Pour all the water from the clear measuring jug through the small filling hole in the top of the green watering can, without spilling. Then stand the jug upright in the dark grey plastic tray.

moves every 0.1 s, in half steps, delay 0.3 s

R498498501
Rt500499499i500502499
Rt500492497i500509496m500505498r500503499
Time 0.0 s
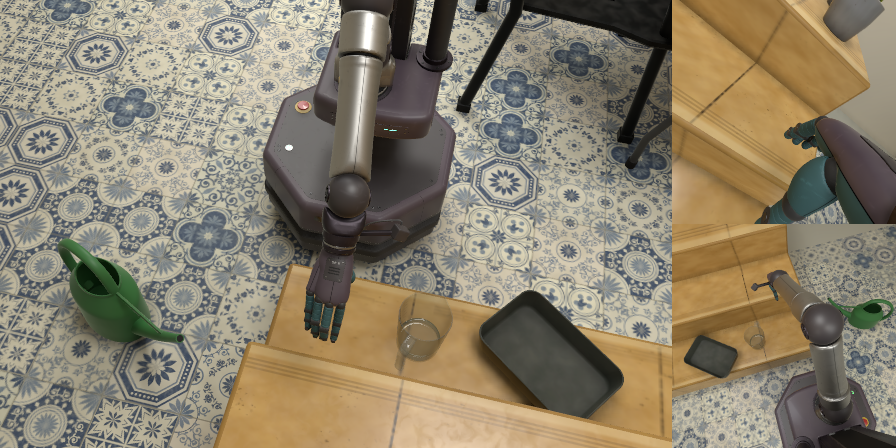C557 R508794394500600500477500403096t515488623i521606624m504606625r487607622l472604602e519697497

Rt499485492i500515491m500514492r500509495l499505497
Rt501480487i500521485m500516489r500515490l499511492
Rt501485488i500515488m500514488r500516488l498517485
Rt500491492i500510491m500509492l499513488
Rm500508494r500508494
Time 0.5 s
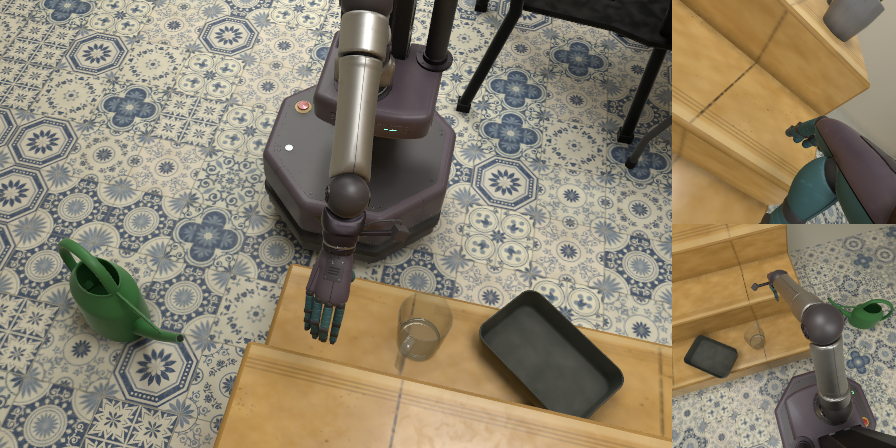C557 R508794394500600500477500403096t515480620i521613621m504612622r487610620l472606601e519697497

Rt500498497r500506495l499504495
Rt500499498l499503496
R501504502
R501516502e500516500
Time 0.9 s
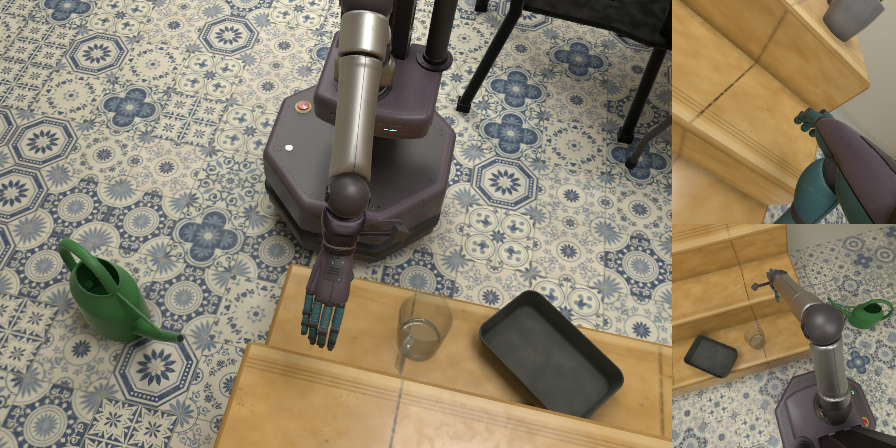C557 R508794394500600500477500403096t515465608i521629608m504628610r487627608l470622587e519697497

R501534502e500534500
R499552503e499552498
R498566501e500560496
R498564501e500562496
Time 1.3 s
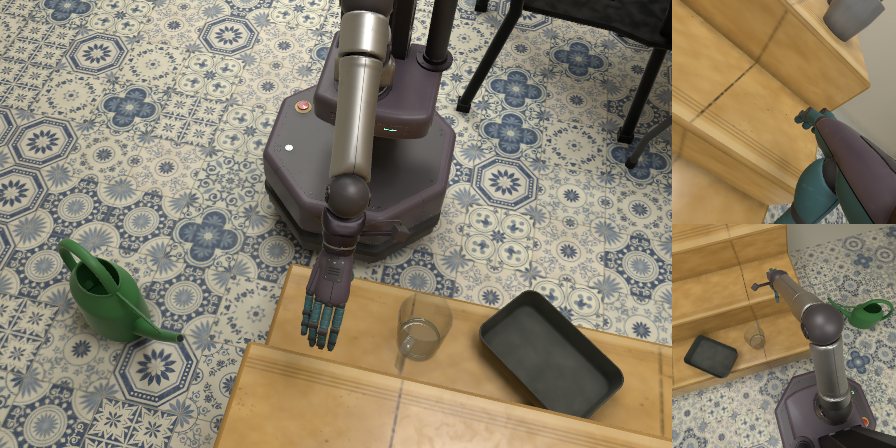C557 R508795394500600500477500403096t515464606i521630607m504631608r487631604l470623586e519697497

R500562500e501562497
R501558502e500560500
R501558502e500560500
R499558503e500560500
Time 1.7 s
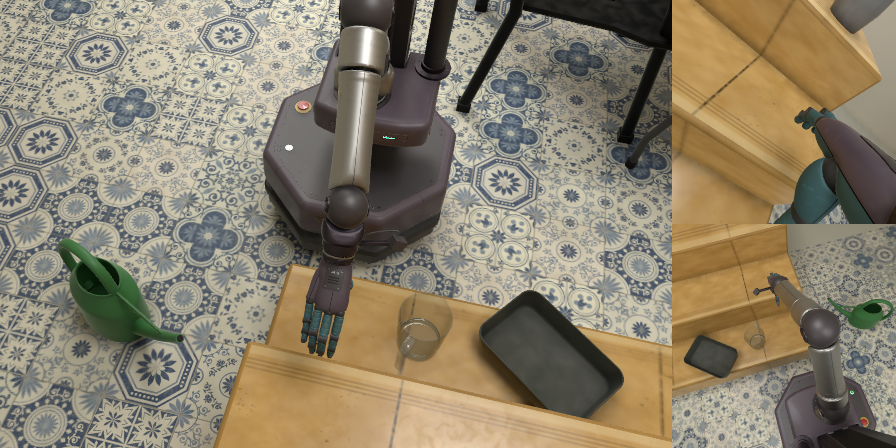C557 R508804394500600500477500403096t515464606i521630607m504631608r487631604l470623586e519706496

R498554501e500558500
R498542501e500554504
R500526500e500538504
hold
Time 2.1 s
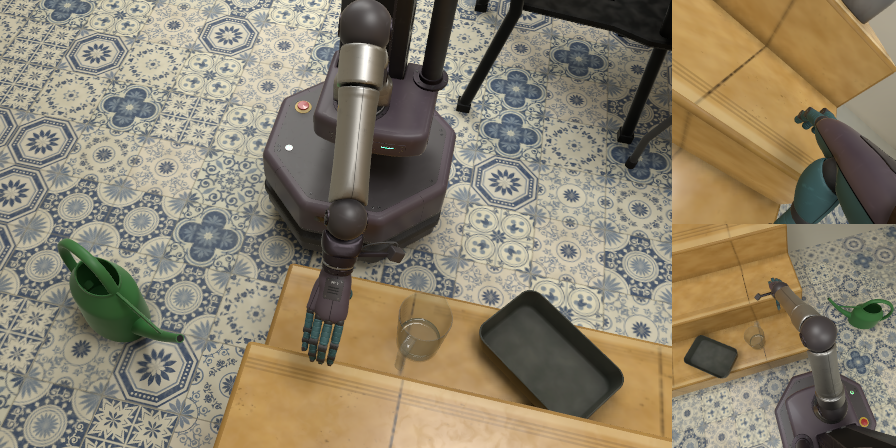C557 R509814394500600500477500403096t515464606i521630607m504631608r487631604l470623586e519715496

hold
hold
hold
R511496512490504499500t500504504i500494505m500493505r500494505l502495506
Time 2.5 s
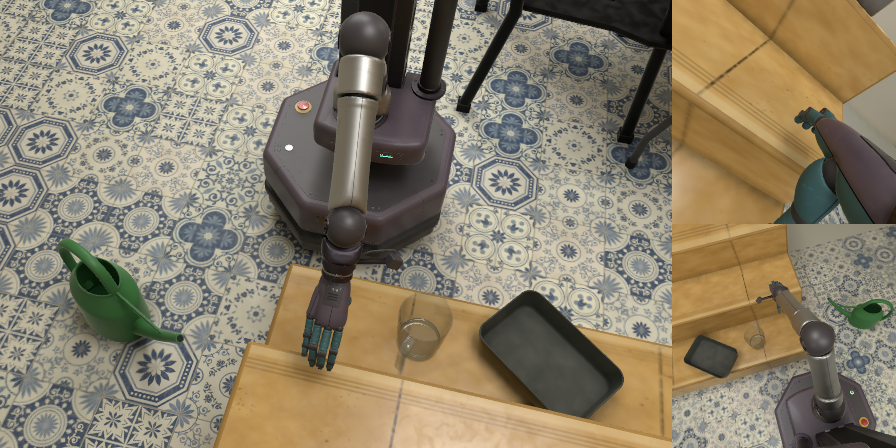C557 R508819394500600500477500403096t515464606i521630607m504631608r487631604l470623586e519722497

R521492523481506499500t500512510i500488510m500487510r500488510
R531488533470510498500i500488509m500488509r500488510l502495505
R533490537465512498500t500509507i500494504m500495504r500495504l501495504
R536492537462514498500t500503503i500499500m500501500r500496502l500497503
R533496537460514497500t500499499i500497502m500499500r500498501
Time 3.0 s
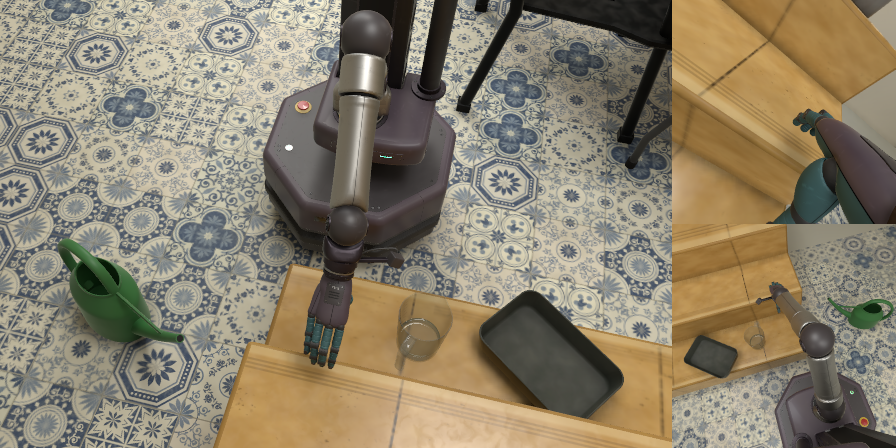C557 R510819395500600497476497403096t515468610i521624612m504624614r487625609l471618591e521721499

R531496536457516496500t500494496i500498502m500497502
R525498534453516498500t500500499m500497502e638526516
R522500536449520494500t500506503i500499500m500499500e630538509
R519506540444522489500t500514506i500494502m500497500
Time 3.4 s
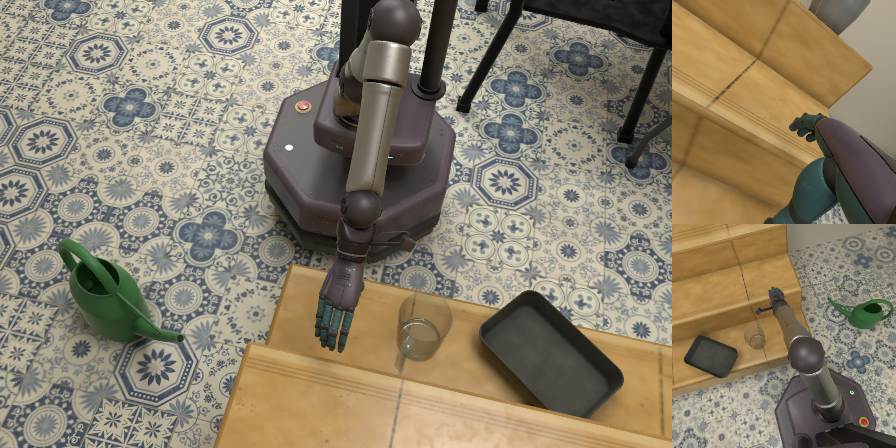C557 R515818400500597478469479407096t515476617i521617617m504619617r487617615l472613596e536718505

R516516542446520479500t500502501i500501500m500500501
R514526543451514468500t500502501i500498501m500499501
R512534539463504456500t500494498i500503499m500501500
R512542535476494447500t500497499
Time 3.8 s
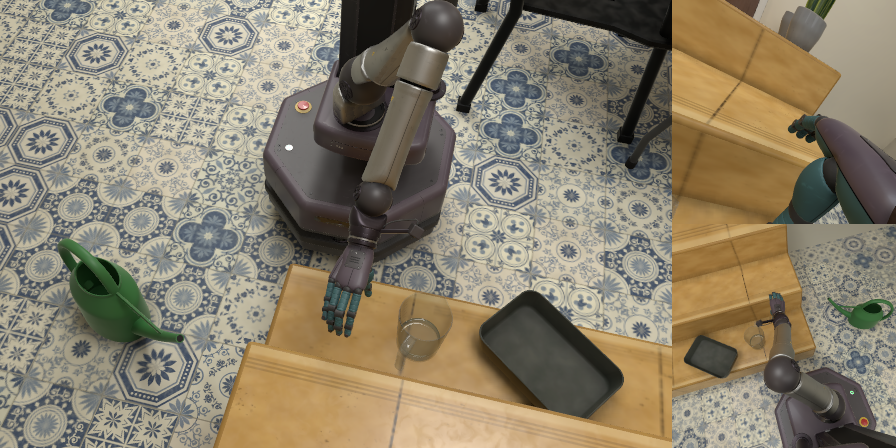C557 R520819404501588453459458419096t515480618i521614619m504616619r487617615l472614595e556723507

R511544528489482442500
R511546524499472439500e412510434
R510546522504464441500
R509548520507460442500
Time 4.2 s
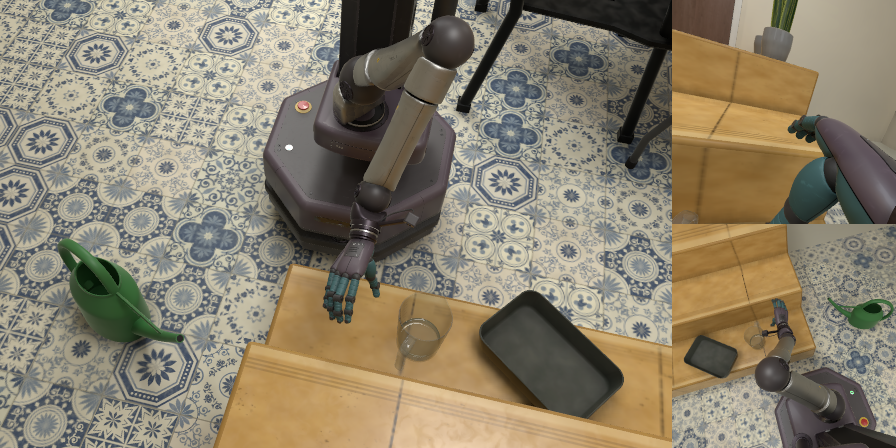C557 R522823409514574435446450432096t515479618i521615619m504616619r487617615l472614595e558727501

R509550520510458442500
R508552519511456444500
R510554519512456446500
R509556520512456446500
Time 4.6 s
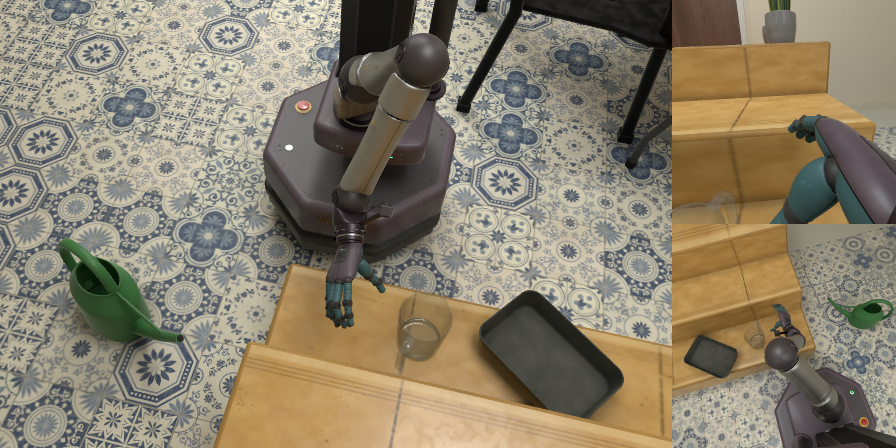C557 R525830413546565440445468423096t515478618i521616618m504616619r487617615l472614595e545729490

R510560522513456445500e418590424
R511564524512458443500
R513568529512460443500
R514566531512464446500
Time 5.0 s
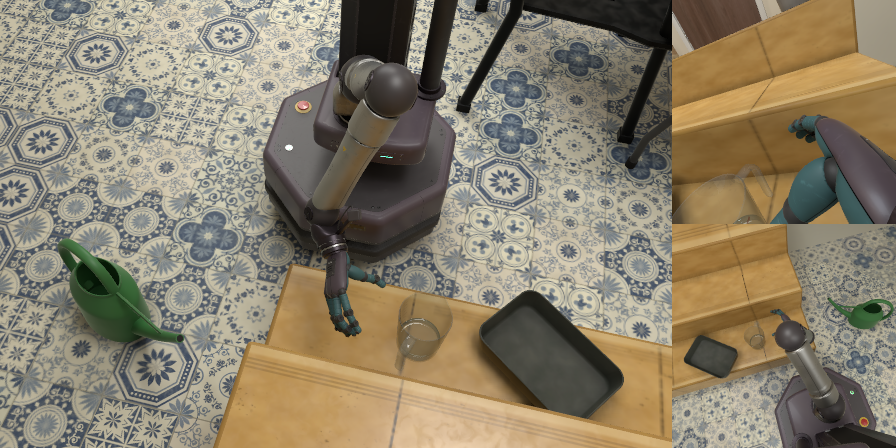C557 R528838416576550458458487410096t515478618i521616618m504616619r487617615l472614595e530738478

R513558527509470454500
R510546522508478464500
R506530515
hold
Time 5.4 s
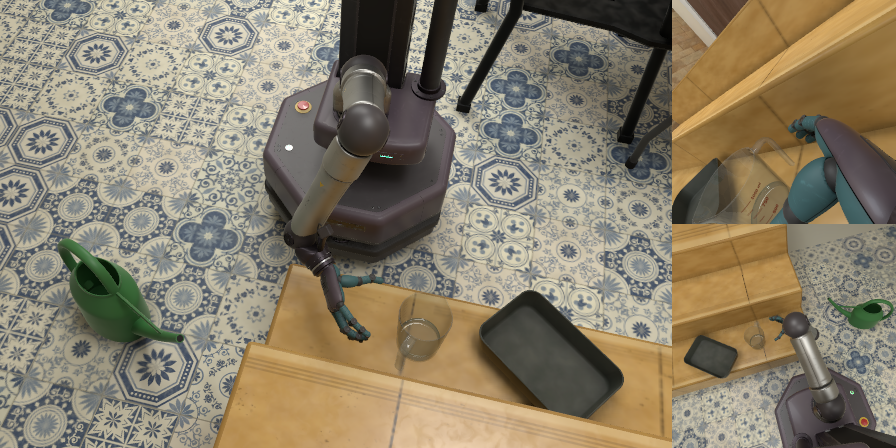C557 R531847421594526479477504403096t515478618i521616618m504616619r487617615l472614595e518754467

R502504504500498496500
hold
hold
hold
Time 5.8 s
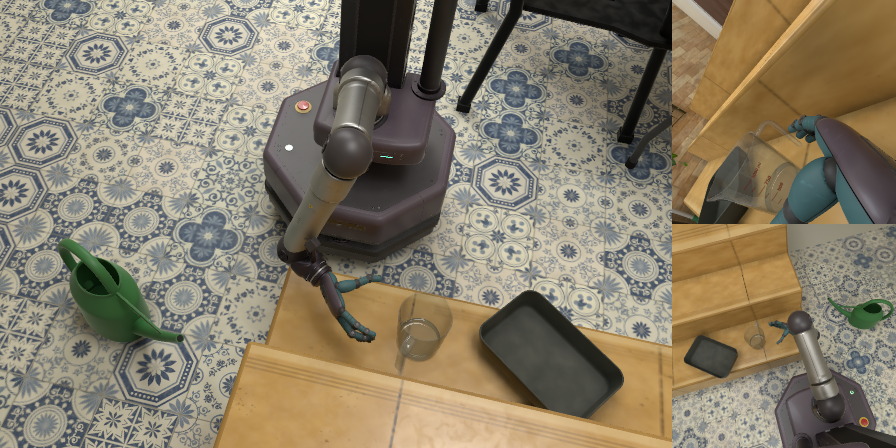C557 R532852424599512489488510401096t515478618i521616618m504616619r487617615l472614595e513764463

R516504500
R535508502500502500500
R557512501
R571514500e540504494
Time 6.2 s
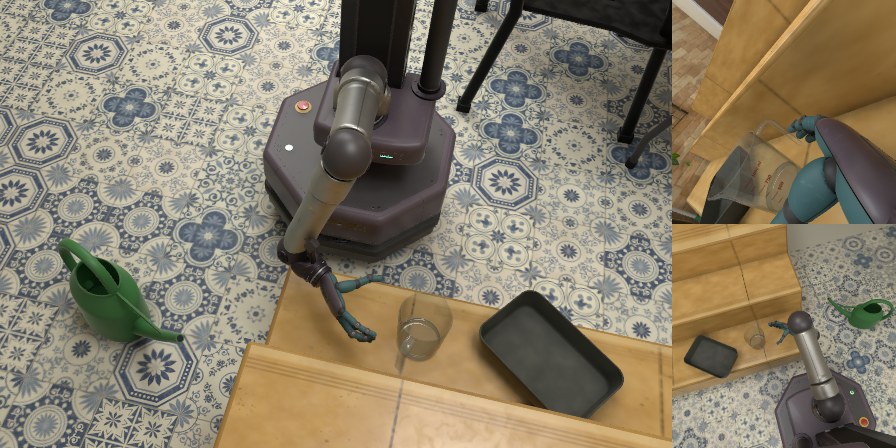C557 R532853424599511489488510401096t515478618i521616618m504616619r487617615l472614595e512765463

R570512494500502500500
R562508489
R549502478
R541498471
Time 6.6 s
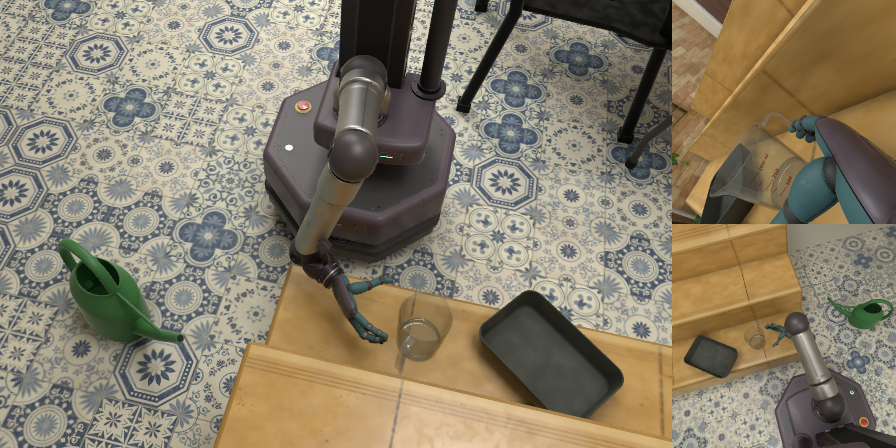C557 R541855424599511488487510401096t515478618i521616618m504616619r487617615l472614595e515765463

R538494466
R539494467
R541494471
R543496474
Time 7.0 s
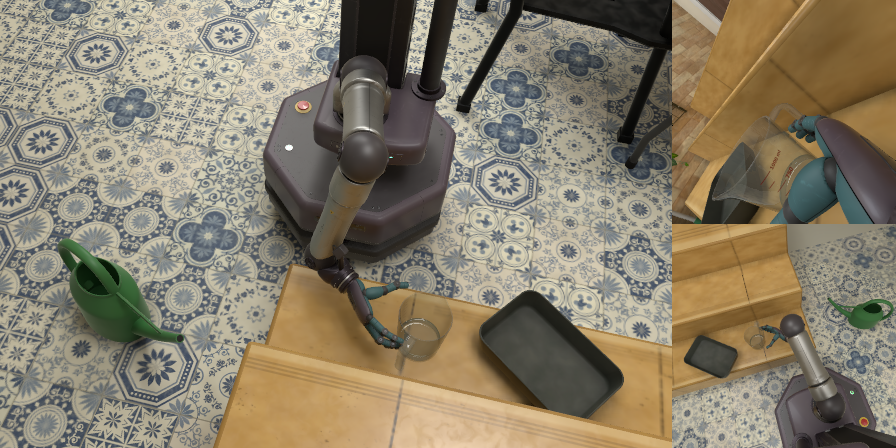C557 R549855421599511488487510401096t515478618i521616618m504616619r487617615l472614595e520765462

R542496482
R537496489
R524496494
hold
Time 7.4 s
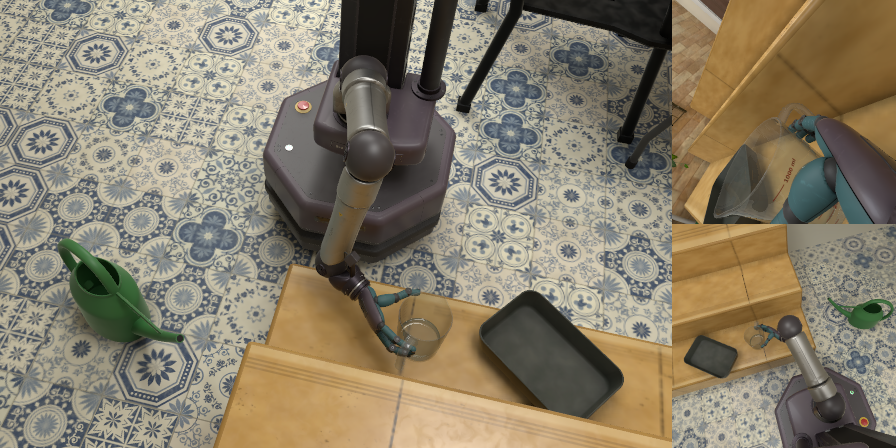C557 R555855416599511488487510401096t515478618i521616618m504616619r487617615l472614595e523764463

hold
hold
hold
Rt500499500
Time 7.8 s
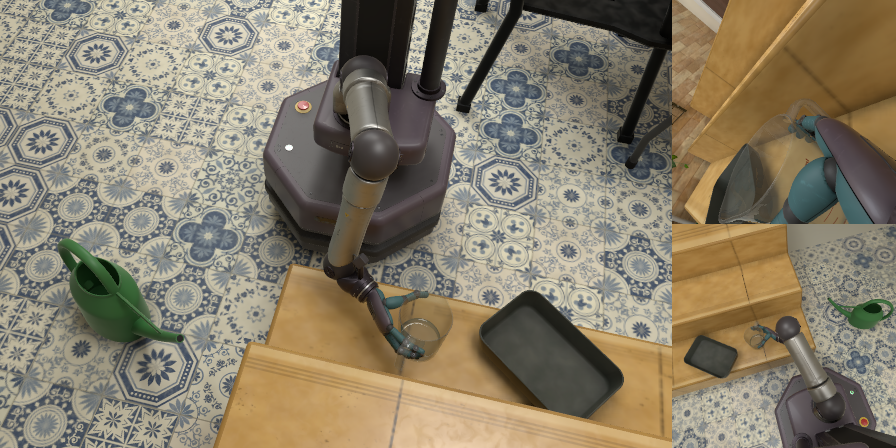C557 R559854415599511488487510401096t515478618i521616618m504616619r487617615l472614595e526764463

hold
hold
hold
R500496500
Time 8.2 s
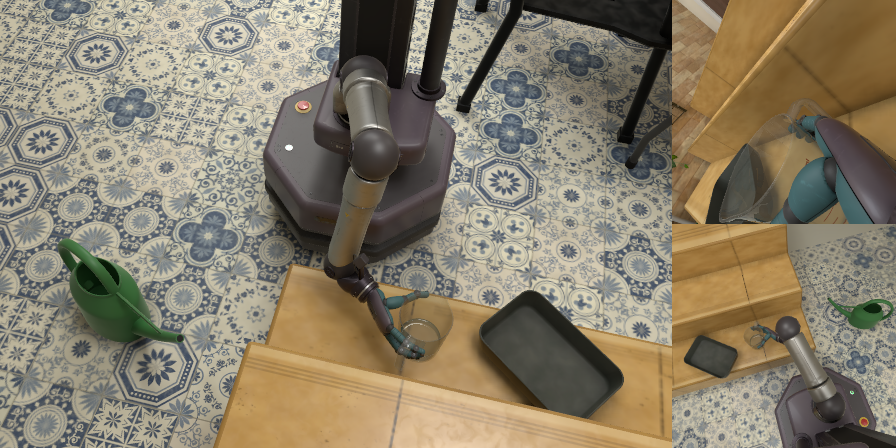C557 R559854415599511488487510401096t515477618i521616618m504616619r487617615l472614595e526764463

Rt500501499e509500500
hold
hold
Rt501500500
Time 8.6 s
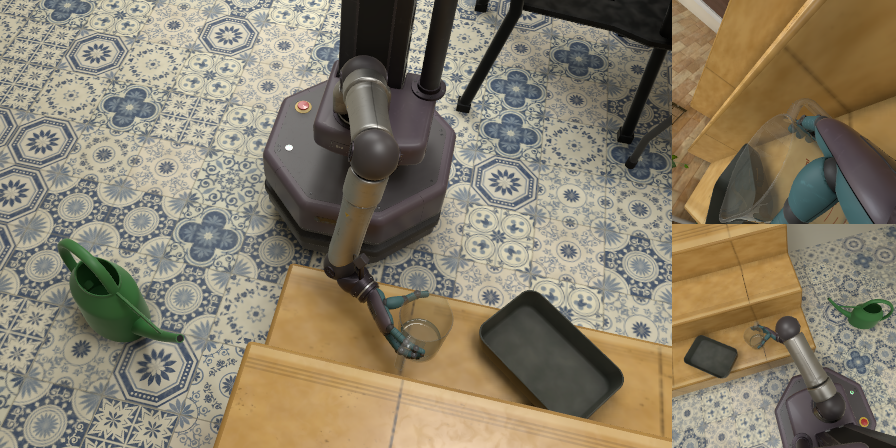C557 R559854415599511488487510401096t515477618i521616618m504616619r487617615l472614595e526764463

Rt500500501
Rt500503503i500494504m500496503r500496503l500495504
Rt500501501
Rt500499499i500499500m500496503r500495503
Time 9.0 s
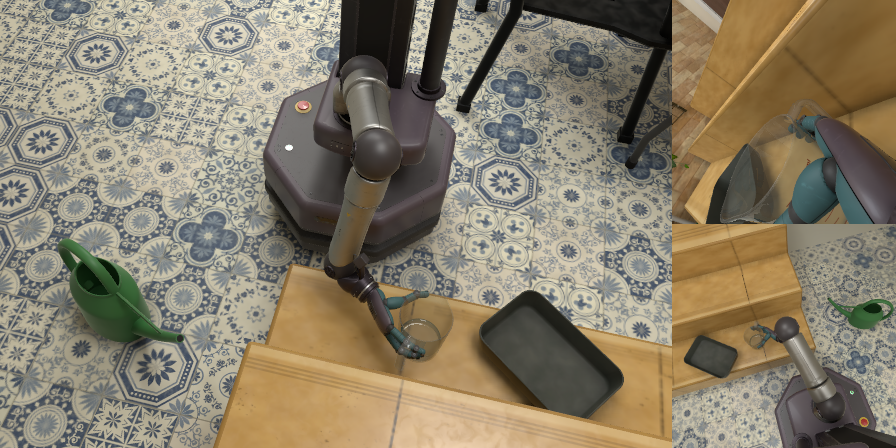C557 R559854415599511488487510401096t516478617i521616618m504616619r487617615l472614595e527764463

Rm500495503r500495503l500492505
Rm500495503r500495503
Rm500494502r500495502
Rm500494501r500494501l500502499
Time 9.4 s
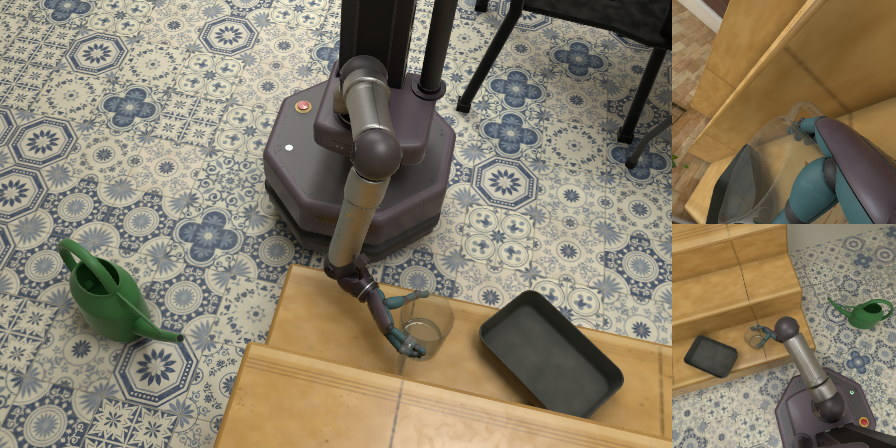C557 R559854415599511488487510401096t515477617i521613620m504612623r487612619l472609599e527764463

Rt500504502i500498501m500499500r500499500
Rt500511504i500495502m500498500l500501499
Rt500517506i500491503m500495501l500498501
Rt500515505i500492503m500492501r500497501l500499500
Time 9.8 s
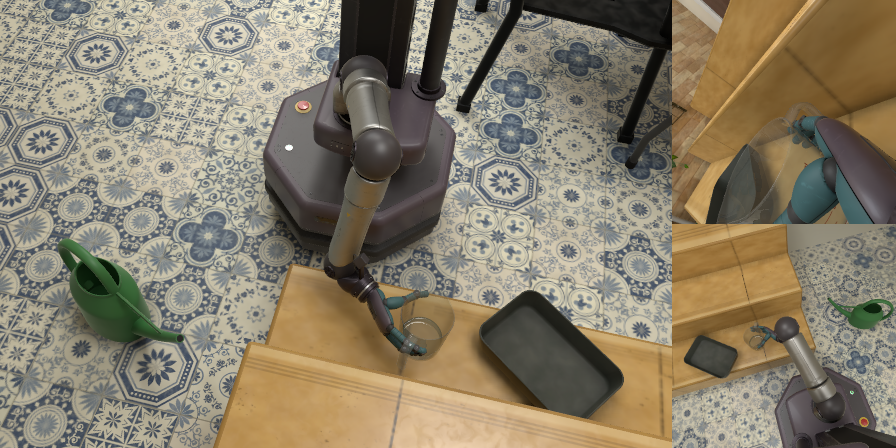C557 R559854415599511488487510401096t515477617i521614619m504607625r487608621l472605602e527764463

Rt498513504i500492503m500488502r500495502l500501499
Rt497514503i500491503r500494502
hold
Rr501494502l500501500
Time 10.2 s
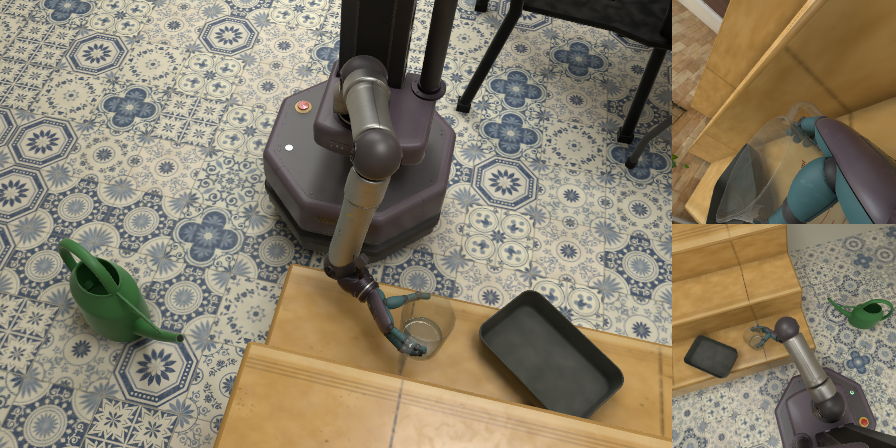C557 R559854415599511488487510401096t517483620i521610621m504609624r487610620l472605602e527764463

Rt495513502
hold
R500492500t495512502m501488502r501493502l500498501
R500480500
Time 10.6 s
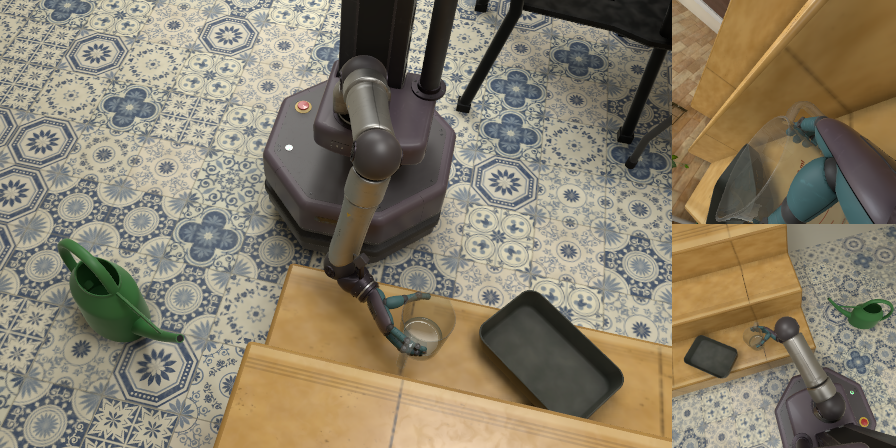C557 R559854415599511488487510401096t517484621i521610621m504608625r487609621l472607601e527764463

R500462500
R501442502
R499434503
R499438503t497511502m501487502r501491502l500501500
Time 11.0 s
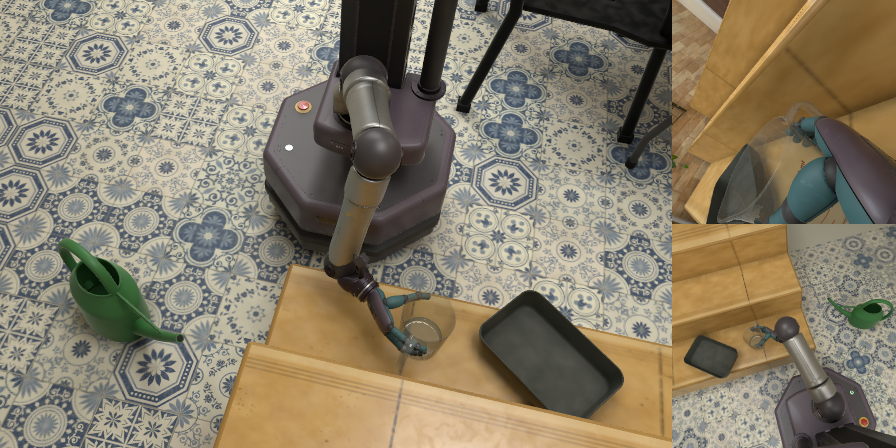C557 R559853415599511488487511401096t515484621i521610621m504609625r488609621l472605601e527763463

R498452501
hold
Rt497510502r500492502l500499501
hold
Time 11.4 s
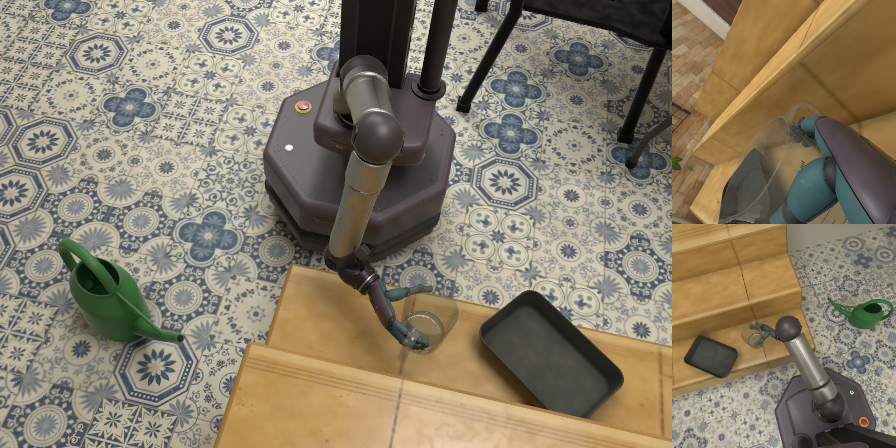C557 R559844415599511488487510401096t515484621i521609621m504608625r488609621l472606601e527755467

hold
Rr501492502l500498501
hold
R490494503500504500500
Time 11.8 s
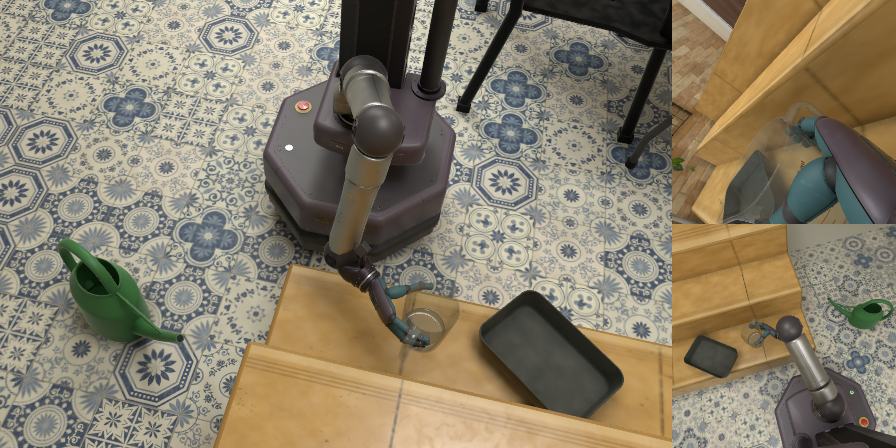C557 R559842415599511488487510401096t515483621i521609621m504608625r487609621l472605602e527752468

R476490506500514500500t497511502l500498501
R453484514500526500500
R429480520500538500500e485474515
R411476525500548500500e481470519
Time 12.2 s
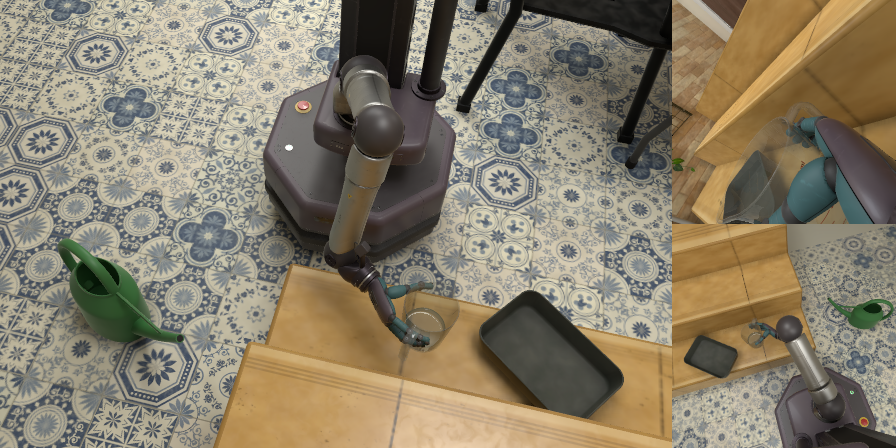C557 R559842415599511487486510402096t516483621i521609621m504608625r487608621l472604602e527752468

R402474528500554500500e479470520
R396474531500558500500e477470521
R395474532500560500500
R395476532500560500500
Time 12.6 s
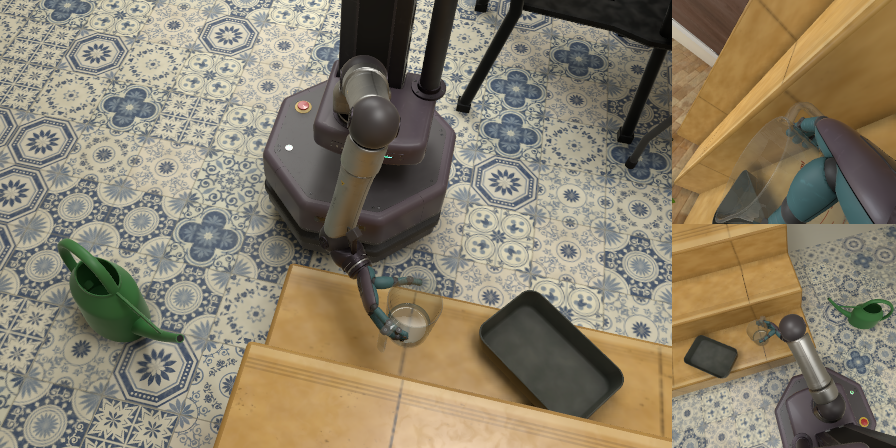C557 R548839417594511467466511406096t516483621i521609621m504608625r487608621l472603603e525749470

R396478531500560500500
R399478532500560500500
R400480534500560500500e488484516
R401482535500560500500t494511502i501491503r501492502e490486515
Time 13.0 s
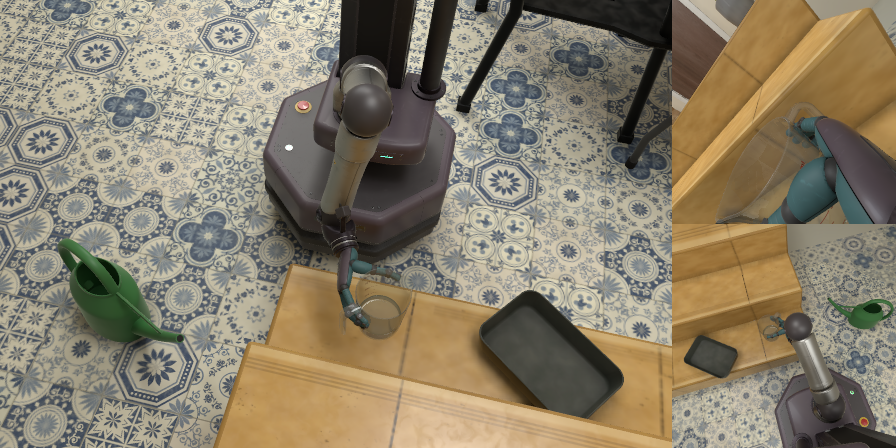C557 R531835420579512439438511422096t516483621i521609622m504607625r487608621l472603603e521744474

R401484535500558500500e493490513
R401486535499560498500
R401490535499560498500
R402492537498560501500
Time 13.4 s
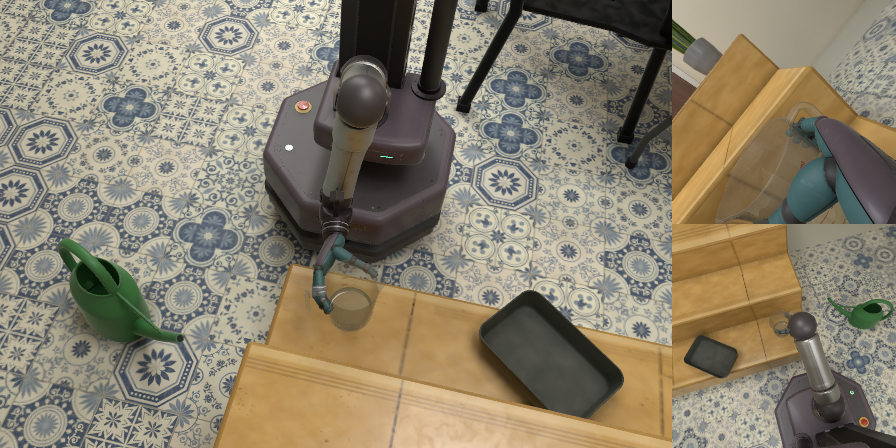C557 R514833424555512418417510446096t516482620i521608622m504607625r487608621l472603603e518741476

R405494538498560501500
R405496538499560503500
R405498538503560505500
R405500538505558509500
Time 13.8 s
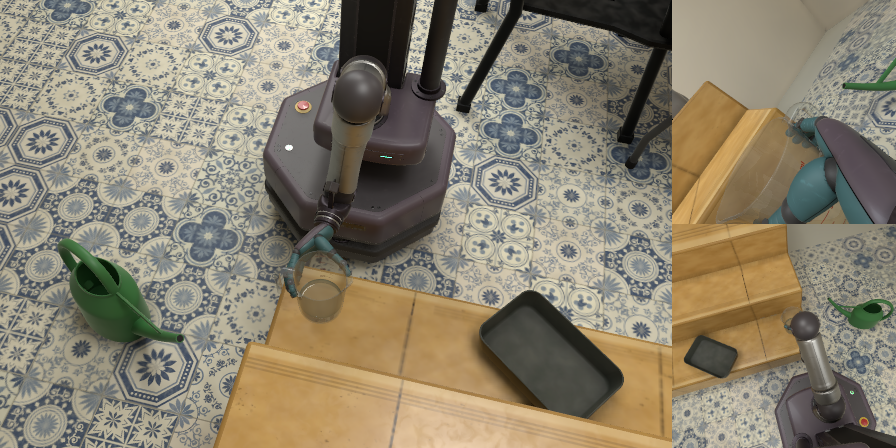C557 R498831429527511404404510475096t516482620i521608622m504607625r487608621l472603603e517739478

R407502539506558511500
R407506539508558511500
R406510542509558513500
R405512542512558514500e495518487
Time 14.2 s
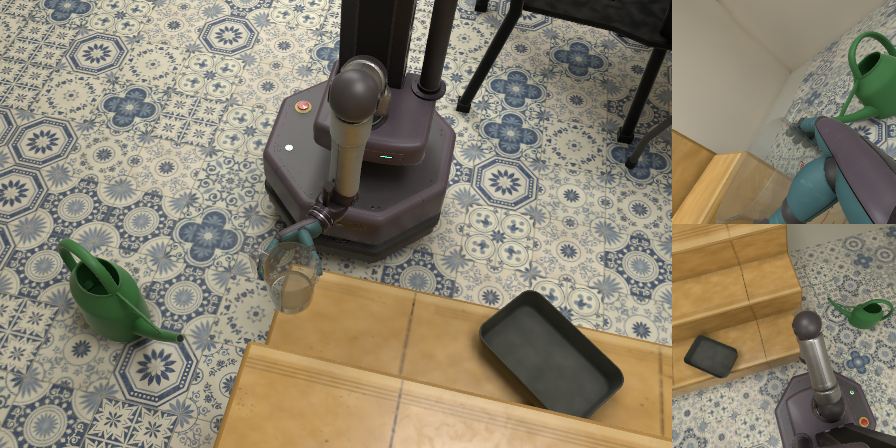C557 R482831434495513401400507506096t516482620i521608622m504607625r487608621l472603603e515739478

R406516544514556513500
R406518544516556512500
R404520545516556512500
R402524546517558511500
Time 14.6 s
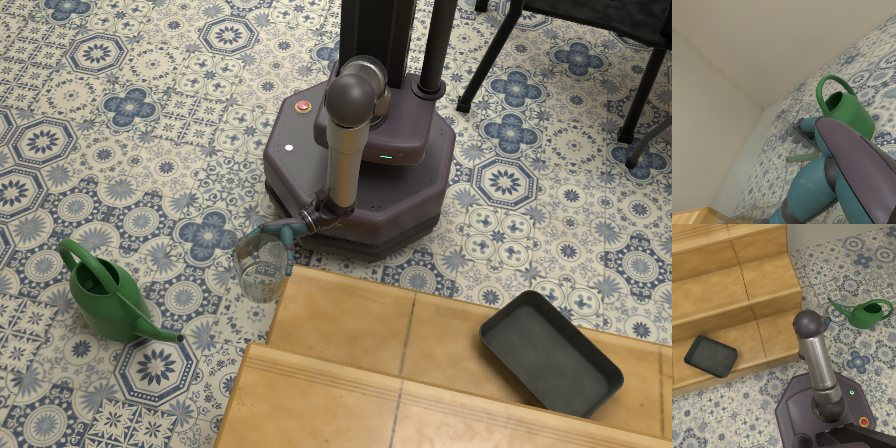C557 R466833441464516408407499536096t516482620i521608622m504607625r487608621l472603603e513741477

R400528547518558508500
R400530550520558507500
R398534551519556506500
R397538553518556504500
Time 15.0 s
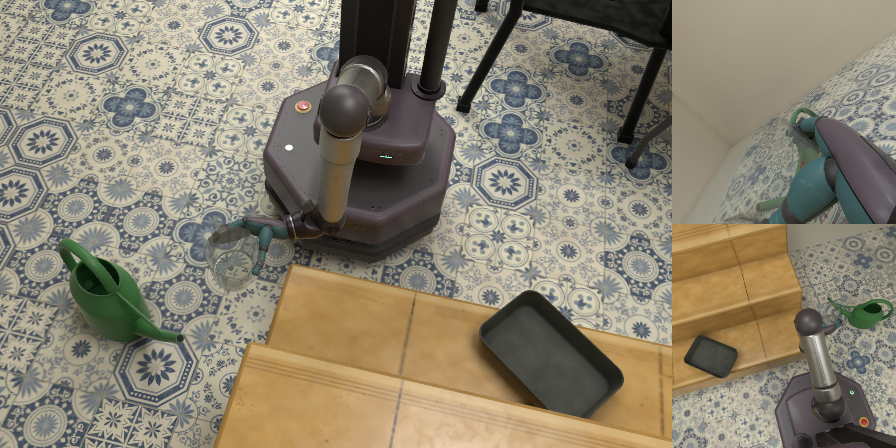C557 R449837448437520425422489562096t516482620i521608622m504607625r487608621l472603603e511745474

R395542554520556503500
R394546555519556501500
R393550558521556500500
R395552559520554498500
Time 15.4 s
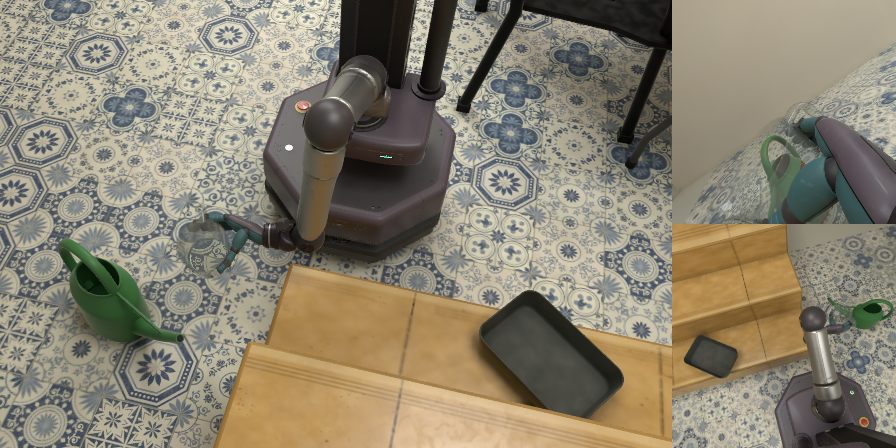C557 R433843457417524450445480581096t516482620i521608622m504607625r487608621l472603603e504752471

R397552558519552497500
R402550555516548496500
R406550553515546494500
R414548551513542495500
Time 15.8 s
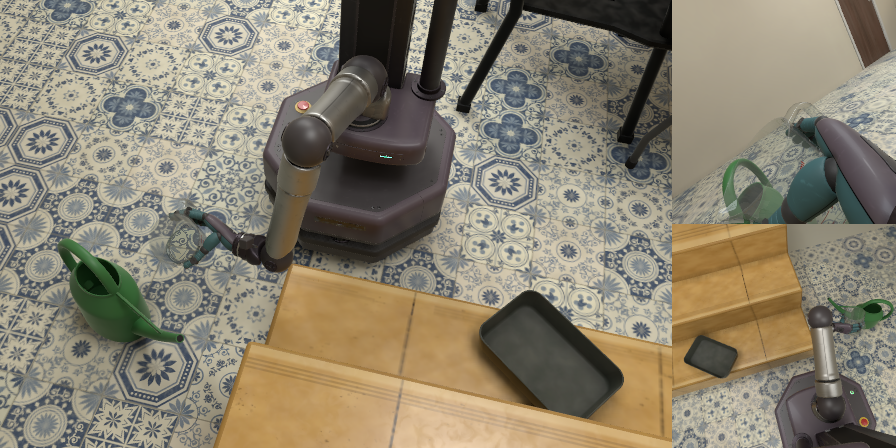C557 R415851466406528479471470591096t516482620i521608622m504607625r487608621l472603603e493763470

R419546548513538495500
R426544544511534494500
R430542543511532494500
R439538538509528495500
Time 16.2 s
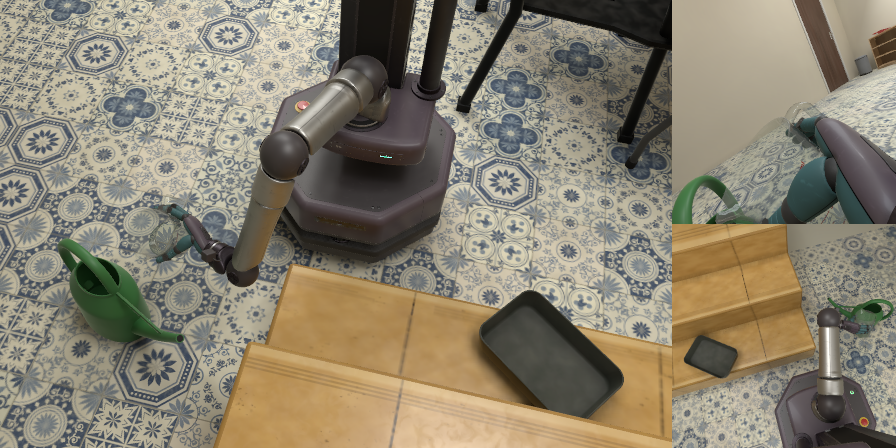C557 R400859475405531506493463593096t516482620i521608622m504607625r487608621l472603603e481775471

R451530531507522496500
R467520523505514497500
R482510512
hold
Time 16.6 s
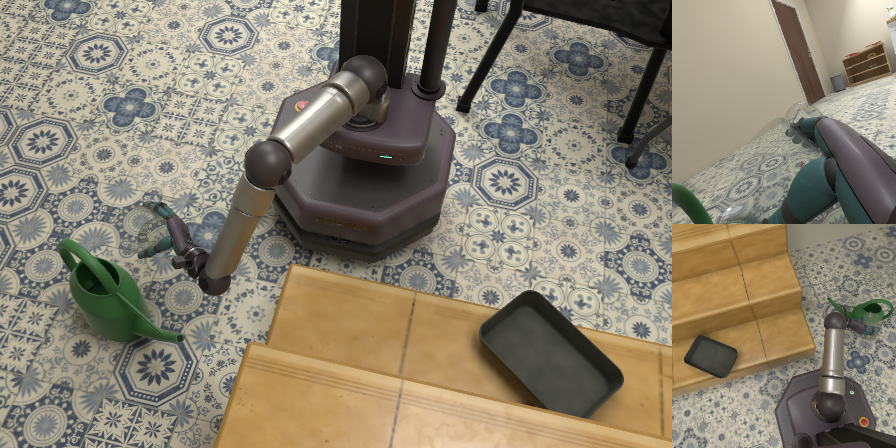C557 R390866483408532524508458590096t516482620i521608622m504607625r487608621l472603603e472788475

hold
hold
hold
R493494495506502494500
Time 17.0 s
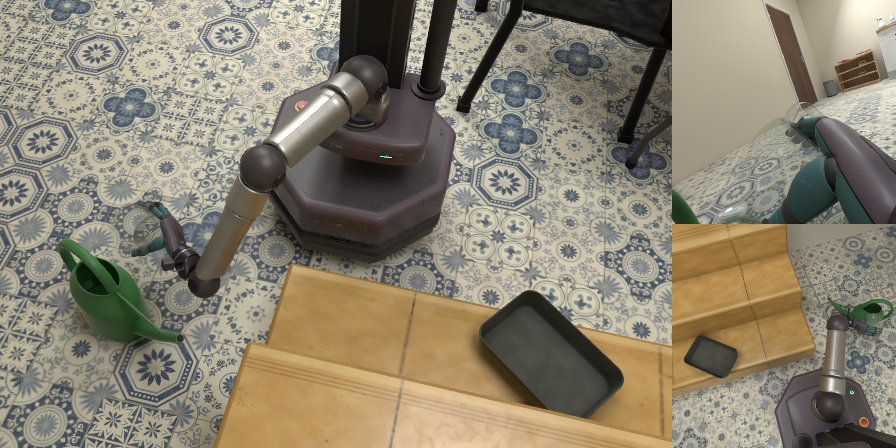C557 R386868485410533528512456589096t516482620i521608622m504607625r487608621l472603603e469794477

R485492490512502489500
R473488480520502482500
R467486472526500477500
R463484465530500475500
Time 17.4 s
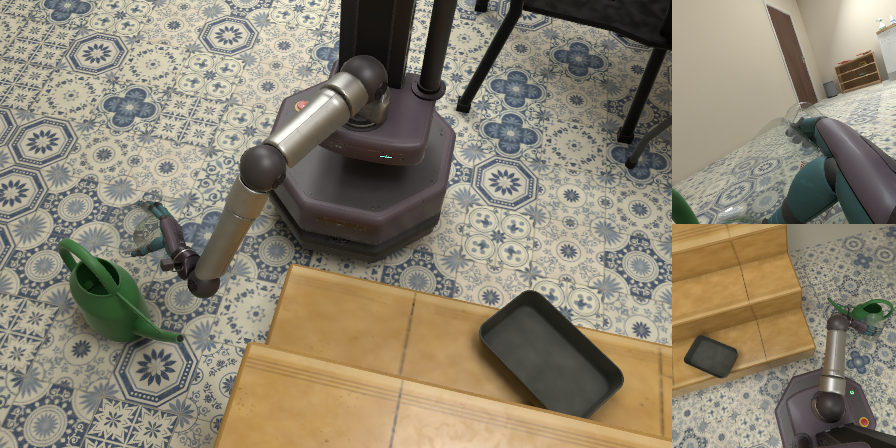C557 R386868485410533529512455589096t516482620i521608622m504607625r487608621l472603603e469794477

R465482464531500474500
R470482466530500475500
R475480470528500476500
R483480477525500479500
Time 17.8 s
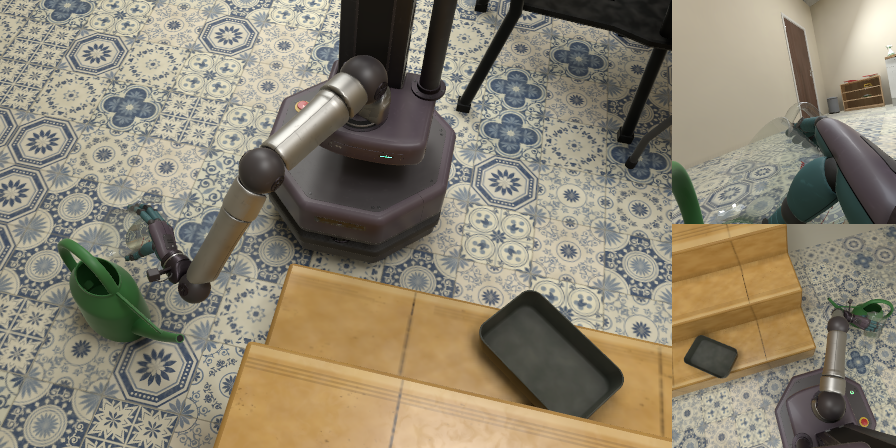C557 R381867481415539534506443582096t516482620i521608622m504607625r487608621l472603603e468797477

R489480483523500483500
R492482489517500486500
R493486490514500488500
R494486494513500491500
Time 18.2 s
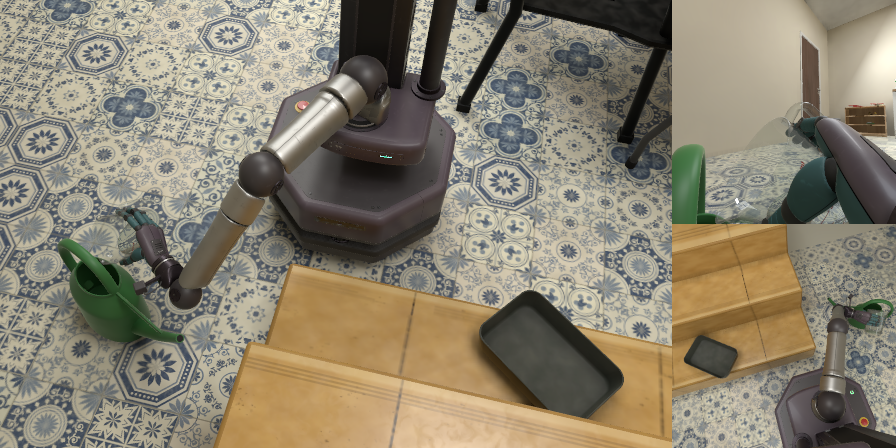C557 R377865476420544541499431572096t516482620i521608622m504607626r487608621l472603603e468801478

R497488495511500492500
R497488495511498492500t494512502m502488502r501492502l500501500
R497488495511498492500
R497488495511500492500
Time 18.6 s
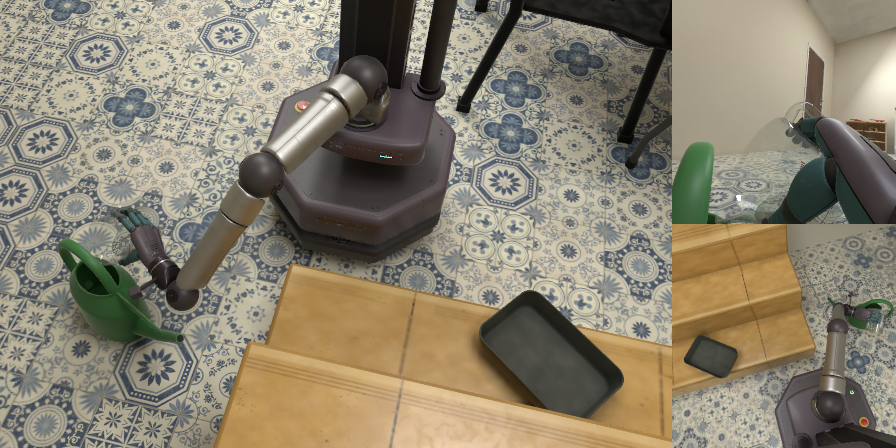C557 R376863475423546545494425566096t516482620i521608622m504607626r487608621l472603603e468802478

R497490495511500492500
R497490495511500492500t495512502i500492503m501488501l500501499
R497490495511500492500
R497490495511500492500
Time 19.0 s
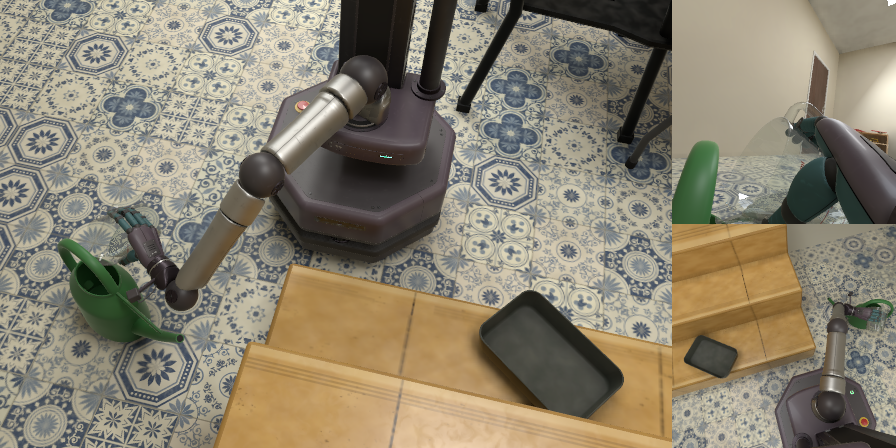C557 R376861474425546547491422562096t516482620i521608622m504607626r488608621l472604602e468802478

R497490495511500492500l500502499
R495490496510500490500
R495490496510500490500
R495488496510500493500
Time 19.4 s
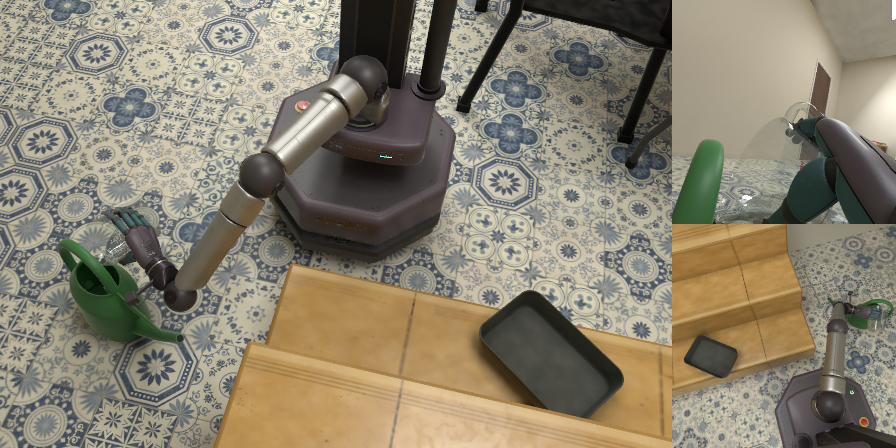C557 R375860474427547550487419557096t516482620i521609622m504607626r488608621l472605602e468802478

R497490495510500493500
R498490496511500492500
R498490496511500492500
R498490496511500492500
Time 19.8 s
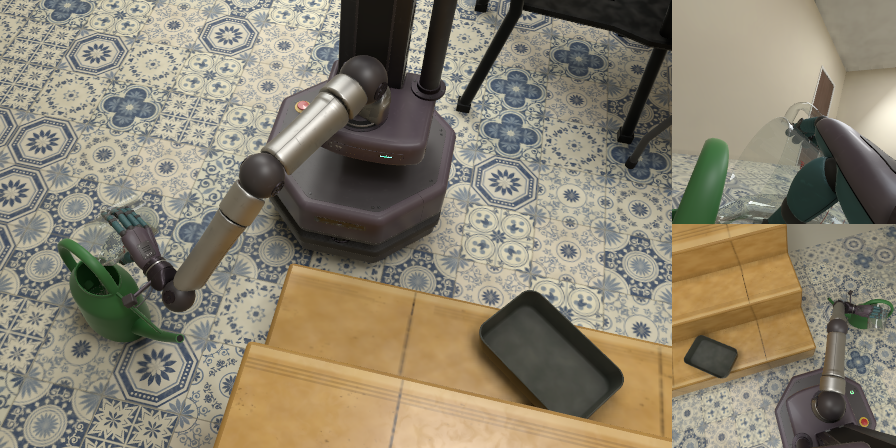C557 R375859473429547552483417553096t516482620i521609622m504607626r488608621l472606601e468802478

R497490495511500492500
R497492495511500492500
R497492495511500492500
R496492493512500489500
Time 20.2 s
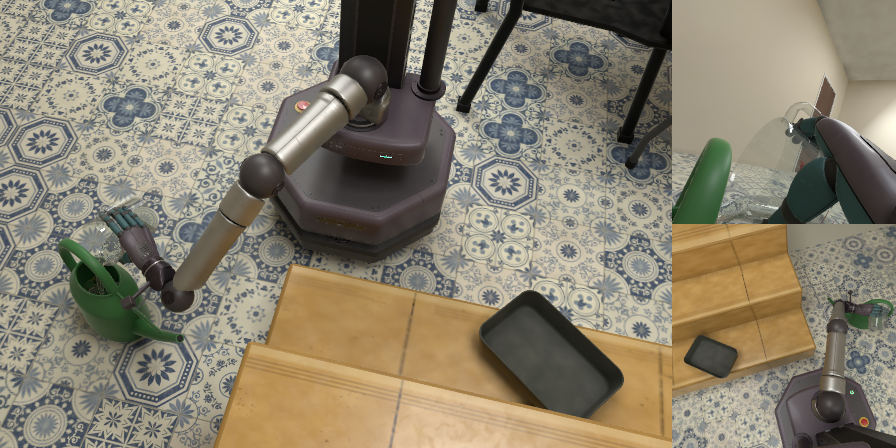C557 R374858472431547555480415548096t516482620i521609622m504607626r488608621l472606601e468802478

R494490494512500489500
R493490492516500487500
R493488490517500486500
R492490489519500485500
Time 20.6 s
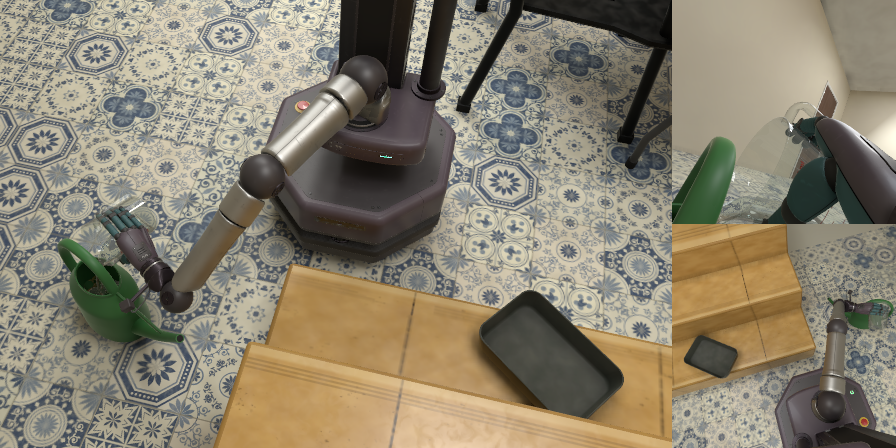C557 R374857471434547558475413542096t516482620i521609622m504607626r488608621l472606601e468803478

R492490489519500485500
R493492490517500486500
R493492492514500488500
hold
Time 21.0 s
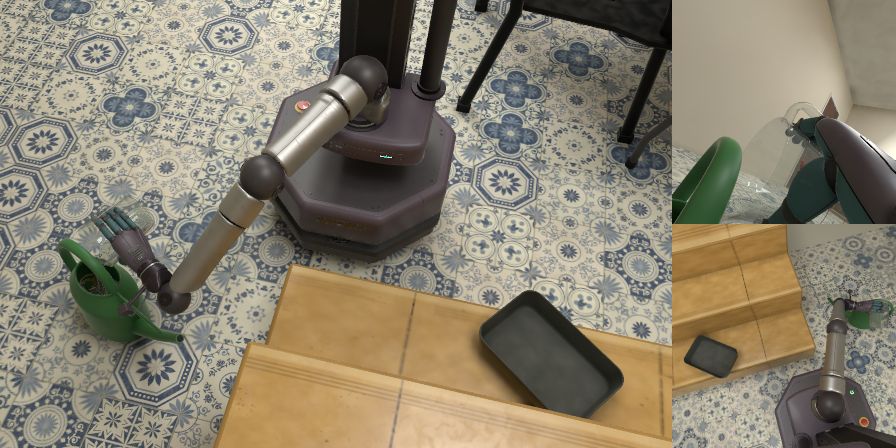C557 R373856470437546563469411534096t516482620i521609622m504607626r488608621l472606601e468804478

hold
hold
hold
hold
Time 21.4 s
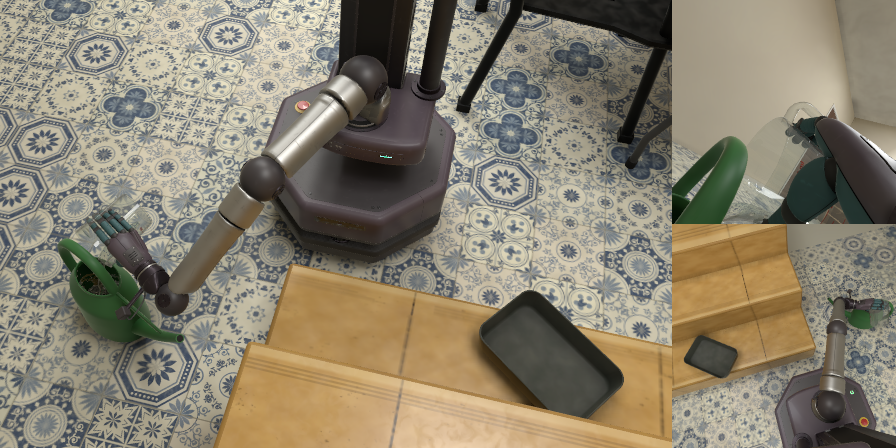C557 R372855469440545566464411528096t516482620i521609622m504607626r488608621l472606601e468806478

hold
hold
hold
hold
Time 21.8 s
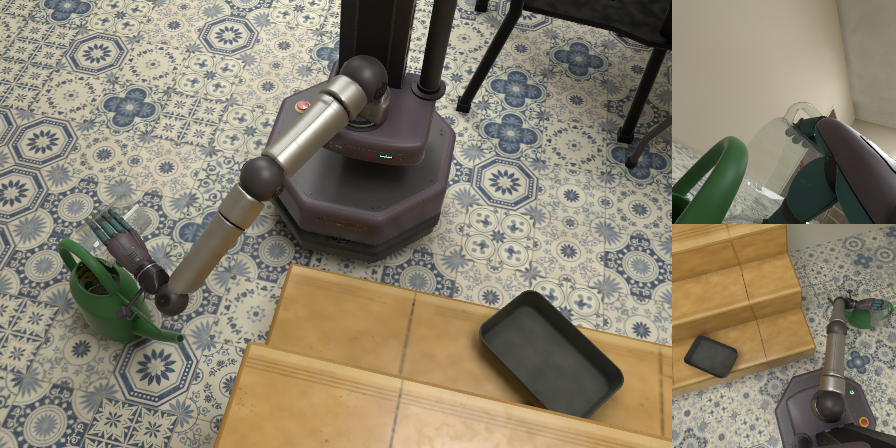C557 R372855469440545566463411528096t516482620i521609622m504607626r488608621l472606601e468806478

hold
hold
hold
hold
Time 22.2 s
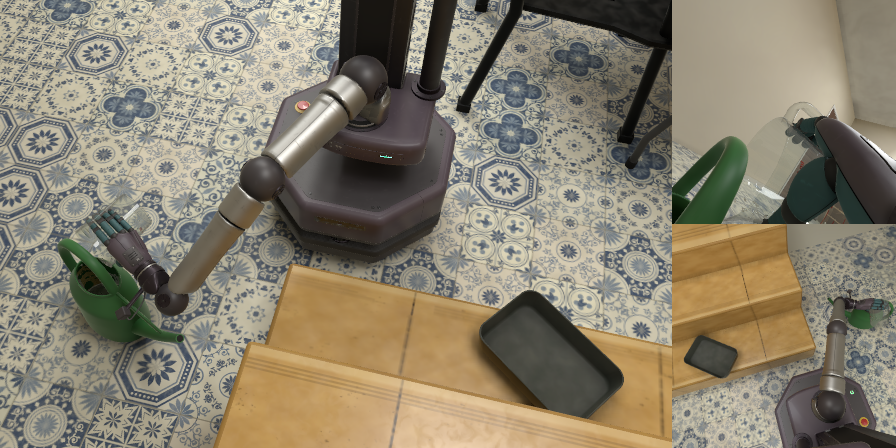C557 R372855469440545566463411528096t516482620i521609622m504607626r488608621l472606601e468806478

hold
hold
hold
hold
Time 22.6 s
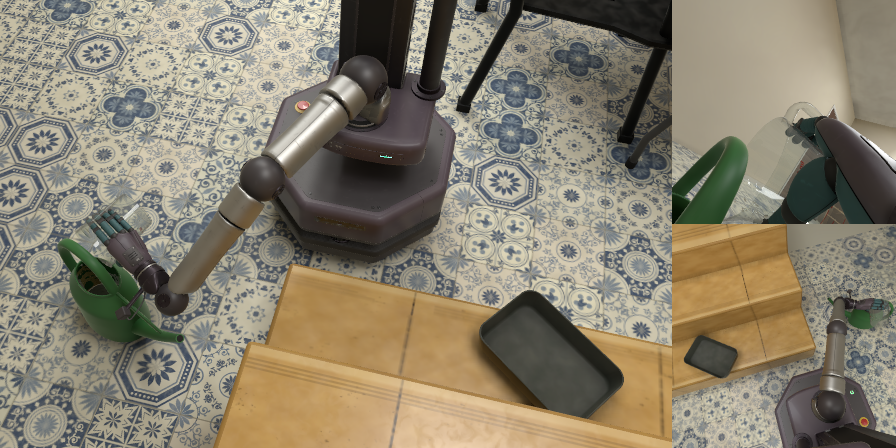C557 R372855469440545566463411528096t516482620i521609622m504607626r488608621l472606601e468806478

hold
hold
hold
hold
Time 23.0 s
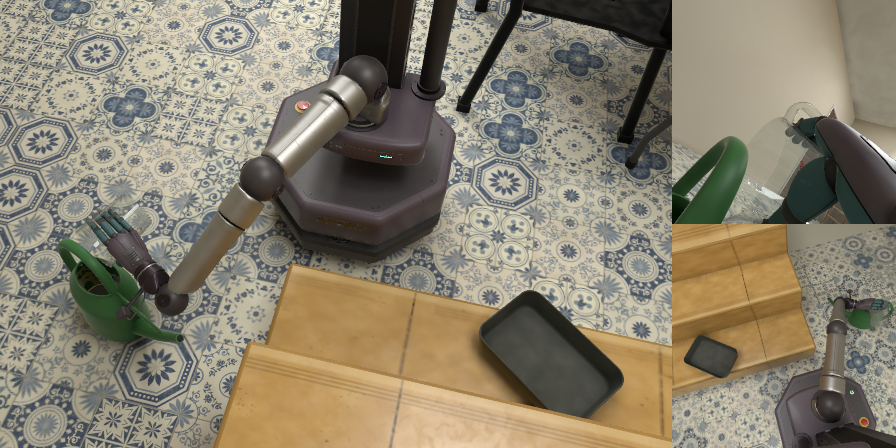C557 R372855469440545566463411528096t516482620i521609622m504607626r488608621l472606601e468806478

hold
hold
hold
Ri501490503m501489501r500493502l500499500
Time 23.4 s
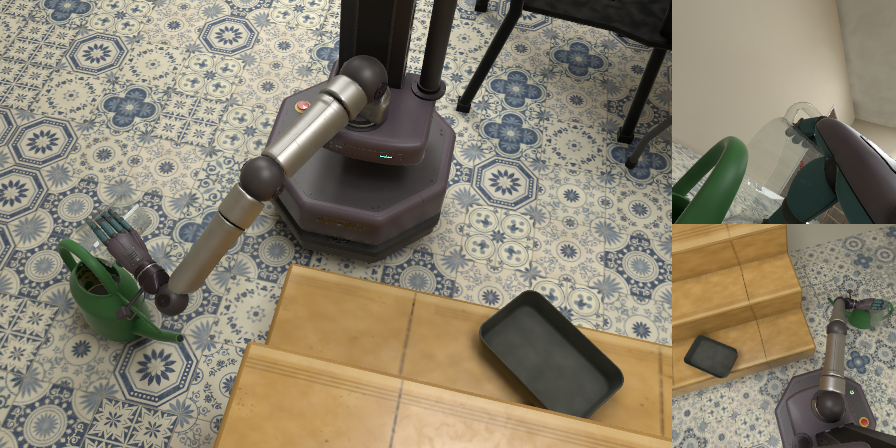C557 R372855469440545566463411528096t516482620i521609622m504607626r488608621l472606601e468806478

hold
hold
R505500504494500506500
R507502510488500511500
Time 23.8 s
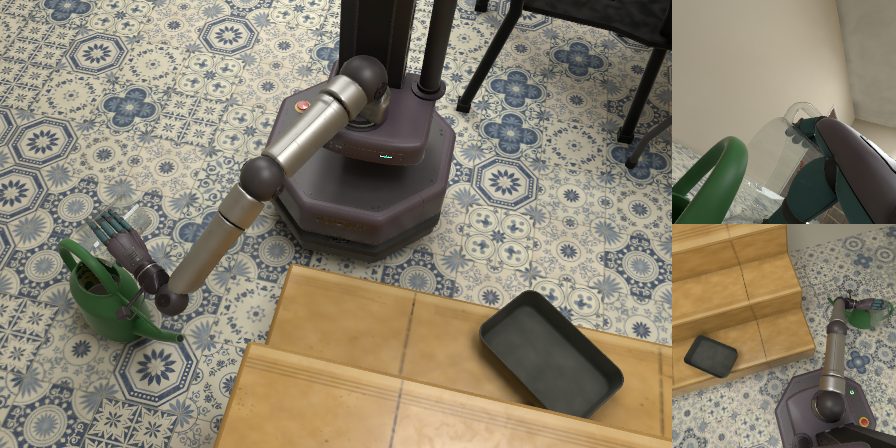C557 R372855469440545566463411528096t516482620i522609622m504607626r488608621l472605601e468806478

R514504517476500520500
R522506524467500527500
R539504531459498534500
R557498530454494536500
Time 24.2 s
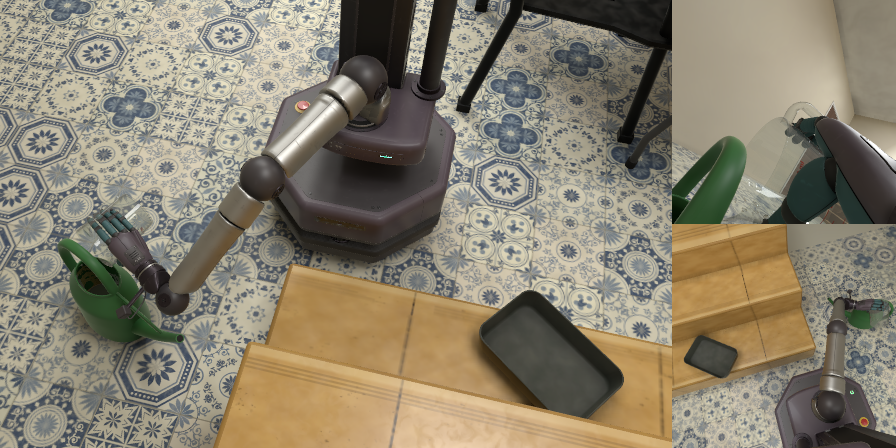C557 R372856470439546564466411531096t516482620i522609622m505607626r488608621l472605601e468805478

R587492519455486534500e539394472
R616484503457478530500e558384464
R647478486460470526500e580378459
R667472476462466523500
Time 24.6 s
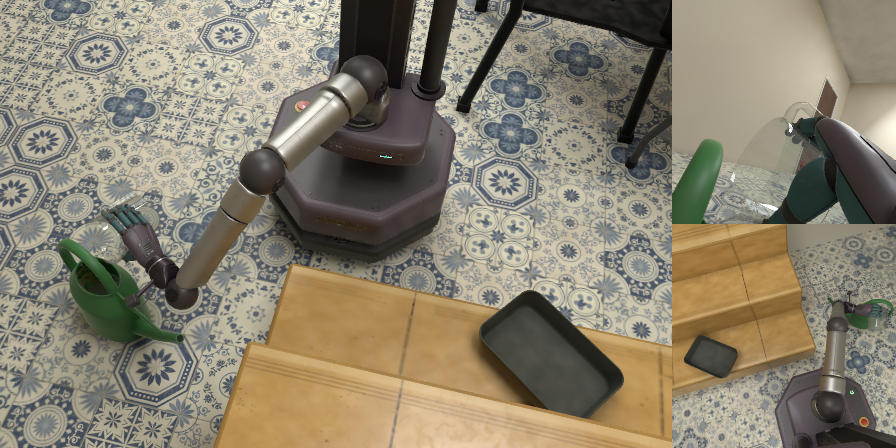C557 R378857473429547553480415550096t516482620i522609622m505607626r488608621l472605601e469798477

R678472467462462518500
R682470463463460516500
R682470463462458514500
R681470461462458514500
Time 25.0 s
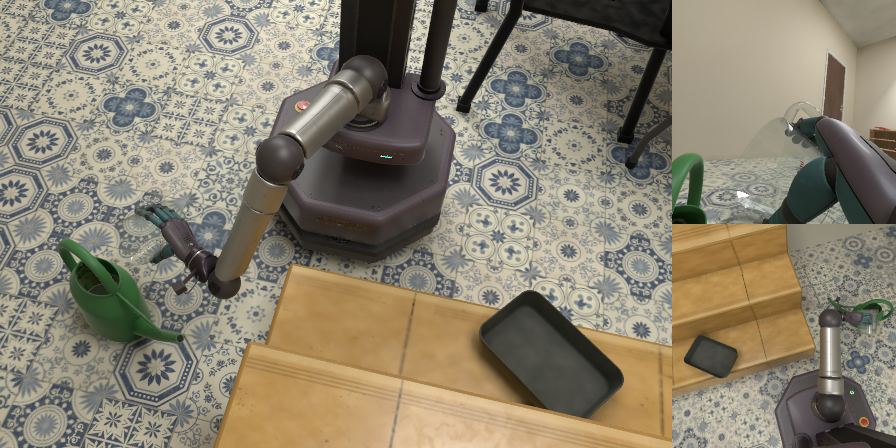C557 R399854470416546530482426564096t516482620i522609622m505607626r488608621l472605601e479779471

R680470459461458512500
R680470459461458508500
R678470458460458506500
R678470458461458503500
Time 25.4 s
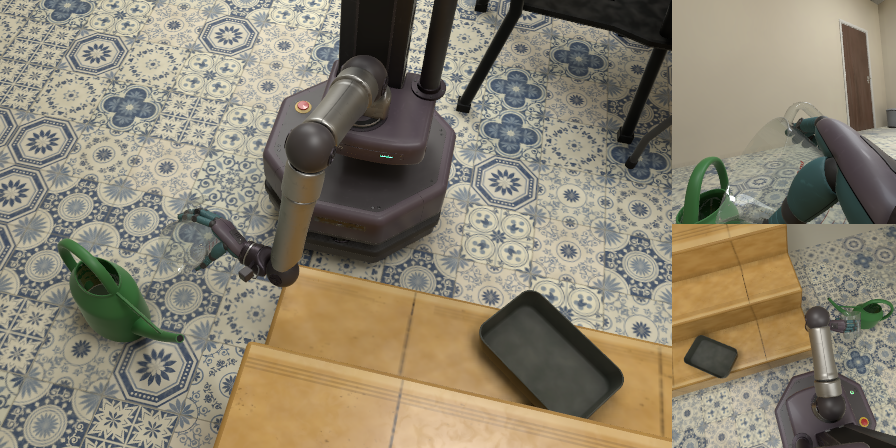C557 R427849464409542501472438573096t516482620i522609622m504607626r488608621l472605601e495765468

R675470458460458501500
R675470458459458500500
R674470456460456497500t497512502i499491502r501492502l500501500
R674472456459456495500
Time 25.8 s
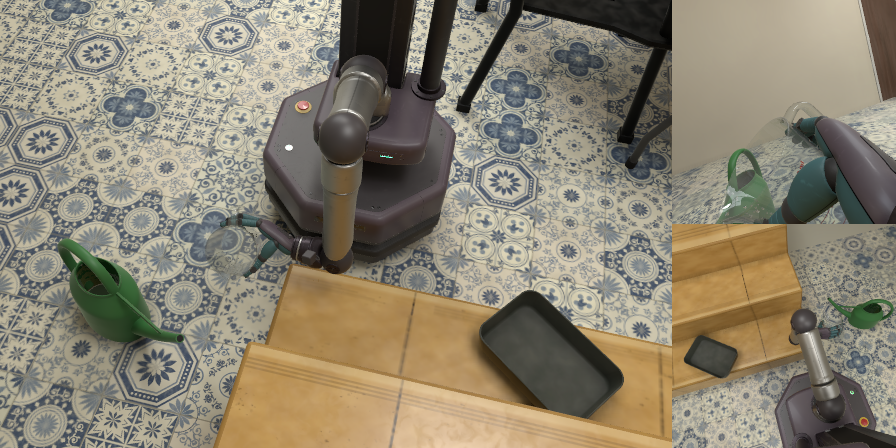C557 R455845456411536472456453577096t515482620i522609622m504607626r488608621l472605601e510757467

R673472454459456492500
R671474455460456490500
R670476453461456487500
R670476453462456484500
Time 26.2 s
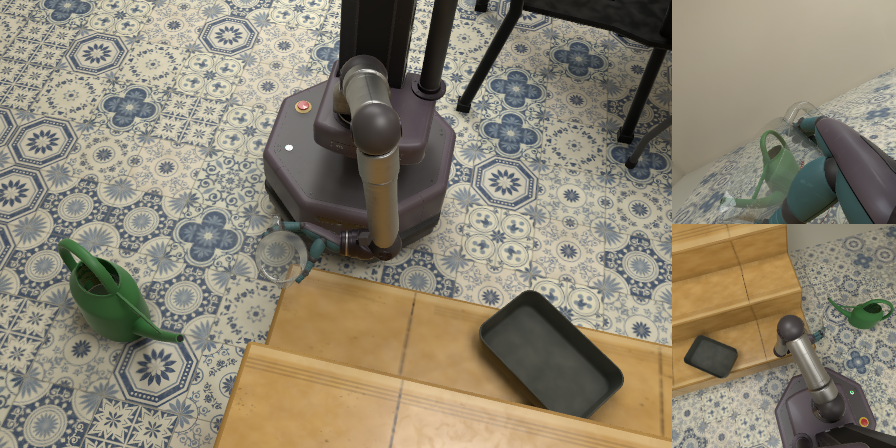C557 R482840448422528445438471573096t516483620i521608622m504607626r488608621l472606601e526751469

R670478453464456483500
R669478452467456481500
R671478451473456483500e566500521
R670478449478456485500
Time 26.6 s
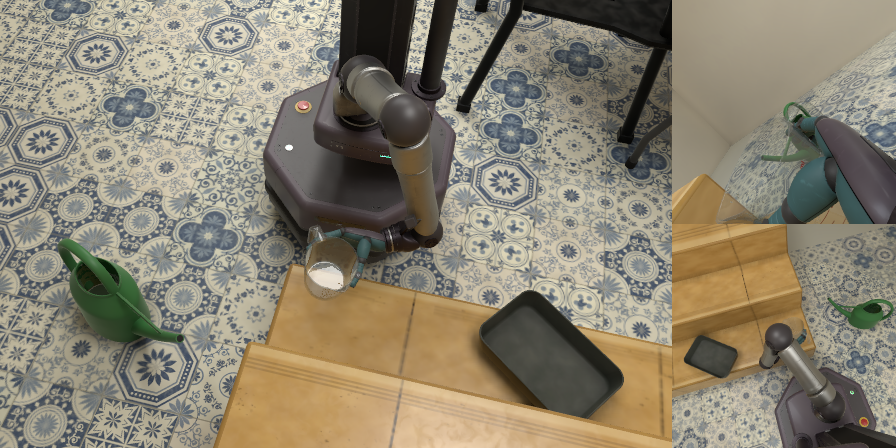C557 R510836440439519423421490560096t516483620i521608622m504608626r488608621l472606601e539748472

R670480449485456490500
R669482447490454494500
R669484447495454496500
R671484446496454497500
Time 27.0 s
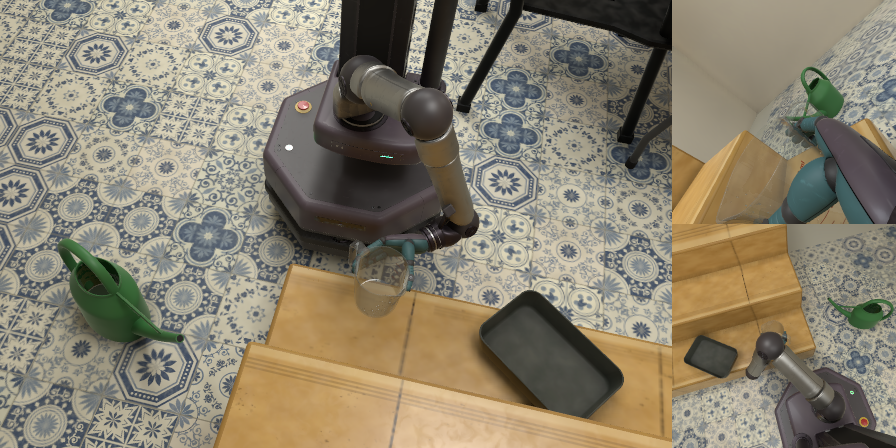C557 R537833432460512409409506541096t516483620i521609622m504608626r488608621l472606601e550748475

R671488446499454498500
R670490444500454500500
R670492444500454500500
R667494444500454500500
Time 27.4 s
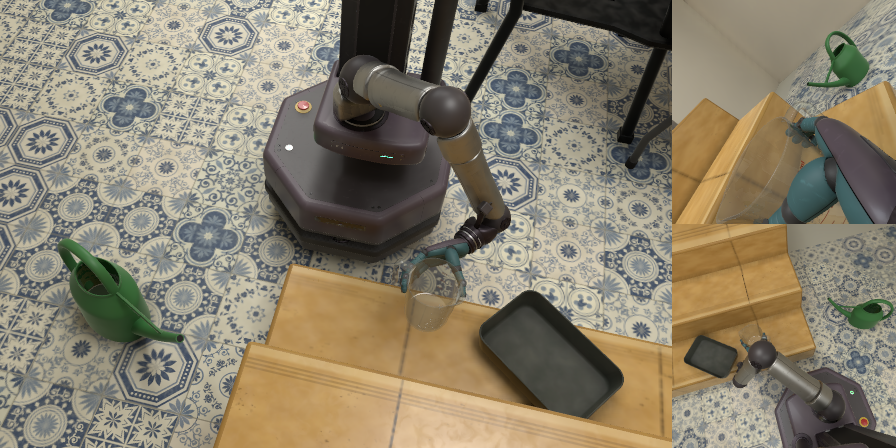C557 R565830423483509402402509518096t516483620i521609622m504608626r488608621l472606601e559749479

R663498444500454500500
R658500444500454500500
R650504449501458502500
R640504452499460503500
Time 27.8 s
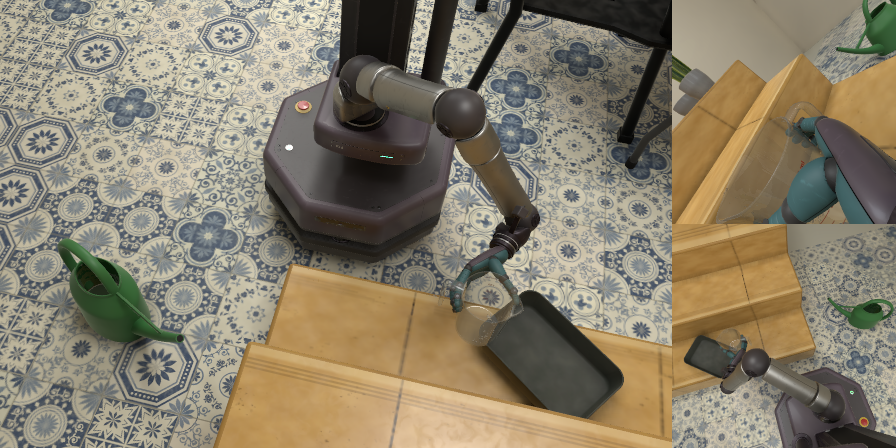C557 R592829415507509401401509494096t516483620i521609622m504608626r488608621l472606601e568753481

R628506456499464503500
R614508459498466501500
R595506465500472500500
R571506471500478500500
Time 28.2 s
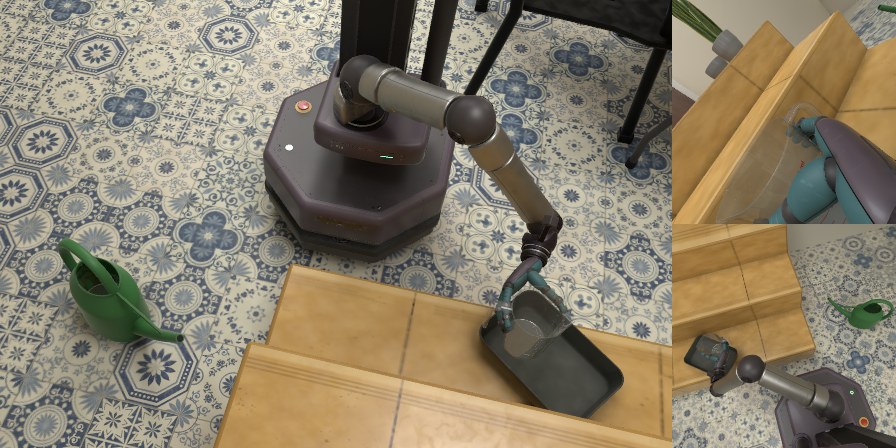C557 R617830407529509405404509472096t516483620i521609622m504608626r488608621l472606601e574759482

R545502482
hold
hold
R499498498500498500500
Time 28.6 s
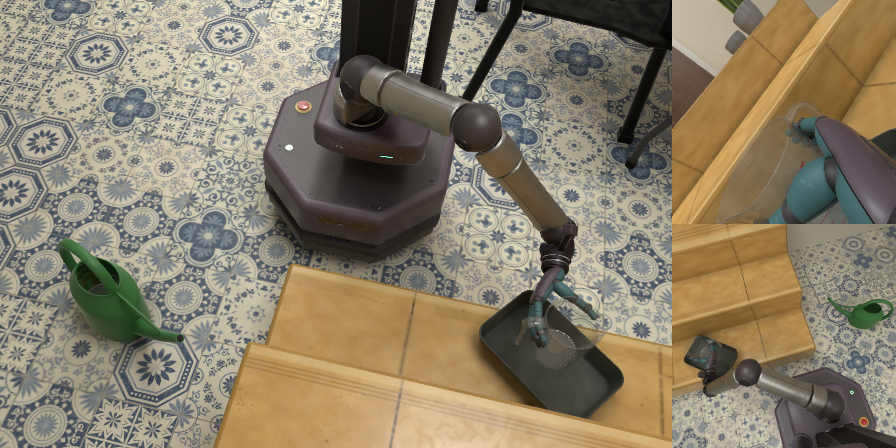C557 R632831402542509410409509459096t516483620i521609622m504608626r488608621l472606601e578765482

hold
hold
R503512501
R505530502
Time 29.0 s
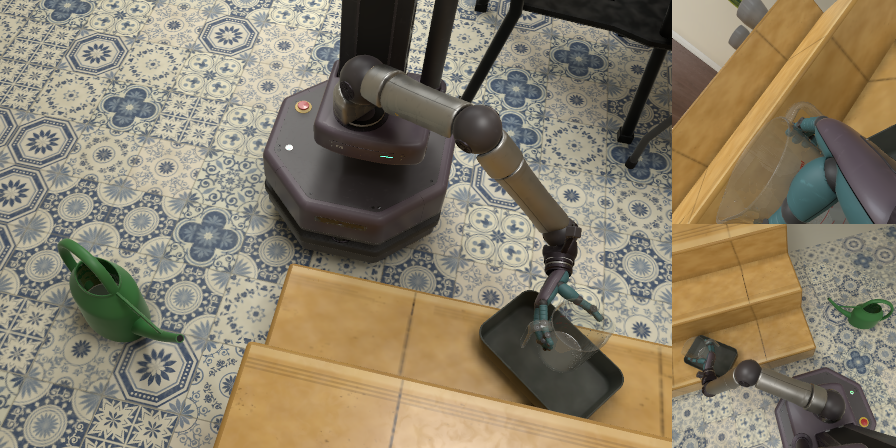C557 R634832401544509411410509457096t516483620i521609622m504608626r488608621l472606601e579766482

R507554501498500501500
R507570501
R505576502497500499500
R504576503
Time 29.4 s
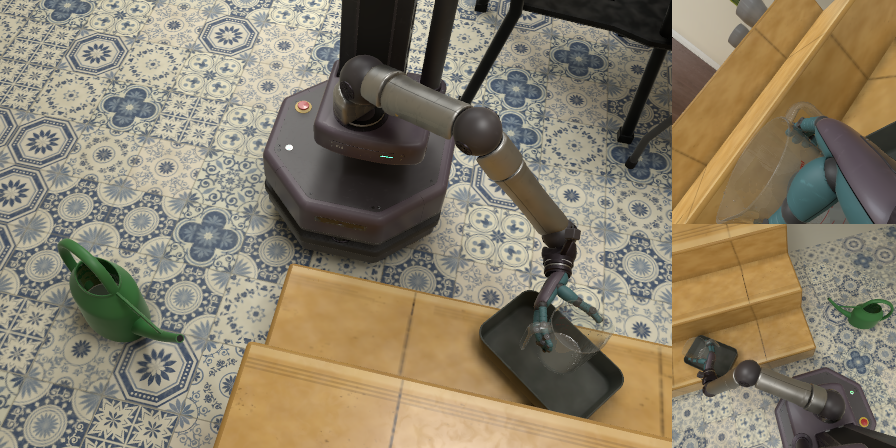C557 R634834401544509411410509457096t516483620i521609622m504608626r488608621l472606601e579767482

R501566502
R498554501
R498538501
R498526501
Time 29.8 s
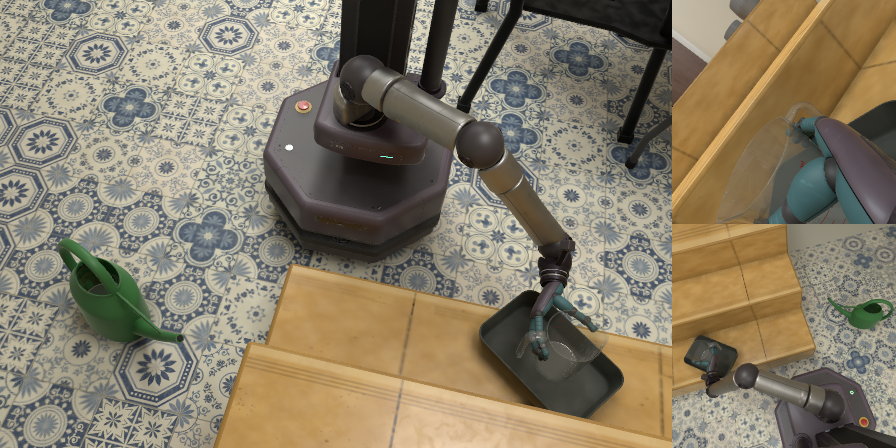C557 R635846401544508411410508457096t516483620i521609622m504608626r488608621l472606601e582777482

hold
hold
hold
hold
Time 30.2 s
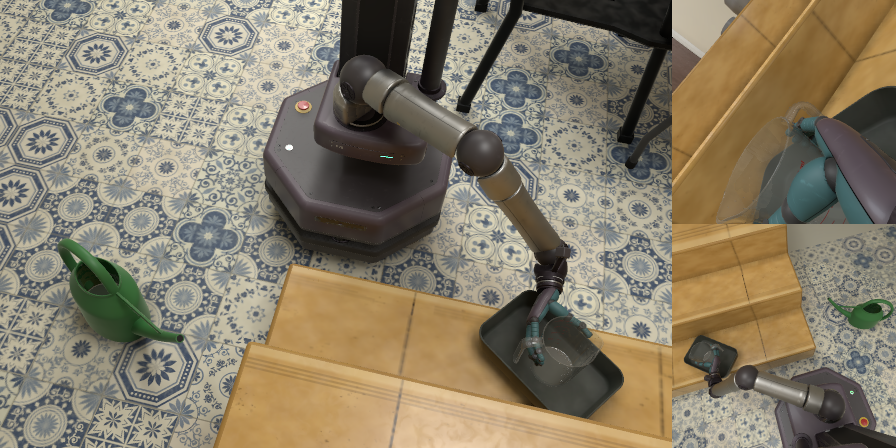C557 R635853401544508411410508457096t516483620i521609622m504608626r488608621l472606601e584784481

R498500501t499506501i500495502m500494501r500496501
Rt499500500i499500500m500500501r499500500
Rt500498499i500502499m500502499r500502499l500502498
Rt499496497i500504497m500504497r500504498l500504497
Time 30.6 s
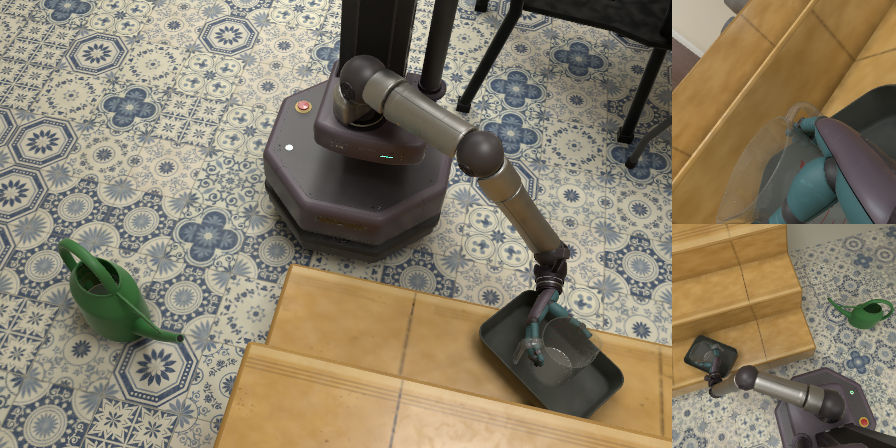C557 R635853401544508411410508456096t516483620i521609622m504608626r488608621l472606601e584784481

Rt497497498i500504497m500504497r500504498l500505497
Rt500498498i500501499r500503498
Rt501500500i500500501m500505497r500505497l500503498
Rt501500500i500501500r500504497
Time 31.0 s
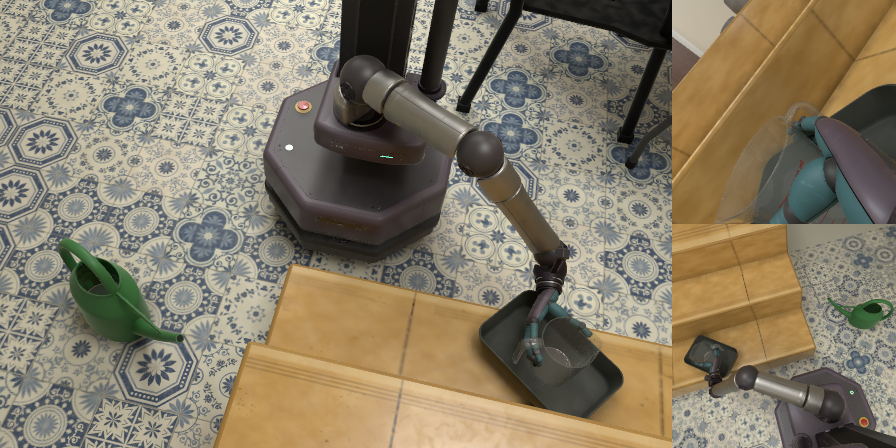C557 R635854401544508411410508456096t516479618i521612620m504611624r488612620l472609599e584784481

Rt501500500r500502498
Rt499500500i500502499m500500499
hold
hold
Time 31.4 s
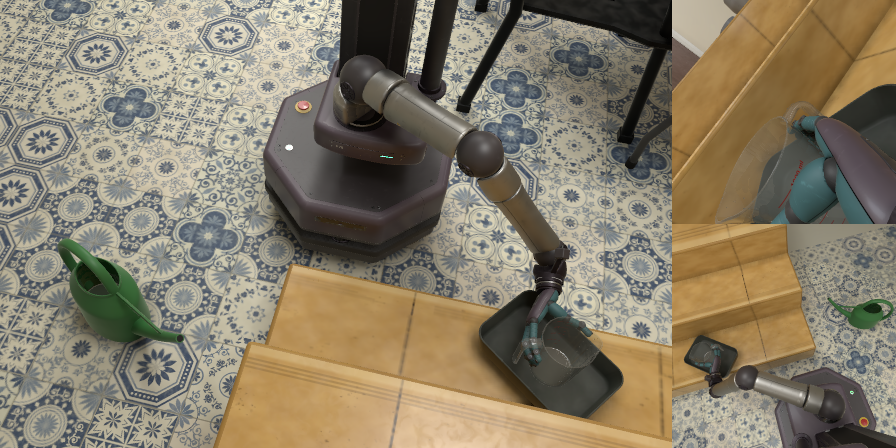C557 R635854401544508411410508456096t516478618i521613619m504616621r488617616l472613596e584784481

R499496510501500502500
R495496521504500503500
R492494536506500503500
R491492546508500502500
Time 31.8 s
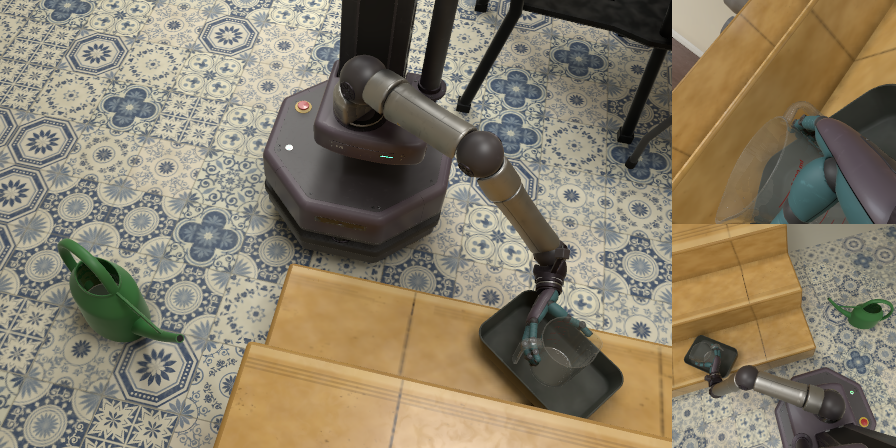C557 R635854401544508411410508456096t515478618i521615619m504616620r488616616l472613596e584784481

R494494551508500502500
R499492553509500504500
R505492556509500504500
R506486558509500504500
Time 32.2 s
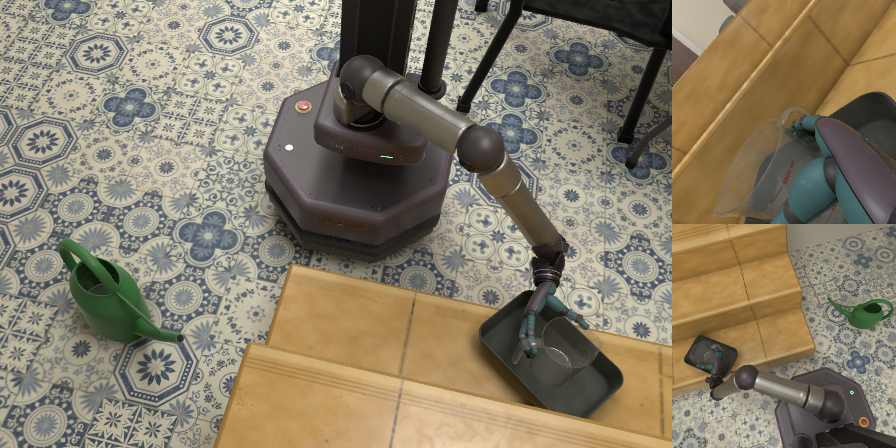C557 R634853406544512411410508457096t515478618i521615619m504616620r488616616l472613596e584781482

R500478564510500506500
R491462568512500505500e494438519
R481442570513500507500
R474426566512500505500
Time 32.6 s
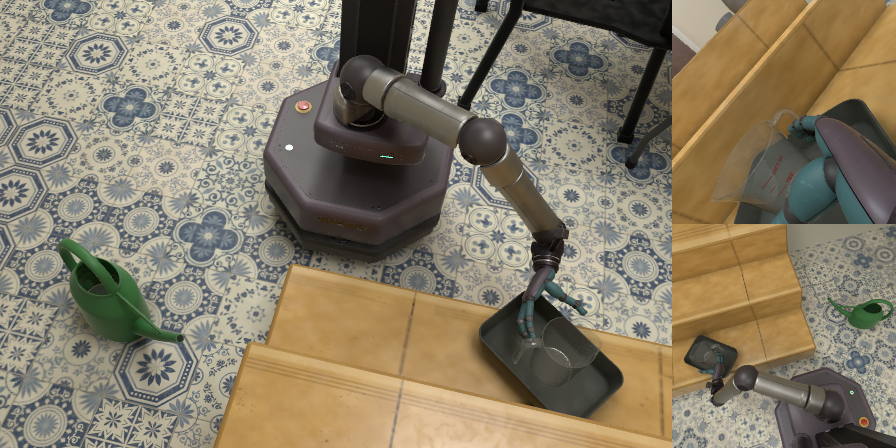C557 R634852415544517412410508457096t515478618i521615619m504616620r488616616l472613596e584776483

R472412561510500506500
R473408555
R476414547506500503500
R482428537
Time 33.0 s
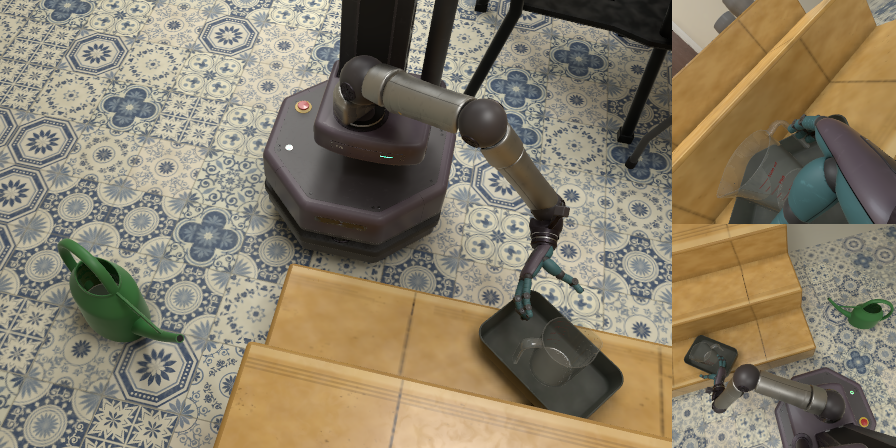C557 R632844425543525413410508457096t515478618i521615619m504616620r488616616l472613596e582765486

R486452524
R493474513
hold
hold
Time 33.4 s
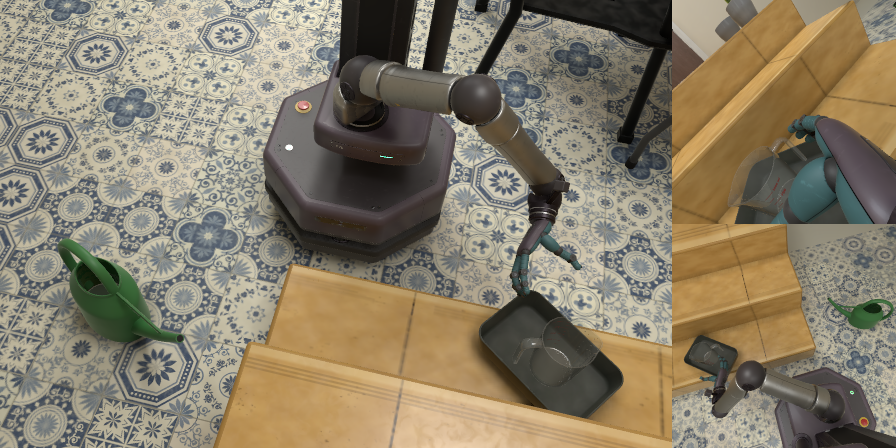C557 R628832432543528414410508457096t515478618i521615619m504616620r488616616l472613596e576751489

hold
hold
hold
hold
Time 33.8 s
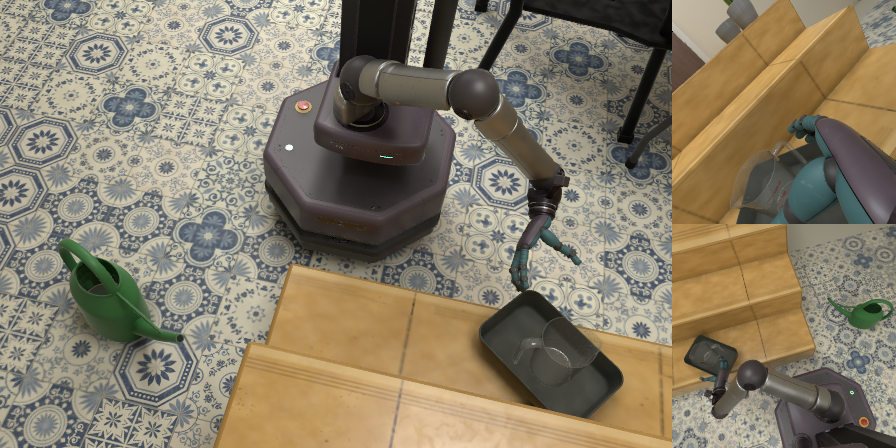C557 R628830433543529414410508458096t515478618i521615619m504616620r488616616l472613596e575749490

hold
hold
hold
hold
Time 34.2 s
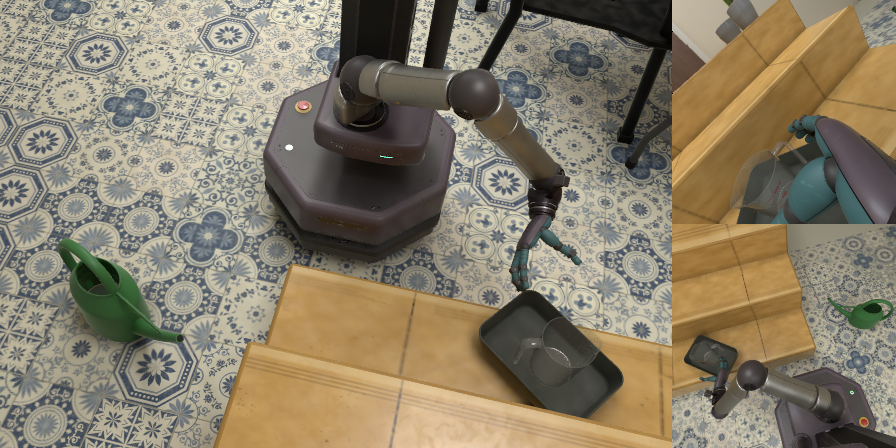C557 R628830433543529414410508458096t515478618i521615619m504616620r488616616l472613596e575749490

hold
hold
hold
hold
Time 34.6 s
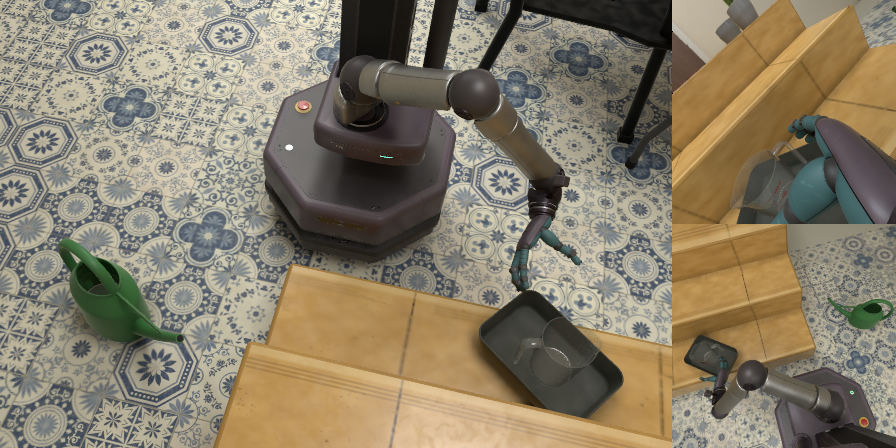C557 R628830433543529414410508458096t515478618i521615619m504616620r488616616l472613596e575749490

hold
hold
hold
hold
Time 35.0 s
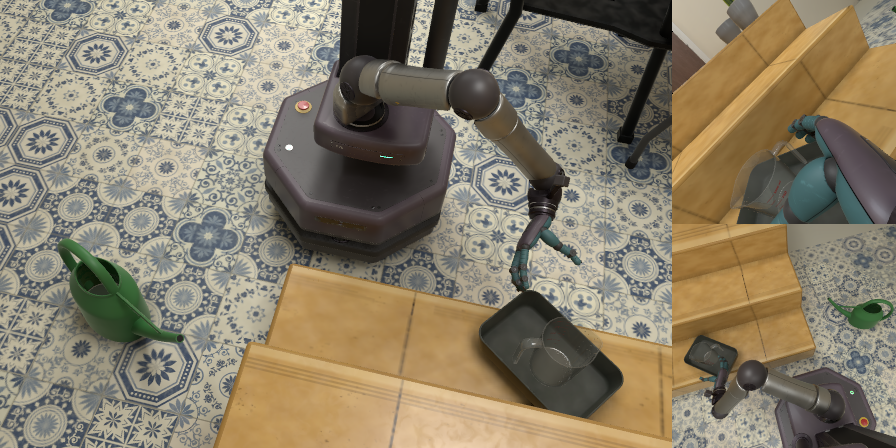C557 R628830433543529414410508458096t515478618i521615619m504616620r488616616l472613596e575749490

done
